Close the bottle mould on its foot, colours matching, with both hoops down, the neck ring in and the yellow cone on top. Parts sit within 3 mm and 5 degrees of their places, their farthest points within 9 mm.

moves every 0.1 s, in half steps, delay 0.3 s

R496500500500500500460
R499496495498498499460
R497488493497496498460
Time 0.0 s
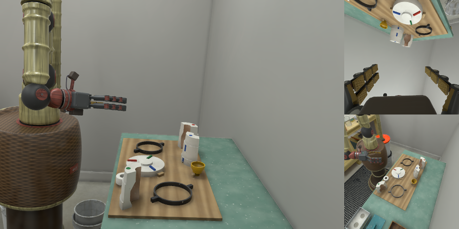C517 R453582531573521565432526568132e380479531

R503482499489490495500
R515482509479482492460
R529492518468470487460
R538506526457458483460
R544514527451448477460
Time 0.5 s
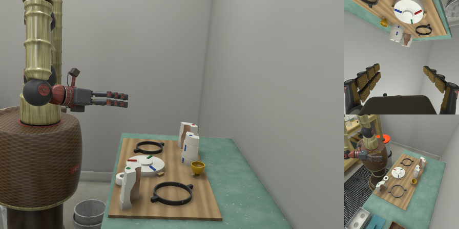C517 R455578532569524568428533561117e380477534

R546516528450442474460
R548518529452438471463
R547516531453438469500
R547516531457436467500
R546516528460436466500
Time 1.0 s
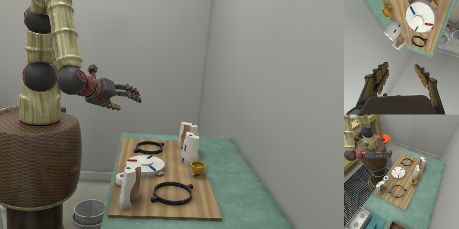C517 R466580539541544580422562507071e390476538

R546518528462434465500
R547516526465432465500
R547516526468432464500
R549516527471432463500
R546516528472430465500
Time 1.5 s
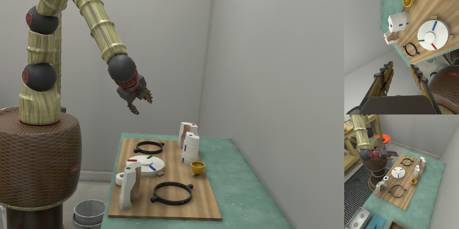C517 R479584547510564576457572445053e401478544

R547516526475428464500
R550516526477428465500
R550516526479428466500
R549514527481426465500
R547516526483426466500
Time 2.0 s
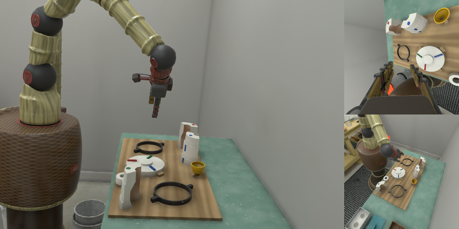C517 R493588555489580559522559423053e412480551

R548516525482424468500
R550514526484424469500
R552514527484424469500
R550514526485424470500
R550514526485424470500
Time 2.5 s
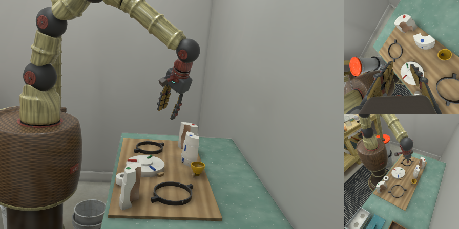C517 R506591562482592535580534451053e420483559

R550514526484422472500
R550514526484424472500
R548514525485426475500
R540518522486436480500
R532528517489450484500
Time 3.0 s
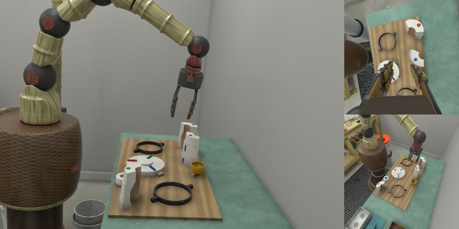C517 R520595570490599511599509511053e424484568

R520532510493468489500
R509528501497482493500
R501516498499492497500
R498508496
hold
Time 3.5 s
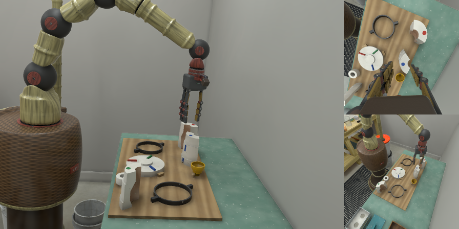C517 R528601574499600500588501548053e426486573

hold
R497500498
R498508496
R500520496499500497500
R502542492
R505558491
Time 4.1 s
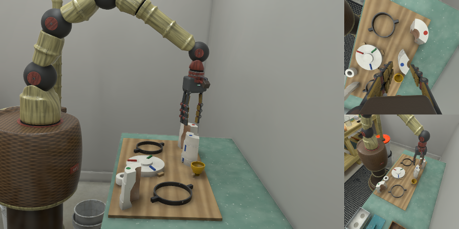C517 R528602574500600500587501549053e427487573

R505562491501502498500
R504552493
R499540495
R497534498501500498468
R496522500
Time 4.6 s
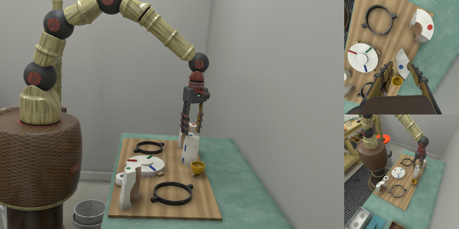C517 R530615573501600500588499548053e432492572

R497514498
hold
hold
R497500498
hold
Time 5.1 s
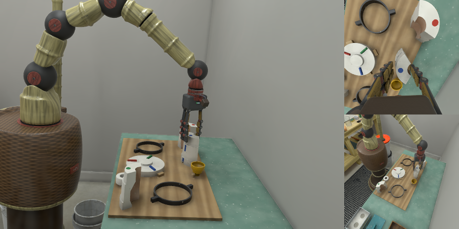C517 R530620573501600500588499548048e434494572

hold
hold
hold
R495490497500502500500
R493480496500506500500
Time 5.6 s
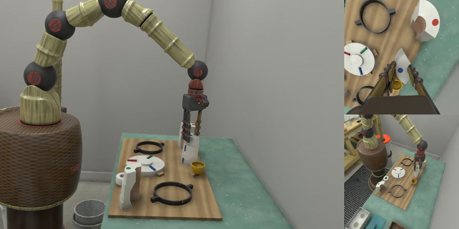C517 R530620573501600500588499548035e434494572

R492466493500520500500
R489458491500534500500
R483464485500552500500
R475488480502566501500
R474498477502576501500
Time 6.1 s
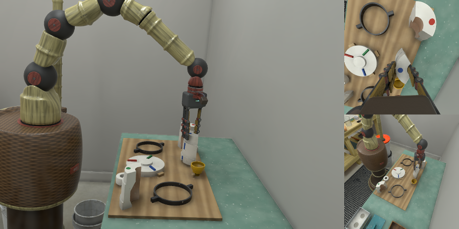C517 R529615572501600500593499537036e431491572

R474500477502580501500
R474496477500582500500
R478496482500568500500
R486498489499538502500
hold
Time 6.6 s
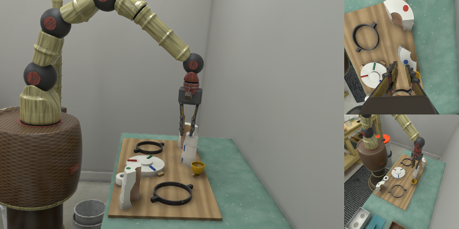C517 R524612567501600500596499473021e426488570

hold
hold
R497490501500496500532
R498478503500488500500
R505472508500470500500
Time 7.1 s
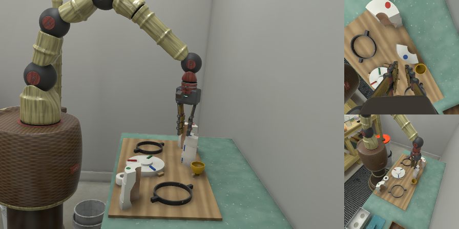C517 R522612566501600499591499458021e426487570

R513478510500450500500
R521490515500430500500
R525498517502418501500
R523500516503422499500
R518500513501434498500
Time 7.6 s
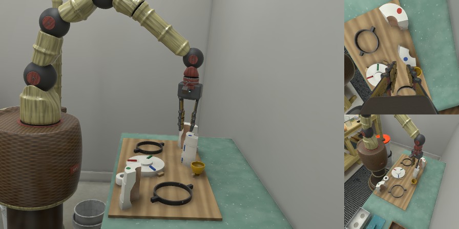C517 R525607569501600499599499488037e426487571

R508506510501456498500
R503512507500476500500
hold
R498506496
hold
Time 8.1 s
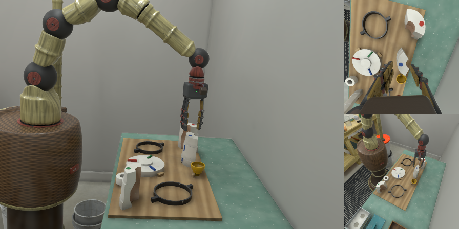C517 R530608573501600499593500536053e430489572

hold
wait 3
R495500497
R493500496
hold
hold
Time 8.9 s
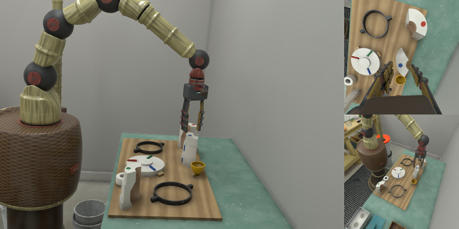C517 R530609573500600499593500537053e430489572

hold
R498510496
R498520496
R498534496
R499538497503498499500
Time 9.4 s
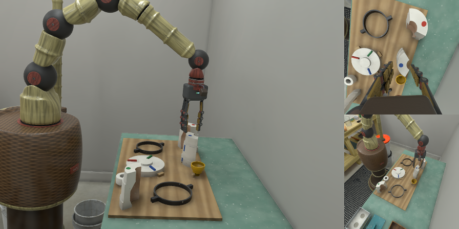C517 R529610572501600499593500537053e430489572

R497538498
R497532498501500498468
R496522500
R496512500
hold
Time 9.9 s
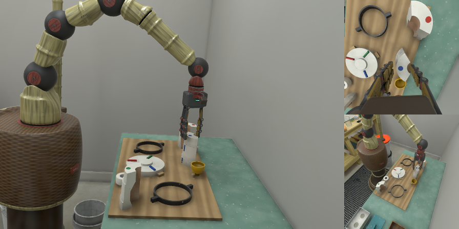C517 R530618572501600500593499537053e433493572

hold
hold
hold
hold
hold
hold
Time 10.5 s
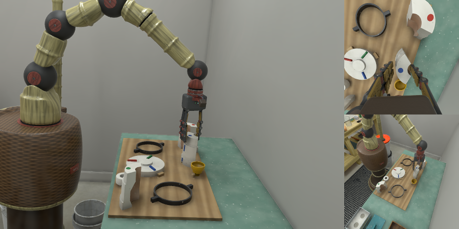C517 R530620572501600500593499537047e433493572

hold
R495490497500502500500
R493480496500508500500
R491466492500522500500
R488458488500536500500
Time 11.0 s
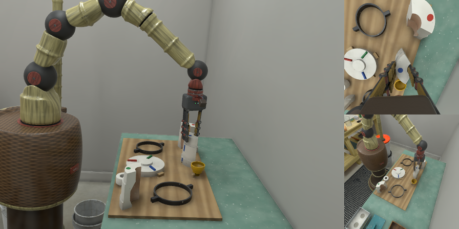C517 R529620572501600500593500537035e433493572

R483464482500554500500
R477478479500570500500
R474490477500580500500
R474492477500584500500
R472492476502584501500
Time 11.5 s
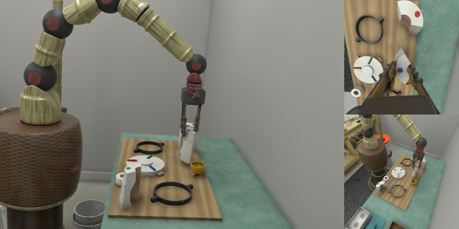C517 R526613570501600500600499500035e429489571

R472490476502584501500
R472492476500584500500
R472492476499586502500
R471492478499586502500
R472490476502586501500
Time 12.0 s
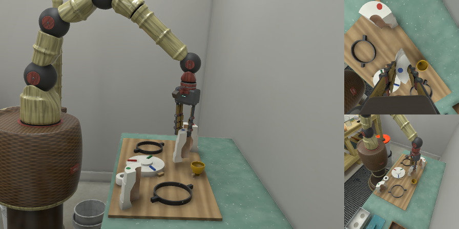C517 R520612564501600500575499433035e424486569

R472492476500584500500
R472490476500586500500
R471492478499586502500
R472492476502586501500
R472492476502584501500
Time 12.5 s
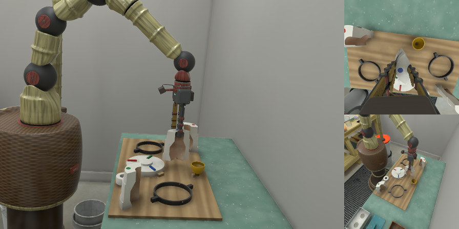C517 R514611559501600499509499400035e419484567

R471494475500584500500
R472492476500586500500
R471492478500586500500
R472492476502586501500
R473490474500584500500
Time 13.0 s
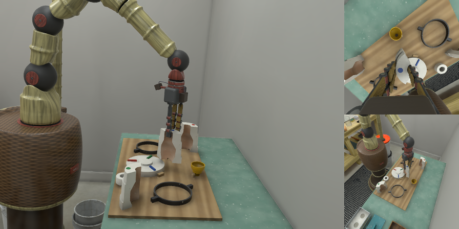C517 R508609554501600500439500421035e414481565

R472492476500584500500
R472492476499586502500
R472492476502586501500
R472492476502586501500
R472492476500584500500
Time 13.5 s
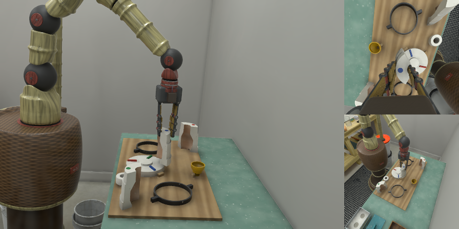C517 R501608548500600499401500483035e410479564

R472492476499584502500
R474492477500582500500
R473494479500578500500
R478494482500566500500
R483496485500550500500
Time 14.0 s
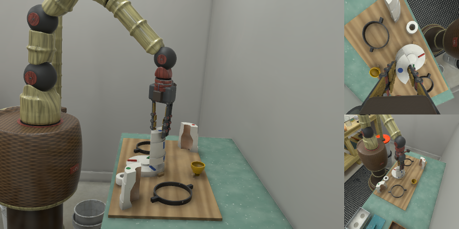C517 R495607543500600500416500554035e406477563

R489502491500530500500
R492508493500516500500
hold
hold
hold
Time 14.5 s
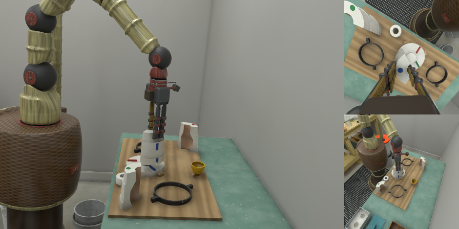C517 R492607540500600500443501582035e404477562

R497498498
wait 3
R498498496
hold
hold
R494502499
R492506502500502500500
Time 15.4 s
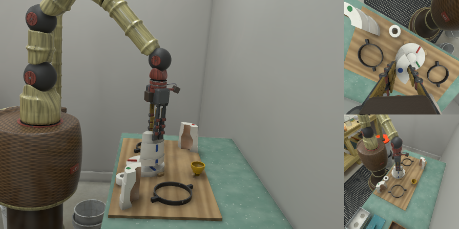C517 R492608540500600500443500582035e404477562

R490514505
R490516508
R491520506
R493516503
R495512501
R495506501
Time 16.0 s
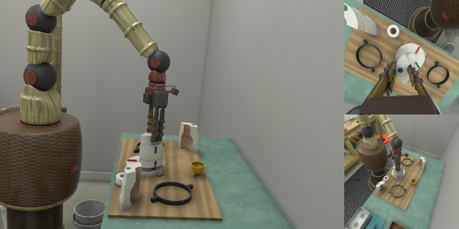C517 R491611542500600499444501583035e405478562

hold
R494498499
R494498499
hold
hold
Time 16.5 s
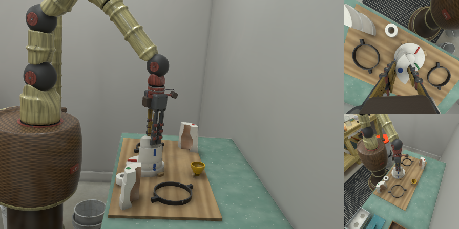C517 R490614543500600499444501583035e406478562

hold
R498502496500502500515
hold
hold
hold
hold
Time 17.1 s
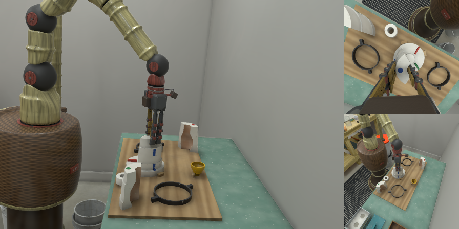C517 R490614543500600499444501583035e406478562

hold
R497496501500498500500
R500486504501494498500
R507472516501484498500
R518456532502470501500
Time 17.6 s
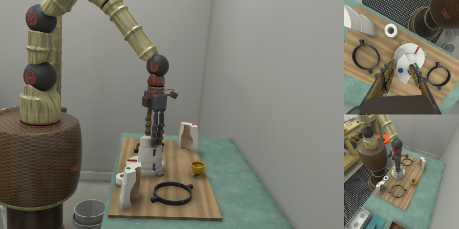C517 R490614543500600499444501583050e406478562

R534458556502450501500
R550472580500432500500
R556492597500418500500
R562498606502412501500
R564500607502408501500
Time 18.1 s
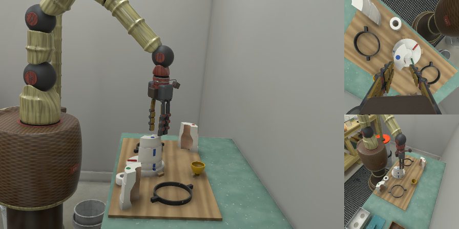C517 R497605555500600499421501561050e405477567

R566500608503408499500
R565500609503408499500
R565500609503408499500
R564502607503408499500
R561500603504412498500
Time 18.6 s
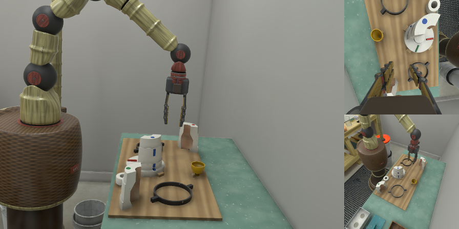C517 R514605582499600498401499487050e417481576

R554504592504422498500
R544510574501438498500
R528516550501456498500
R514520527503476499500
R505516508503490499500
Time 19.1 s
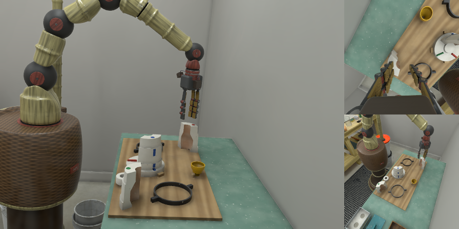C517 R529606607500600498433499426050e429489586

hold
hold
R497498498501500498500
hold
R497502498
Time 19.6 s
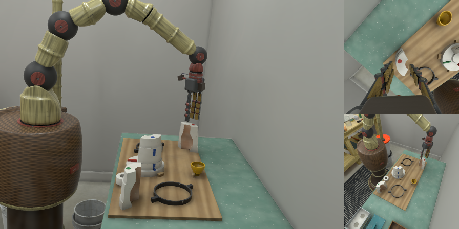C517 R531609611500600499442499419050e432491588

R498510499501500498500
R498520499
R498532499501500498500
R498540499501500498500
R498540499
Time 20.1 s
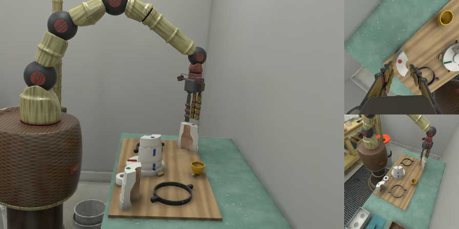C517 R531611611501600499442500419050e432492588

R497532498501500498470
R497520498
R497510498
hold
hold
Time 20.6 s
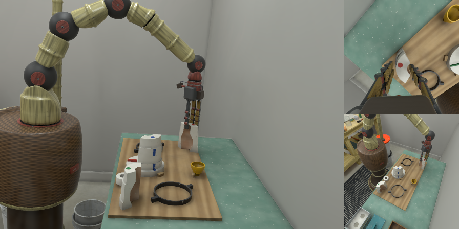C517 R532619611502600500442501419049e435495589

hold
hold
hold
hold
hold
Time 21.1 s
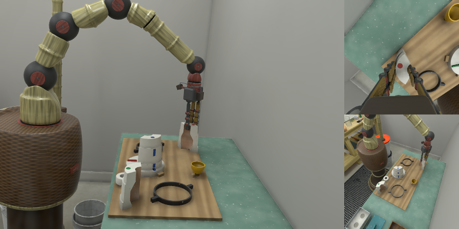C517 R532620611502600500442501419035e435495589

hold
R497498498
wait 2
R495488497500496500500
R489476491500492500500
R477460479500480500500
R462454465500468500500
R444460450498450499500
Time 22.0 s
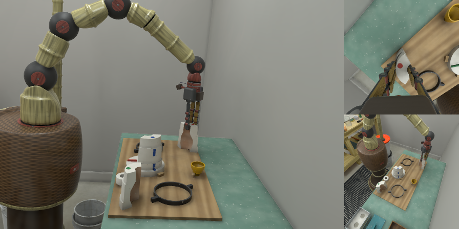C517 R531619611502600500444501417035e434494589

R431472437498434499500
R421480426500424500500
R417482421499420502500
R413484419499418502500
R414484422497418501500
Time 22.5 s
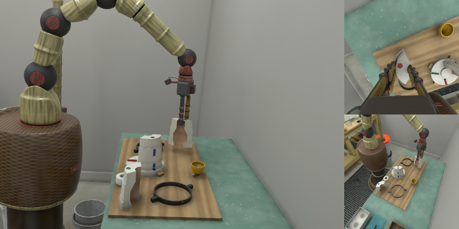C517 R517611598503600500486500401035e420484582

R415482420499418502500
R415482420499418502500
R413482419499418502500
R413484419497418501500
R413484419497418501500
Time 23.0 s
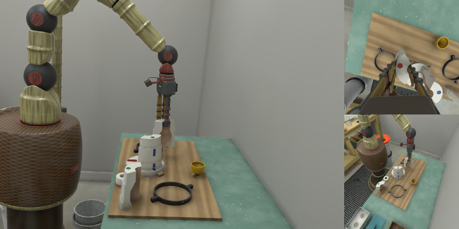C517 R496607579502600500554499416035e403476574

R415486420498418499500
R423488423500420500500
R439494428499426502500
R464506440499440502500
R489516456497454501500
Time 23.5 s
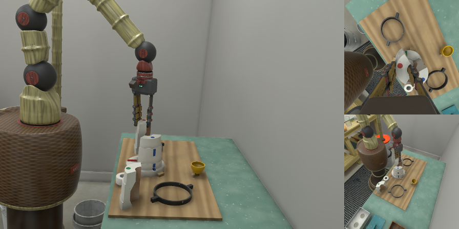C517 R476604560503600500596497472035e385471570

R503516472497472501500
R507510485499484502500
hold
R498498496
hold
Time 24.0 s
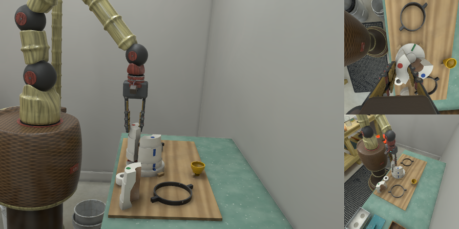C517 R472607550502600499600498507035e387472568

R498498496501500498500
R498498496
hold
R498500496
R502504497
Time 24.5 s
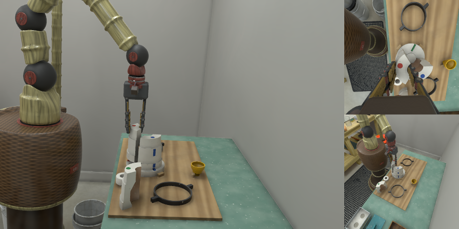C517 R472608551502600500600498508035e387472568

R506510494499500502500
R511516493501500503500
R510522495
R507522497
R501516498
R501508498
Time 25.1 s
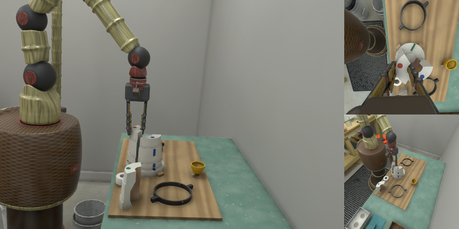C517 R474610550501600500600499508035e392473567

R501502498500500500500
R502500497
hold
hold
hold
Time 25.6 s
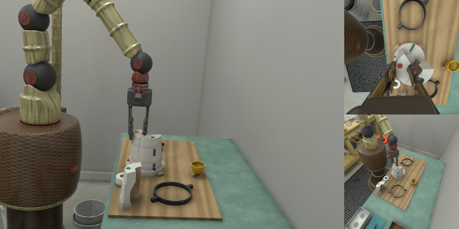C517 R476614550500600500600500508035e394474566

R498502496501500498515
hold
hold
hold
hold
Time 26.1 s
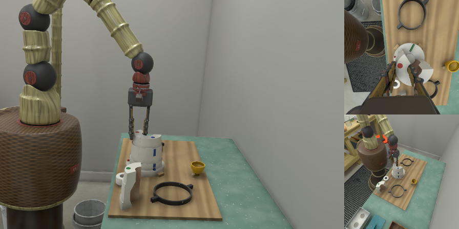C517 R476614550500600500600500508035e395475566

hold
hold
R495502497500500500500
R498498496
R498492496
R498476492500502500500
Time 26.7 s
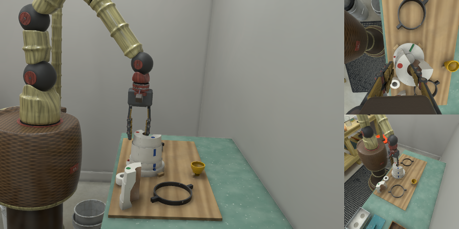C517 R476614550501600500600499508050e395474566

R496454484
R499434464500506500500
R499422441501512498500
R500434416502516501500
R501454395502520501500
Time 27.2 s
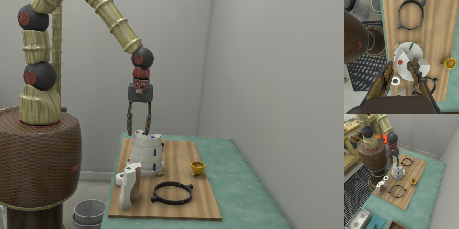C517 R476605547501600499600499506050e390472567

R502486384502522501500
R501508379500524500500
R499524378499524502500
R499528378497524501500
R502528382497522501500
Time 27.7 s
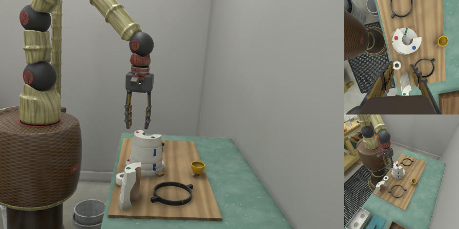C517 R477596523501600501599499488050e391472560

R501528386498522499500
R501532402498518499500
R498540422498516499500
R499540448497510501500
R497534470
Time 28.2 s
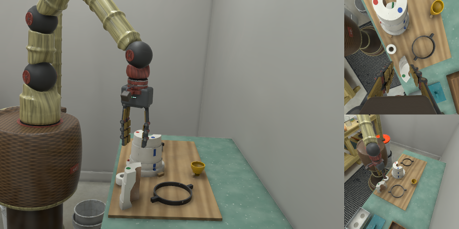C517 R477602495501600501595499470050e400478545

R498522487498502499500
hold
hold
hold
hold
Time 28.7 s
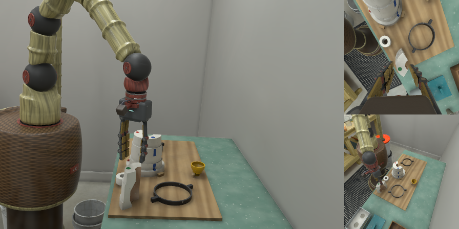C517 R478608487501600500594499465050e404482540

hold
hold
R498504496
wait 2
R498504499
hold
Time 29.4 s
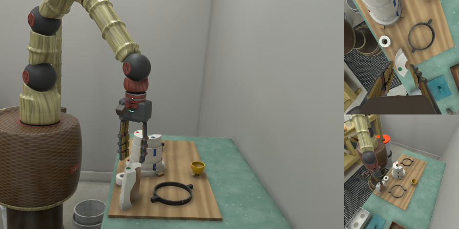C517 R478609487501600500594499465050e404482540

hold
R495512497
R492522498501500503500
R490536497
R492542498
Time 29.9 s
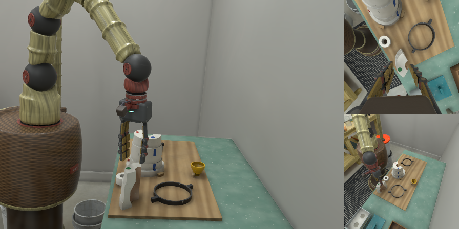C517 R478609487501600500594499465050e404482540

R494544499
R497536498500500500470
R497524498
R497514498
hold
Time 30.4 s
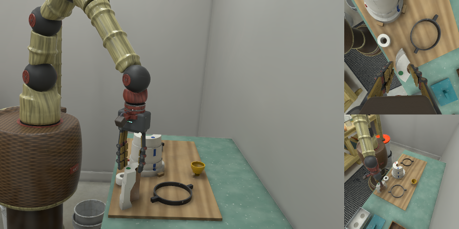C517 R477619487500600500594500465050e408486537

hold
hold
hold
hold
hold
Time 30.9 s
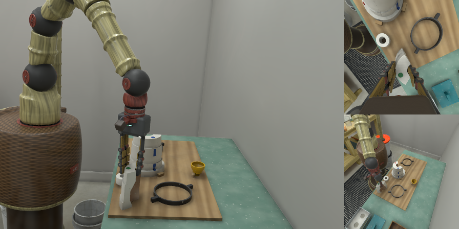C517 R477620487500600500594500465036e408486537

R497496498
R497486498
R497460498
R499428497
R500398500
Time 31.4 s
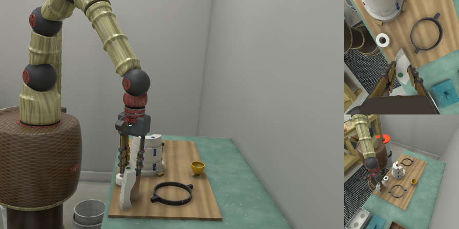C517 R477620487499600500594500465035e408486537

R499384506500504500500
R504380521500514500500
R507384542500524500500
R516394570500538500500
R518408593500550500500
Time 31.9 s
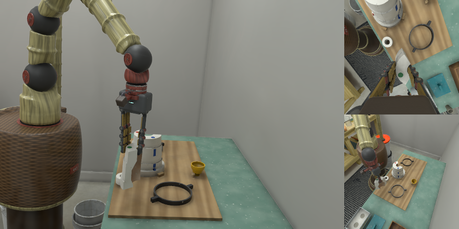C517 R477596490499600500592501461035e400477544

R521434609500560500500
R521460616501564498500
R523480620501566498500
R526484619501566498500
R526486619502566501500
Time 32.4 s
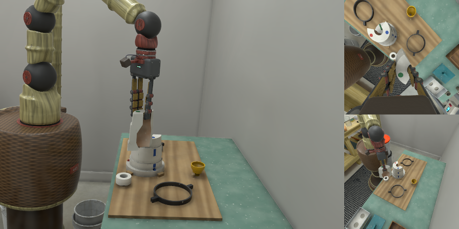C517 R482577513500600499567499426035e391470559

R523486620502566501500
R523488620502566501500
R523490620501566498500
R521500616501566498500
R517512606501564498500
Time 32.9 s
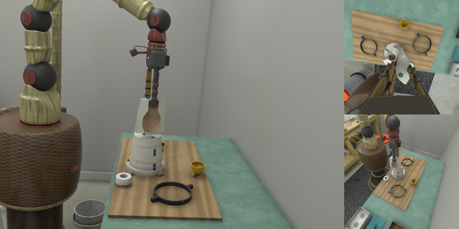C517 R489574544499600498516499401035e388468567

R510538583503556499500
R505558557503548499500
R496578526502534501500
R488586500500520500500
R485590479500510500500
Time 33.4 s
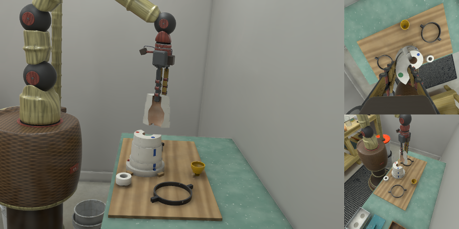C517 R494581568500600499466499406035e391469572

R481586470
R482574468
R484560472
R490538482
R495518490
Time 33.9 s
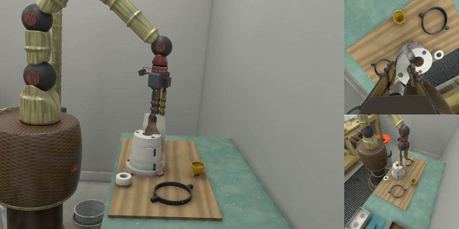C517 R491603565500600499457499410035e399474571

R496502495
hold
hold
hold
hold
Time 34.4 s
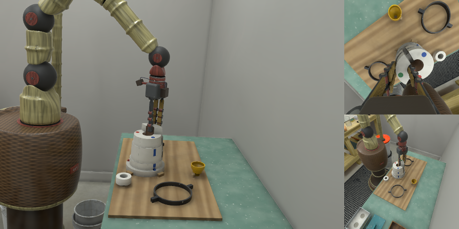C517 R490608563499600499457499410035e401475570

hold
R496494495
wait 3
R496500495501500498500
R496506491
R497512486504502498500
R498518485
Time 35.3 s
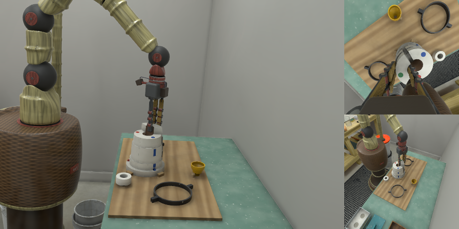C517 R490608562499600499457499410035e401475570

R496518488501502498500
R494516491
R494508494
R494504494
R497500493
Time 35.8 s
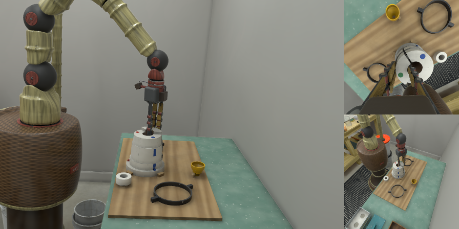C517 R490613560501600500456500410035e403476568

R497500493
hold
hold
R495496497
hold
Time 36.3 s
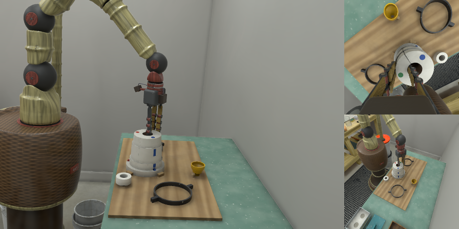C517 R490614559501600500456500410035e403477568

hold
hold
R498500496500500500515
hold
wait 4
R495502497
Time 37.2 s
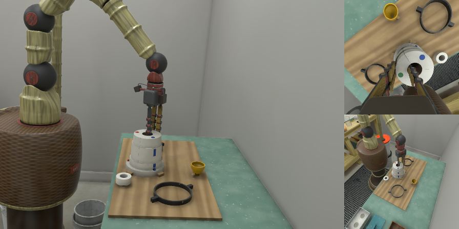C517 R489614559501600500456500410035e403477568

hold
hold
R497494498
R498482496
R498456492503498499500
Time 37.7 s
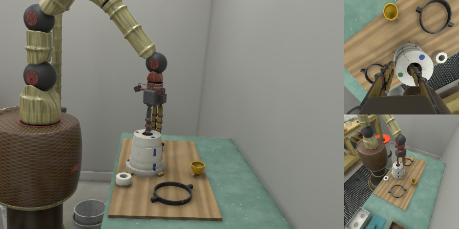C517 R489614559501600500456500410050e403477568

R498432485503494499500
R500418465505484499500
R501424444508474498478
R504454416512462496500
R507488396514454492500
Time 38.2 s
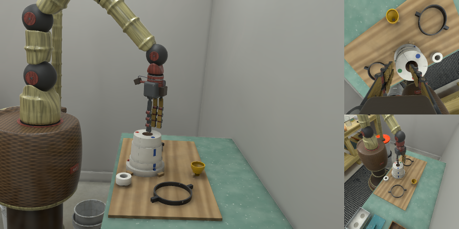C517 R489602557502600501460502408050e397473568

R507528385514448488500
R507550380510448483500
R506564382508448479500
R505566384506448475500
R505568384502448473500
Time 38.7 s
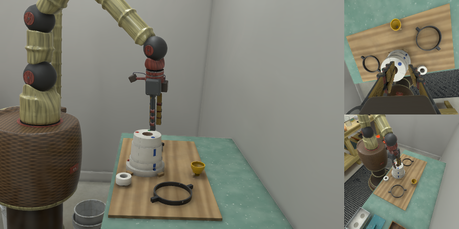C517 R491600532507599514499514401035e401476557

R506568382499450471500
R507574385495452469500
R505582391493454470500
R505590407491462473500
R503590429492472479500
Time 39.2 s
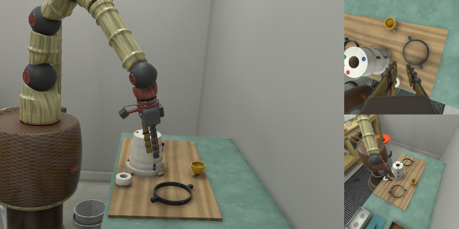C517 R494616503520595523544512411028e409487537

R500572458494484487500
R499544478495492492500
R500520493
hold
hold
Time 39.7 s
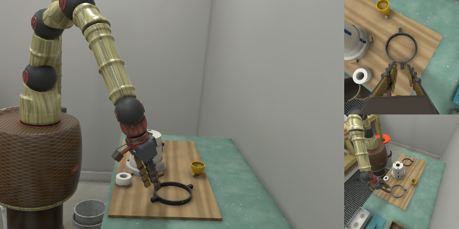C517 R495634487530592524564500423028e414501523

R496502500
hold
R496506500
R496514500
R496528500499500502500
R496540502
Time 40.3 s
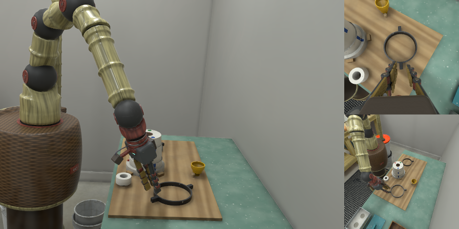C517 R495635488530592523564499423028e414501523

R496546502
R496540502
R498528499500500500472
R499514497
R498508499
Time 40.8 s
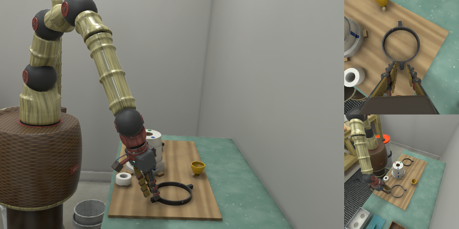C517 R494644488529593523564499423028e417506521

hold
hold
hold
hold
hold
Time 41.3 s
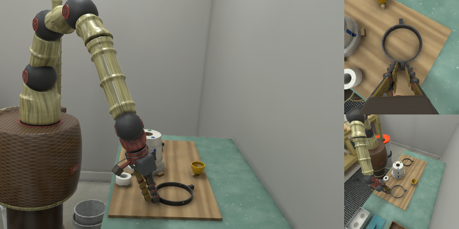C517 R495645489529593523564499423019e417507521

hold
R494500499
R494490499
R497462498
R498434499
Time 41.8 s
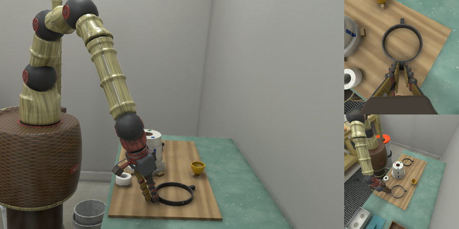C517 R495645489529593523564499423013e417507521

R497406498
R493398503500498500500
R495390509500492500500
R492390521502482501500
R487394544502466501500
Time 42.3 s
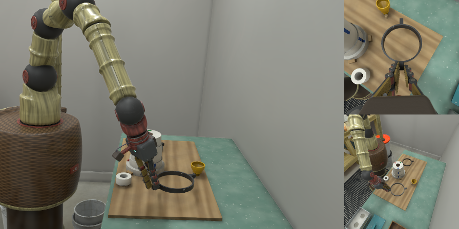C517 R495627489529593522564498423013e412496527

R482402568502450501500
R476426593502434501500
R473450605503424502500
R472478607503422502500
R474496601503426502500
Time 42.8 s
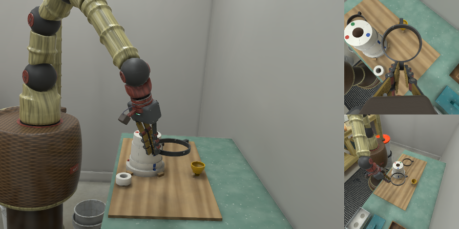C517 R492602502520593529585498447013e404484538

R477512584503438499500
R482522564503452499500
R486526538503470499500
R491524518502484501500
R495514504
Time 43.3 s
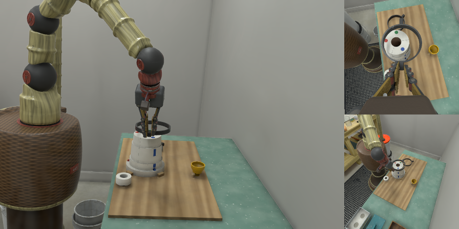C517 R487601525500593536600499501013e406482546

hold
R497502498
hold
hold
hold
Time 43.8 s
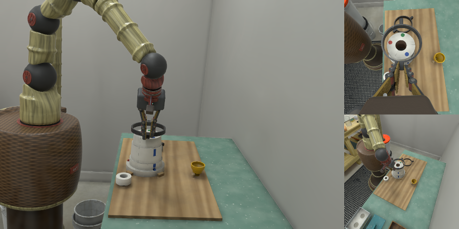C517 R486604528497593536600500508013e407483547

R495510497
R495520497
R493536496499500502500
R496546495497500501500
R497554498497500501500
R496554500497500498500
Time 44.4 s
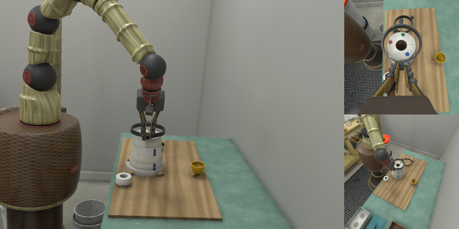C517 R486606528497593536600500508013e409484546

R496550500
R496546500498500499500
R497544498
R495548497497500501500
R494552499
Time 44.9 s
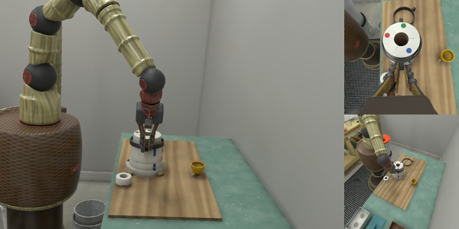C517 R486619528497594534600500508013e413489544

R495550501491500499500
R495542501
R493538500491500499500
R493534500
R493530500491500499500
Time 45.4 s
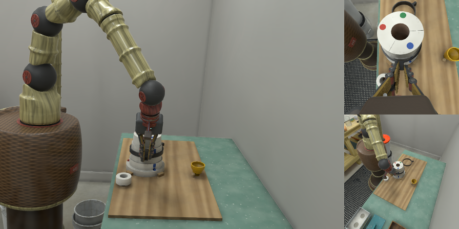C517 R486628528497594535600500508013e417493541

R495524501490500501500
R495516501490500501500
R496512500496500500500
R495506497498500499500
R495504497
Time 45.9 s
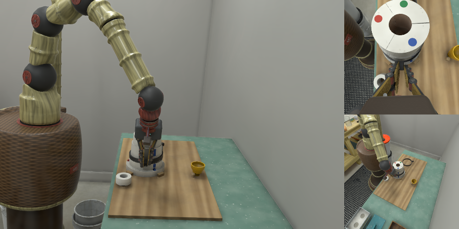C517 R486632528497594533600501508013e418494541

hold
hold
R496500500492500498500
R497494501487502499500
R496492502484502500500
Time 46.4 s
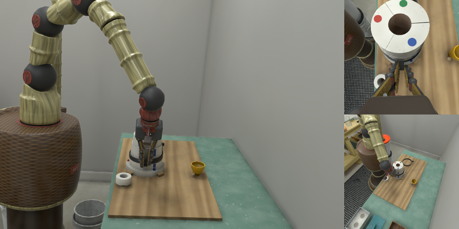C517 R486632528496594533600501508013e418494541

R496492502483502501500
R497500501488500500500
R497512498491500499500
R497524498
R497530498491500499500
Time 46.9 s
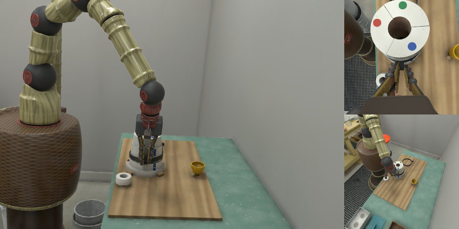C517 R486630529496597524600502507013e416491546

R496530500
R496524500488500497500
R494516499491500495500
R495508497494500494500
hold
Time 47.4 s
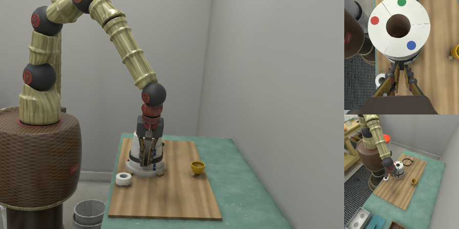C517 R486632529494597524600504507013e418493545

hold
R495506497497500498500
R495504497
R497504498498500499500
R497502498500500500500
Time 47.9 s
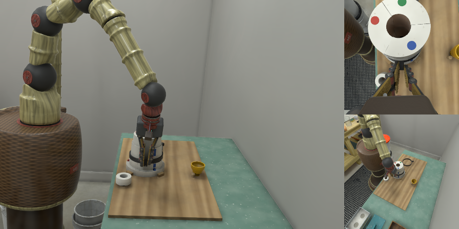C517 R486631529495597525600503507013e417492545

hold
R498502496500500500500
hold
hold
R497502498498500499513
hold
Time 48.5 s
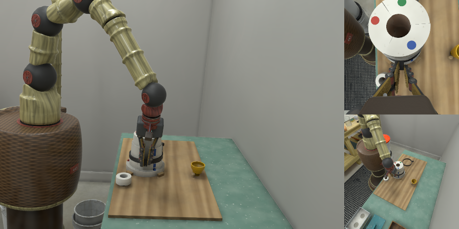C517 R486631529494597525600504507013e418493544

hold
hold
hold
hold
R497502498500500500540
R498496496500500500540
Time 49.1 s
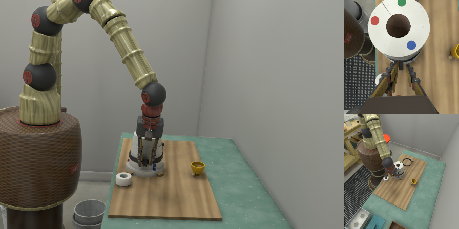C517 R486631529495597525600504507025e417492545

R496484495500500500540
R497454493500500500540
R498424492500500500540
R499402495500500500540
R496396502497498501540
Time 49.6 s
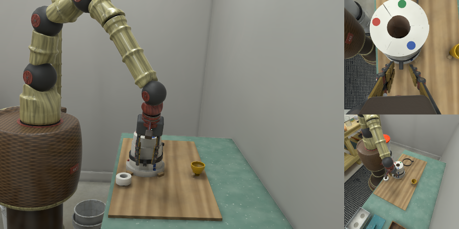C517 R486628528494597525600504507053e416490545

R494406522490498501540
R494422545483500501540
R491454569478500498539
R491486581474500496500
R491524576478500494500
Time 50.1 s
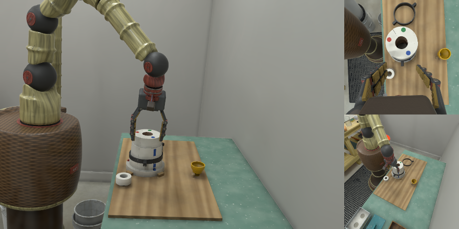C517 R486604532494598518600504507098e404479555

R492546563484500492500
R493550538490500494500
R496536518
R498518503
R498508499501500498500
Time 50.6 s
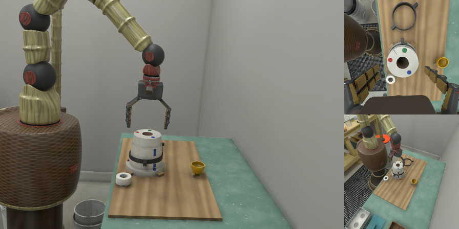C517 R484608550499600500600501506128e397476566

hold
hold
hold
R498504496
R499510497
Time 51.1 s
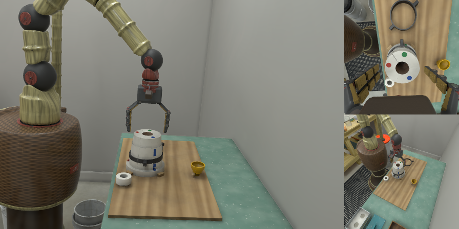C517 R485610551501600499600499506128e397477567

R499518497
R498524499
R497536498
R497546498
R497554498
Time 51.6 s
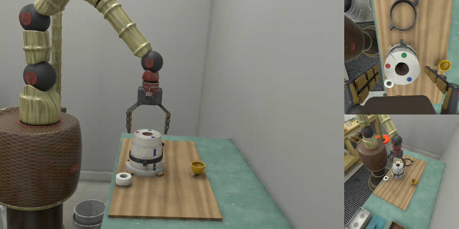C517 R485613551500600499600500506128e399478566

R498554496
R497554498
R497552498501502498497
R497546498
R495540497
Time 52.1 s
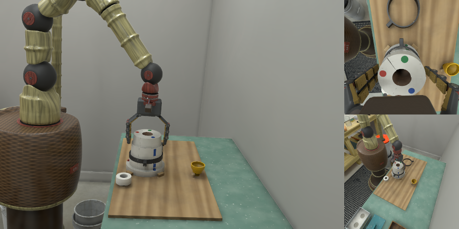C517 R485626551500600499600500506128e407483565

R495532497
R495526497
R495520497500500500496
R493522496
hold
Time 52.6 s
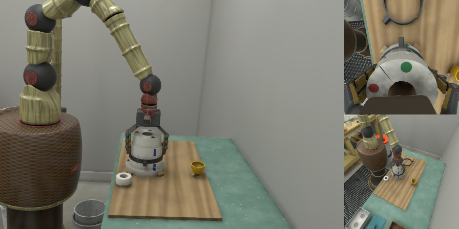C517 R485634551501600500600499505128e411486563

hold
hold
R493512496500498500510
R495506497
R495500497
R495492497
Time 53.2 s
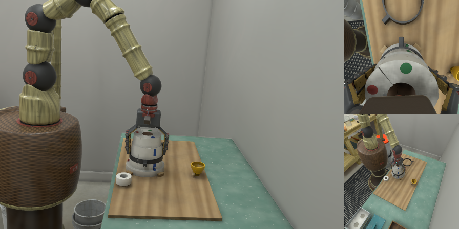C517 R485635551500600499600500505129e412487563

R497468498501500498500
R496448500
R496432500
R497428498
R499426497
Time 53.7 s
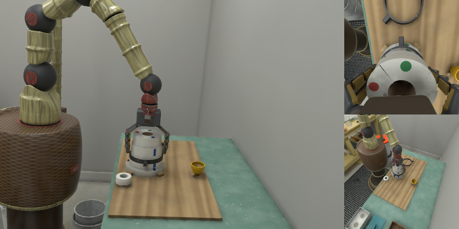C517 R485631551501600499600499506132e408484564

R499430495
R498446496
R498466496
hold
R498496496
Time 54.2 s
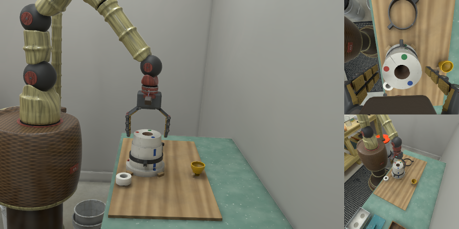C517 R485613551501600499600499506132e398477566

hold
Re536522506
R497502498
hold
hold
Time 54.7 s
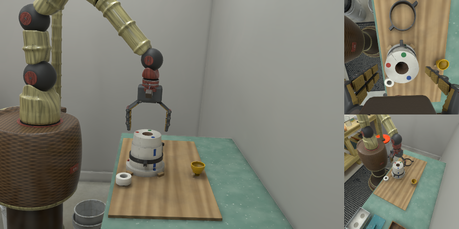C517 R485610551501600499600499506132e397477567

hold
R498496496502500501460
R498484496502500501460
R498460496500500500460
R495436497
R497414498
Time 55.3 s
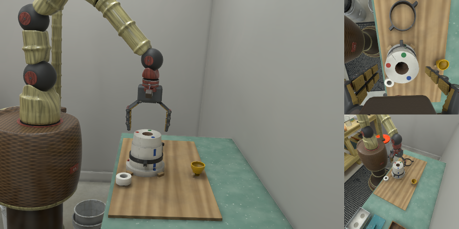C517 R485609552501600500600499506132e397477567

R496408500503502499460
R493422508505508499460
R487446518510514499460
R476476539517528499460
R467500557524542498460
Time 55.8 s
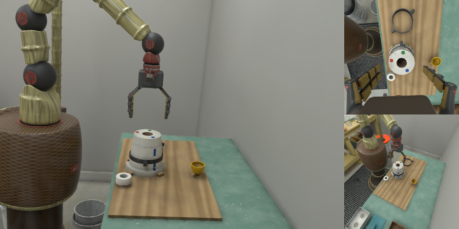C517 R485591552502600500600498505113e386472569

R458514577530558497460
R453516589531568495460
R451516592529570492460
R454518587523568488465
R462520570518556490500
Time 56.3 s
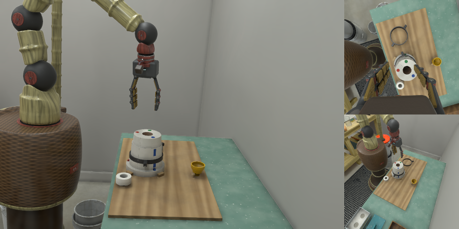C517 R478588566507598516595498470067e375470572

R469524551515544490500
R481538528510526495500
R488558512507514497500
R495578501
R493592496
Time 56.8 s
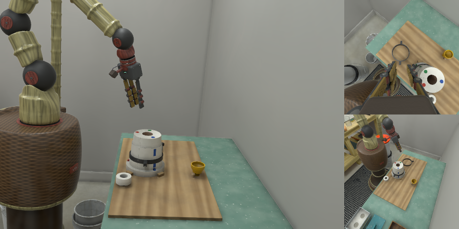C517 R470592585526594524570499429028e359471575

R494598494
R494600494
R494600494
R494598494
R492586493
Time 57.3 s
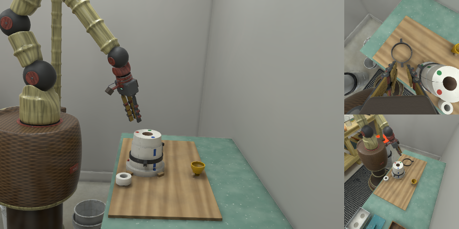C517 R469613587527593525568500426028e372476574

R494570494
R494544494
R494524494
R496508495
hold
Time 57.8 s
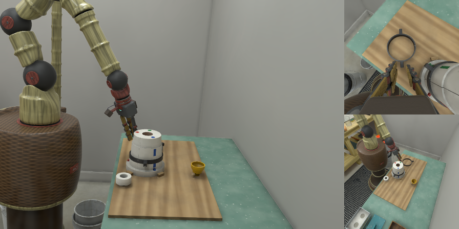C517 R469633587527593525568500427028e383486572

R496502495
Re540500508
hold
hold
hold
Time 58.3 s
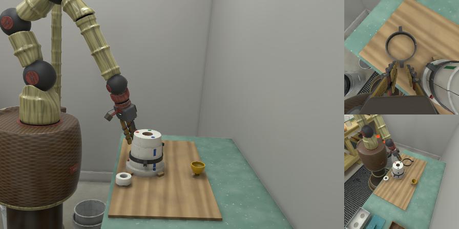C517 R469635587527593525568500427028e383487572

R498516499
R500532500501502498500
R501544503
R502544501501500498472
R498534499
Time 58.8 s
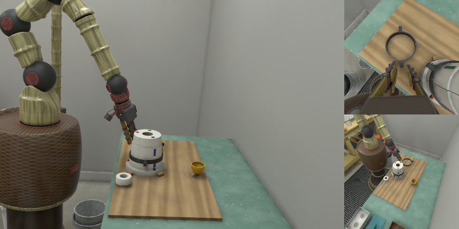C517 R469637587527593525568500427028e384489572

R497522498
R495510497
hold
hold
hold
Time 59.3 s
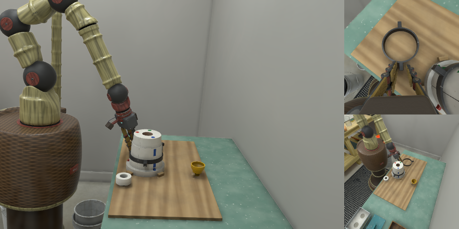C517 R471644588528593525568500426025e386495572

hold
hold
hold
R493498496
R493488496
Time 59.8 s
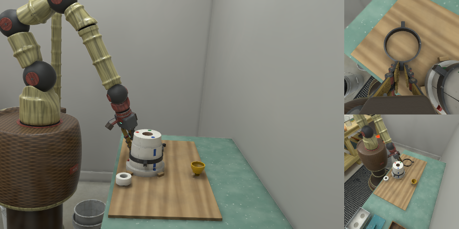C517 R471644588528593525568500426014e386495572

R496462495
R496436495
R497410493
R497396489500496500500
R503388472500488500500
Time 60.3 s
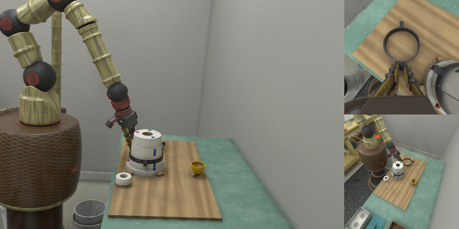C517 R471640588528593525567499426013e383490573

R510388452502480501500
R520396425501468503500
R527410402501458503500
R532438386500452500500
R533464377500448500500
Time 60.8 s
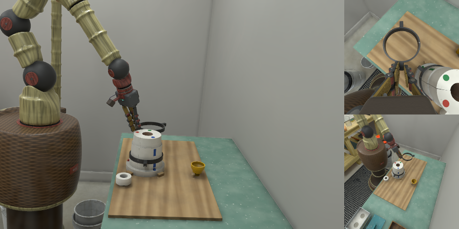C517 R472613582526592528574499433013e373478573

R534482375500446500500
R534488375498446499500
R531492380498448499500
R527496390498452499500
R521506408498460499500
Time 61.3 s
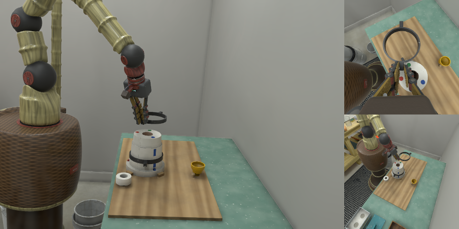C517 R481600555512592536595500470013e390479561

R515518429498468499500
R508524456498480499500
R503522476
hold
R496506495500498500500
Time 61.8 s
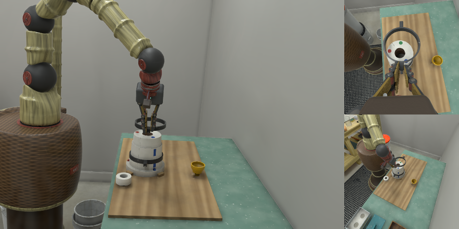C517 R487601532499593537600499505013e405486549

hold
R498502496
hold
R495502497
R491502495
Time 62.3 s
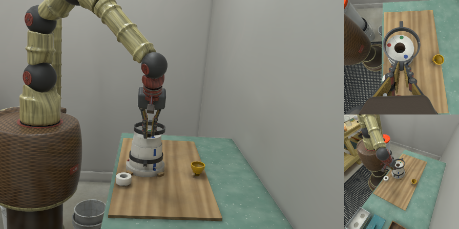C517 R487604531498593537600500508013e406487548

R488504493502500501500
R488504493
R490504494
hold
hold
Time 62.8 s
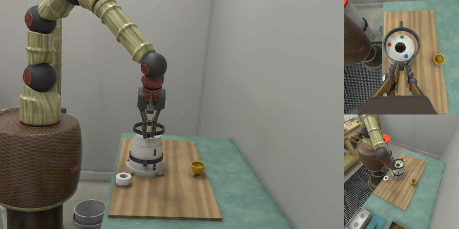C517 R486604530497593537600500508013e406487548

hold
R495506497499500502500
R494510499
R496518500496502502500
R496524500493502500500
R496528500493500500500
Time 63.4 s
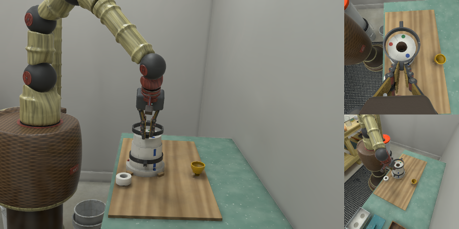C517 R485605530496593537600501508013e406487548

R496528500494500499500
R497530498
R497536498
R494538499
R495536497
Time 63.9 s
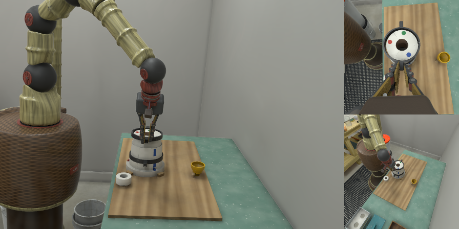C517 R485609530497594533600501507013e406488548

R494534499493498500500
R494532499490500501500
R493526500489500503500
R496520500490500501500
R494512499495500501500
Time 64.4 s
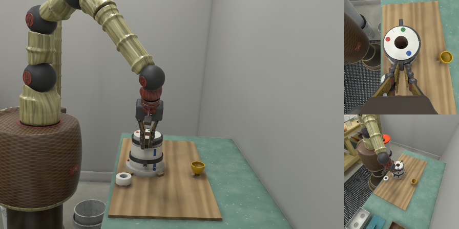C517 R485615530497594534600501507013e409490547

R495506497498500499500
hold
hold
R497502498495500501500
R496498500489500503500
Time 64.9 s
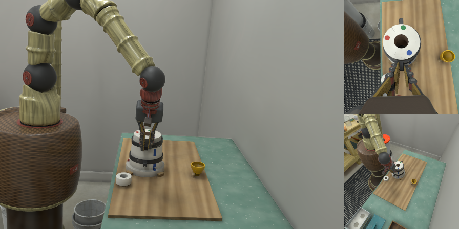C517 R485616530496594533600502507013e409490547

R496494500484500504500
R496494500484500504500
R496500500488500504500
R497510498
R497522498495498501500
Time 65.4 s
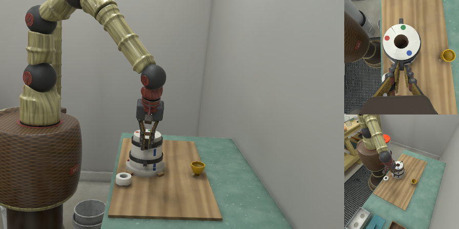C517 R485615530495596527600503506013e408488550

R495528497493498500500
R494528499490500501500
R494526499
R494516499491500499500
R493510496495500497500
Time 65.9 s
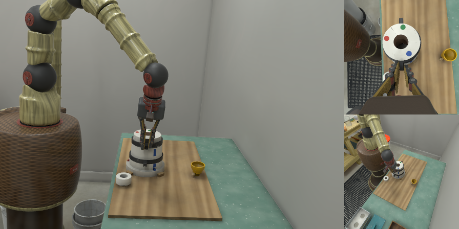C517 R486616531493596526600506506013e409489550

R493508496
hold
hold
R494508494498500499500
R494508494499500502500
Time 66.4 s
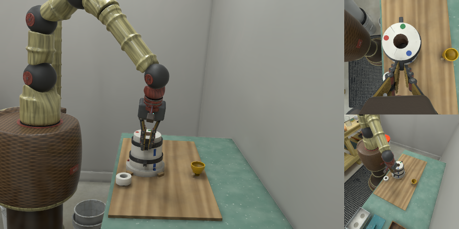C517 R486616530492596525600506506013e409489550

R495508492499500502500
R495506492501500503500
hold
hold
hold
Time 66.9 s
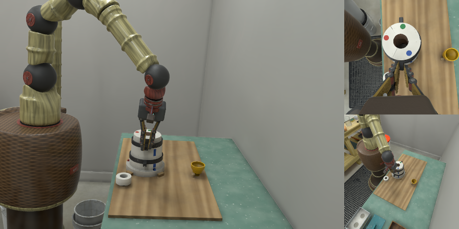C517 R486616530492596527600507506013e410490549

R494506494497500501513
hold
hold
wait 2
R496506495
R498504496
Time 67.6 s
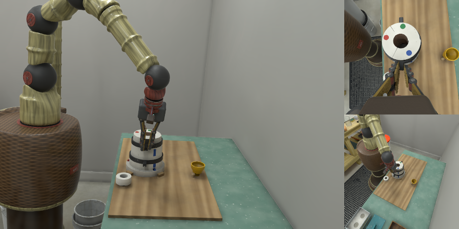C517 R485616530491596527600507506015e410490549

R498498496
R496488495
R492468490501504498500
R489448484502512497500
R481440477507526492500
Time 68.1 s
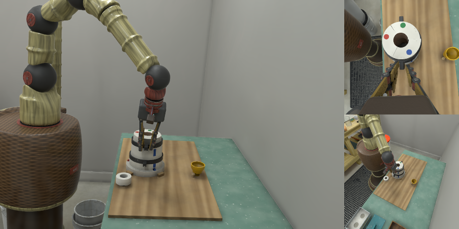C517 R485616529491596526600508506026e410490549

R471448471511540490500
R461480464514556488500
R455514463516568486540
R448552466516576486540
R447570468516578486540
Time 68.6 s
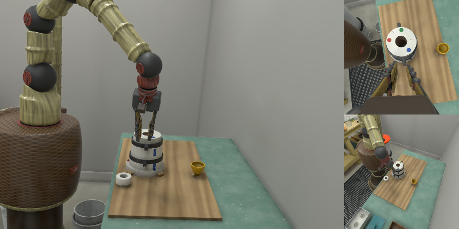C517 R481604525503595532599502485026e398483549

R449580469514576488540
R453578469513572489540
R459578475510560492540
R466572482508544495535
R479558488504526498500
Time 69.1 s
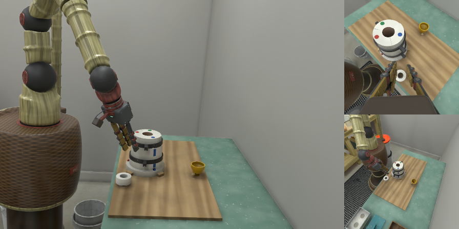C517 R470617517536588532569497428037e388486547

R488538493503514499500
R493520496
hold
hold
hold
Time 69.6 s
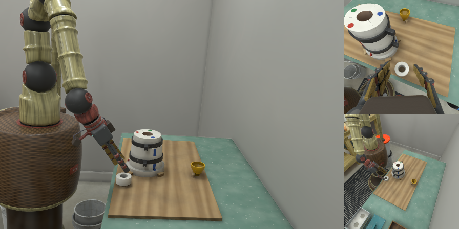C517 R464631514548584524545500411076e387492544

hold
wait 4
R498506499
hold
hold
R498502496
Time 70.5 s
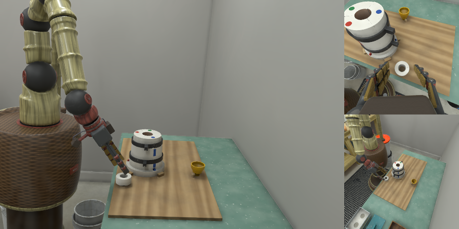C517 R464631514548585524546500411076e387492544

hold
hold
R499510497
R501520498
R506536501
R509544501
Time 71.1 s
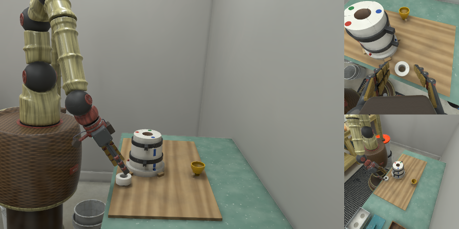C517 R464632514548585524546500411076e387492544

R508542502500498500500
R506532501498498499473
R502522504
R500514500
hold
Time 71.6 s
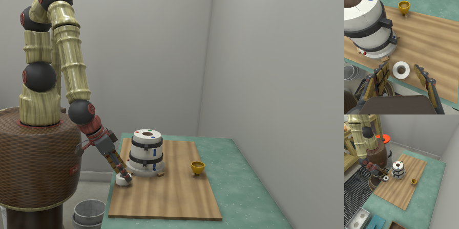C517 R467640515547585524547499412076e391497541

hold
hold
hold
hold
hold
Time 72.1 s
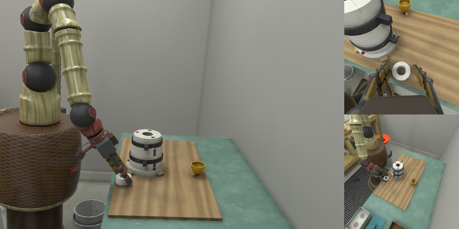C517 R467642516547585524547499412060e392498540

hold
R497496498500500500492
R497484498
R497458498
R498430499
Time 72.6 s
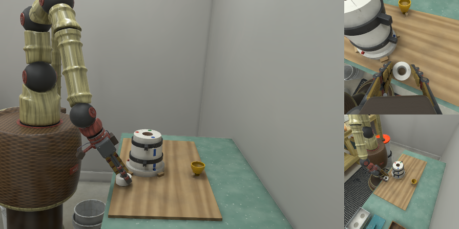C517 R467641516547585524547499411055e392498541

R499404502
R502390508503502499500
R510382525503504499500
R521382546502508501500
R534396572502510501500
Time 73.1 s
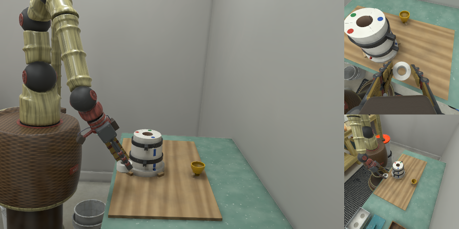C517 R468623517548585523546498411055e384487550

R543414591502514501500
R546444601503516499500
R546468598501516498500
R536496583503512499500
R527512563503510499500
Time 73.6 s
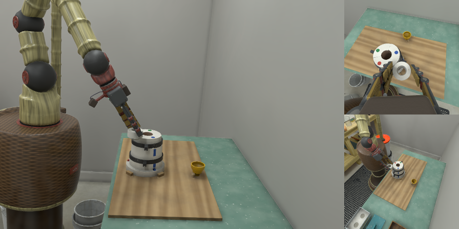C517 R477598536549585517536498407055e372476569

R516522535
R505522515
R496516502501500498500
hold
R495504497
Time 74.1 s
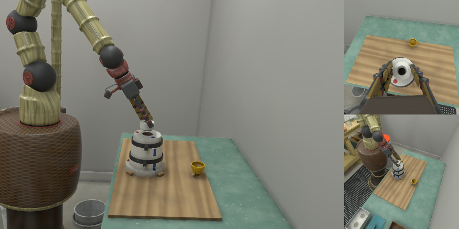C517 R484600550551585514528499404055e370476571

hold
hold
hold
hold
R492504493
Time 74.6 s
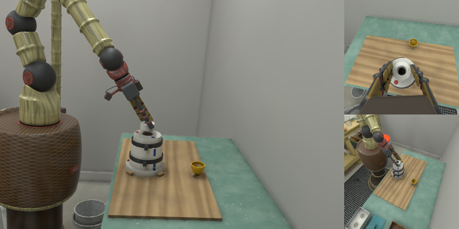C517 R485600551551585514528499404055e370476571

hold
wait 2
R496508495
R496512495
R496518495e546492486
R496518495e549494485
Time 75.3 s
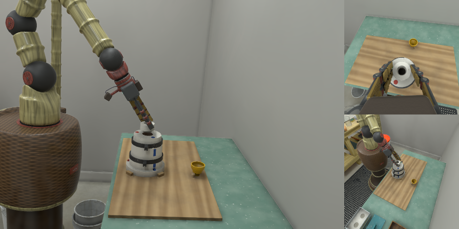C517 R484601551551585514528499404055e370476571

R496520495e548498487
R495522497e543502487
R493518496e540500489
R493512496e538498491
Re536496491
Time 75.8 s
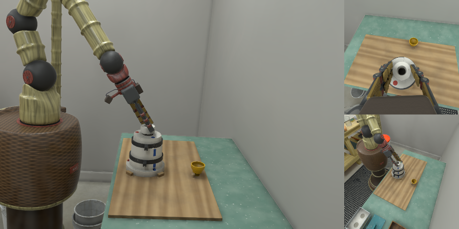C517 R485604551551585514528499404055e373477570

R494506494501500503500
hold
hold
hold
R494506494500500500515
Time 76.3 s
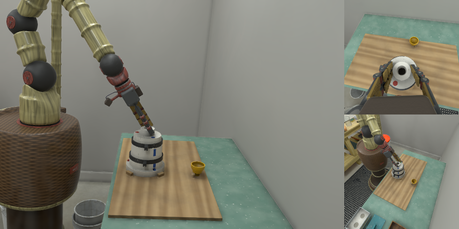C517 R485606551551585514528499404055e374477569

hold
hold
hold
hold
hold
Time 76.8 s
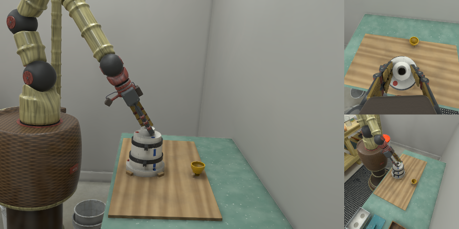C517 R485606551551585514528499404057e374477570

hold
hold
R495500497
R497496498
R503486502502496501500
R515472507503490499500
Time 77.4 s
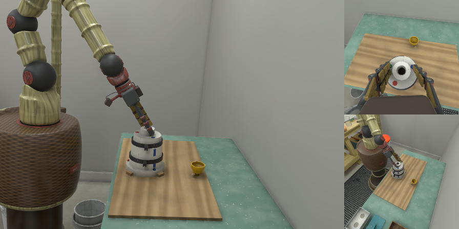C517 R485606551551585514528499404070e374477570

R534472514504484498500
R550486521504480498500
R564506522504476498506
R571520518503476495500
R573532503503476495500
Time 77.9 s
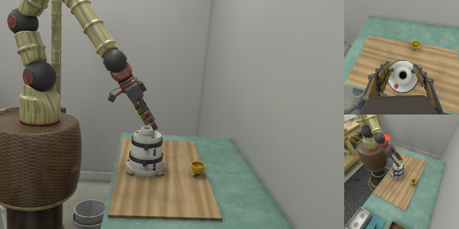C517 R490600554551584519536500407070e378476568

R574536486503476495500
R578538468504476493500
R585542453504474493500
R589550446504472493500
R588560448502474492500
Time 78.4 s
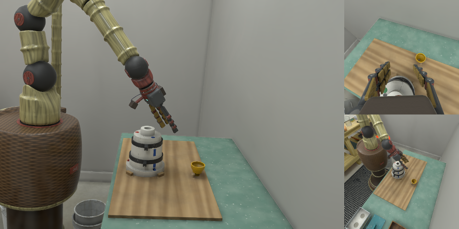C517 R509606555547582532555501416076e399484559

R576570455502478492500
R557574464501482494500
R536564475500488496500
R518542485500494496500
R505520491
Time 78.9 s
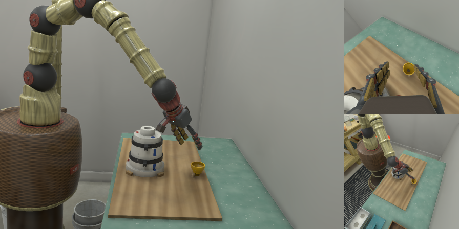C517 R531620544542579544572501430076e424502545

hold
hold
hold
hold
R498510499
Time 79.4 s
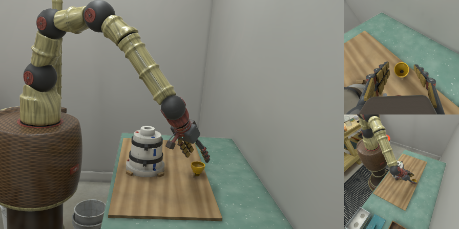C517 R535628542541578546575500434076e428507542

R500520504
R502534508
R504542509
R504542509498498499500
R504534509498498499477
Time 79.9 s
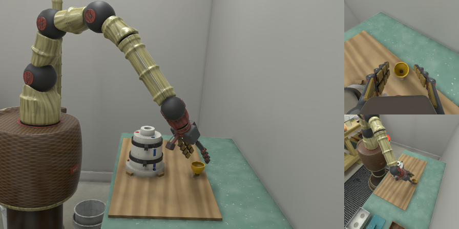C517 R535630542541578546575500433076e429509542

R501520505
R499510502
hold
hold
R495502497
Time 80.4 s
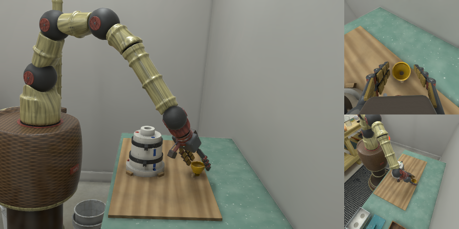C517 R537638545541579546575499434076e432513542

hold
hold
hold
hold
hold
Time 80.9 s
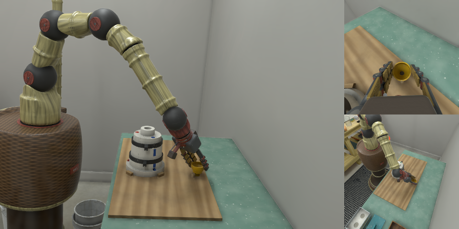C517 R537639545541579546575499434055e432514542

hold
R496500500
hold
hold
R496500500
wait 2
R497496498
R497486498
R492462498500502500500
R484434500500504500500
R467400501501510498500
R446382504502514501500
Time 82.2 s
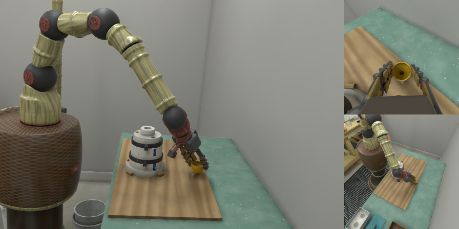C517 R537637545541579546575499434055e431511543

R423378507502522501500
R409388508502526501500
R396410509502530501500
R393430507501530503500
R390446508501532503500
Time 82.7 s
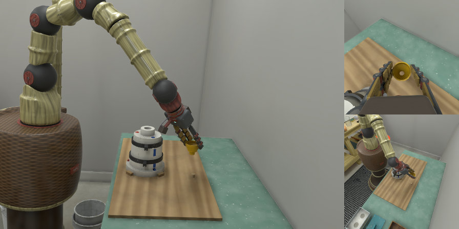C517 R526611547548578540566499425055e408490553

R391450506501532503500
R394456508502530501500
R403462506502526501500
R421480503502522504500
R440500499502516504500
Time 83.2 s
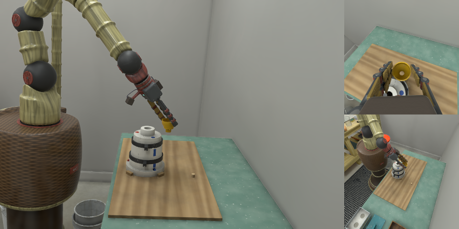C517 R500593550557578525542498409055e376478568

R463516496502510504500
R478518494
hold
R493508496
hold
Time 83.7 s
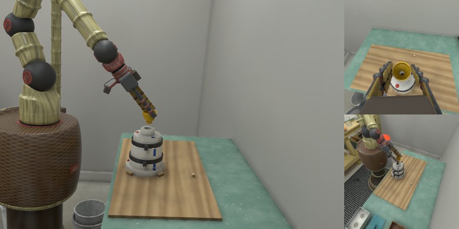C517 R485590551560578517528499404055e363476575

hold
hold
R496508495
R496512495499500502500
R497518493
R495520492
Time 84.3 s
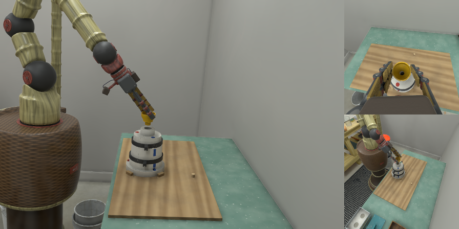C517 R485591551560578517528500404055e363477575

R494524494
R494522494
R496522495
R496520495
R496518495
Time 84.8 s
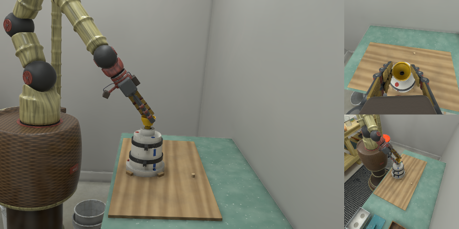C517 R485596551559579517528499404055e365478574

R493514496
hold
R493506496
hold
hold
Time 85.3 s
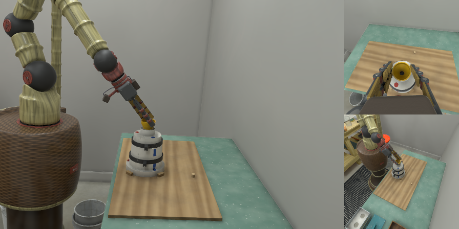C517 R485598551559579517528499404055e366479573

R496506495500500500515
hold
hold
hold
hold
hold
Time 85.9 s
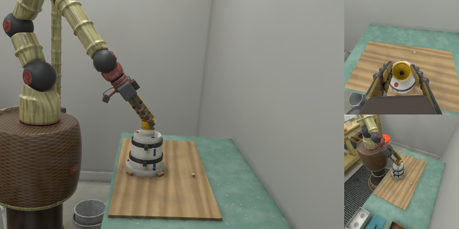C517 R485599551560579516528499404057e366480573

hold
hold
R493500496
R490496494
R482482491
R474466489
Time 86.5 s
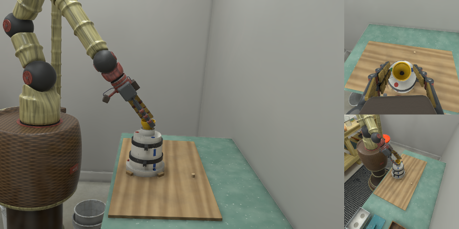C517 R485599551560579516528499404070e366479573

R471450487
R468442487
R471434487501500503500
R469428486
R472428485
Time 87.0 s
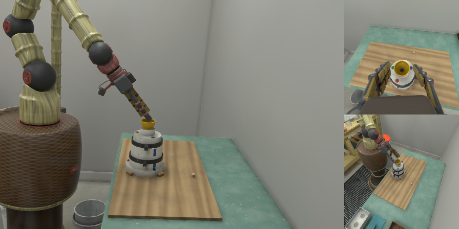C517 R480589550560578516528498404070e358476578

R473438486
R481456489
R487476490
R491492492
hold
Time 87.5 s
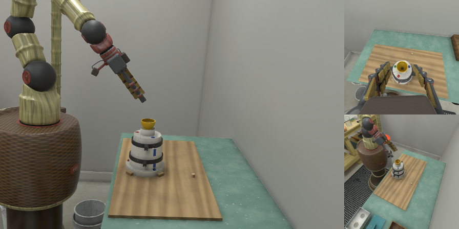C517 R474572548559579516528498404070e349473585

hold
hold
hold
hold
hold
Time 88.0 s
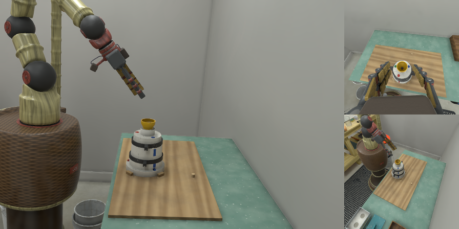C517 R474570548559579516528499404070e348472585

hold
hold
hold
hold
hold
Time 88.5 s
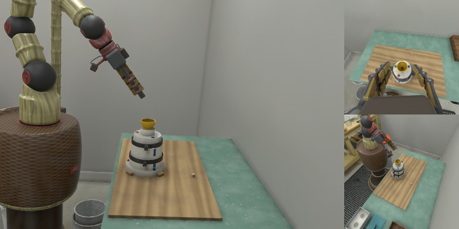C517 R474570548559579516528499404070e348473585

done
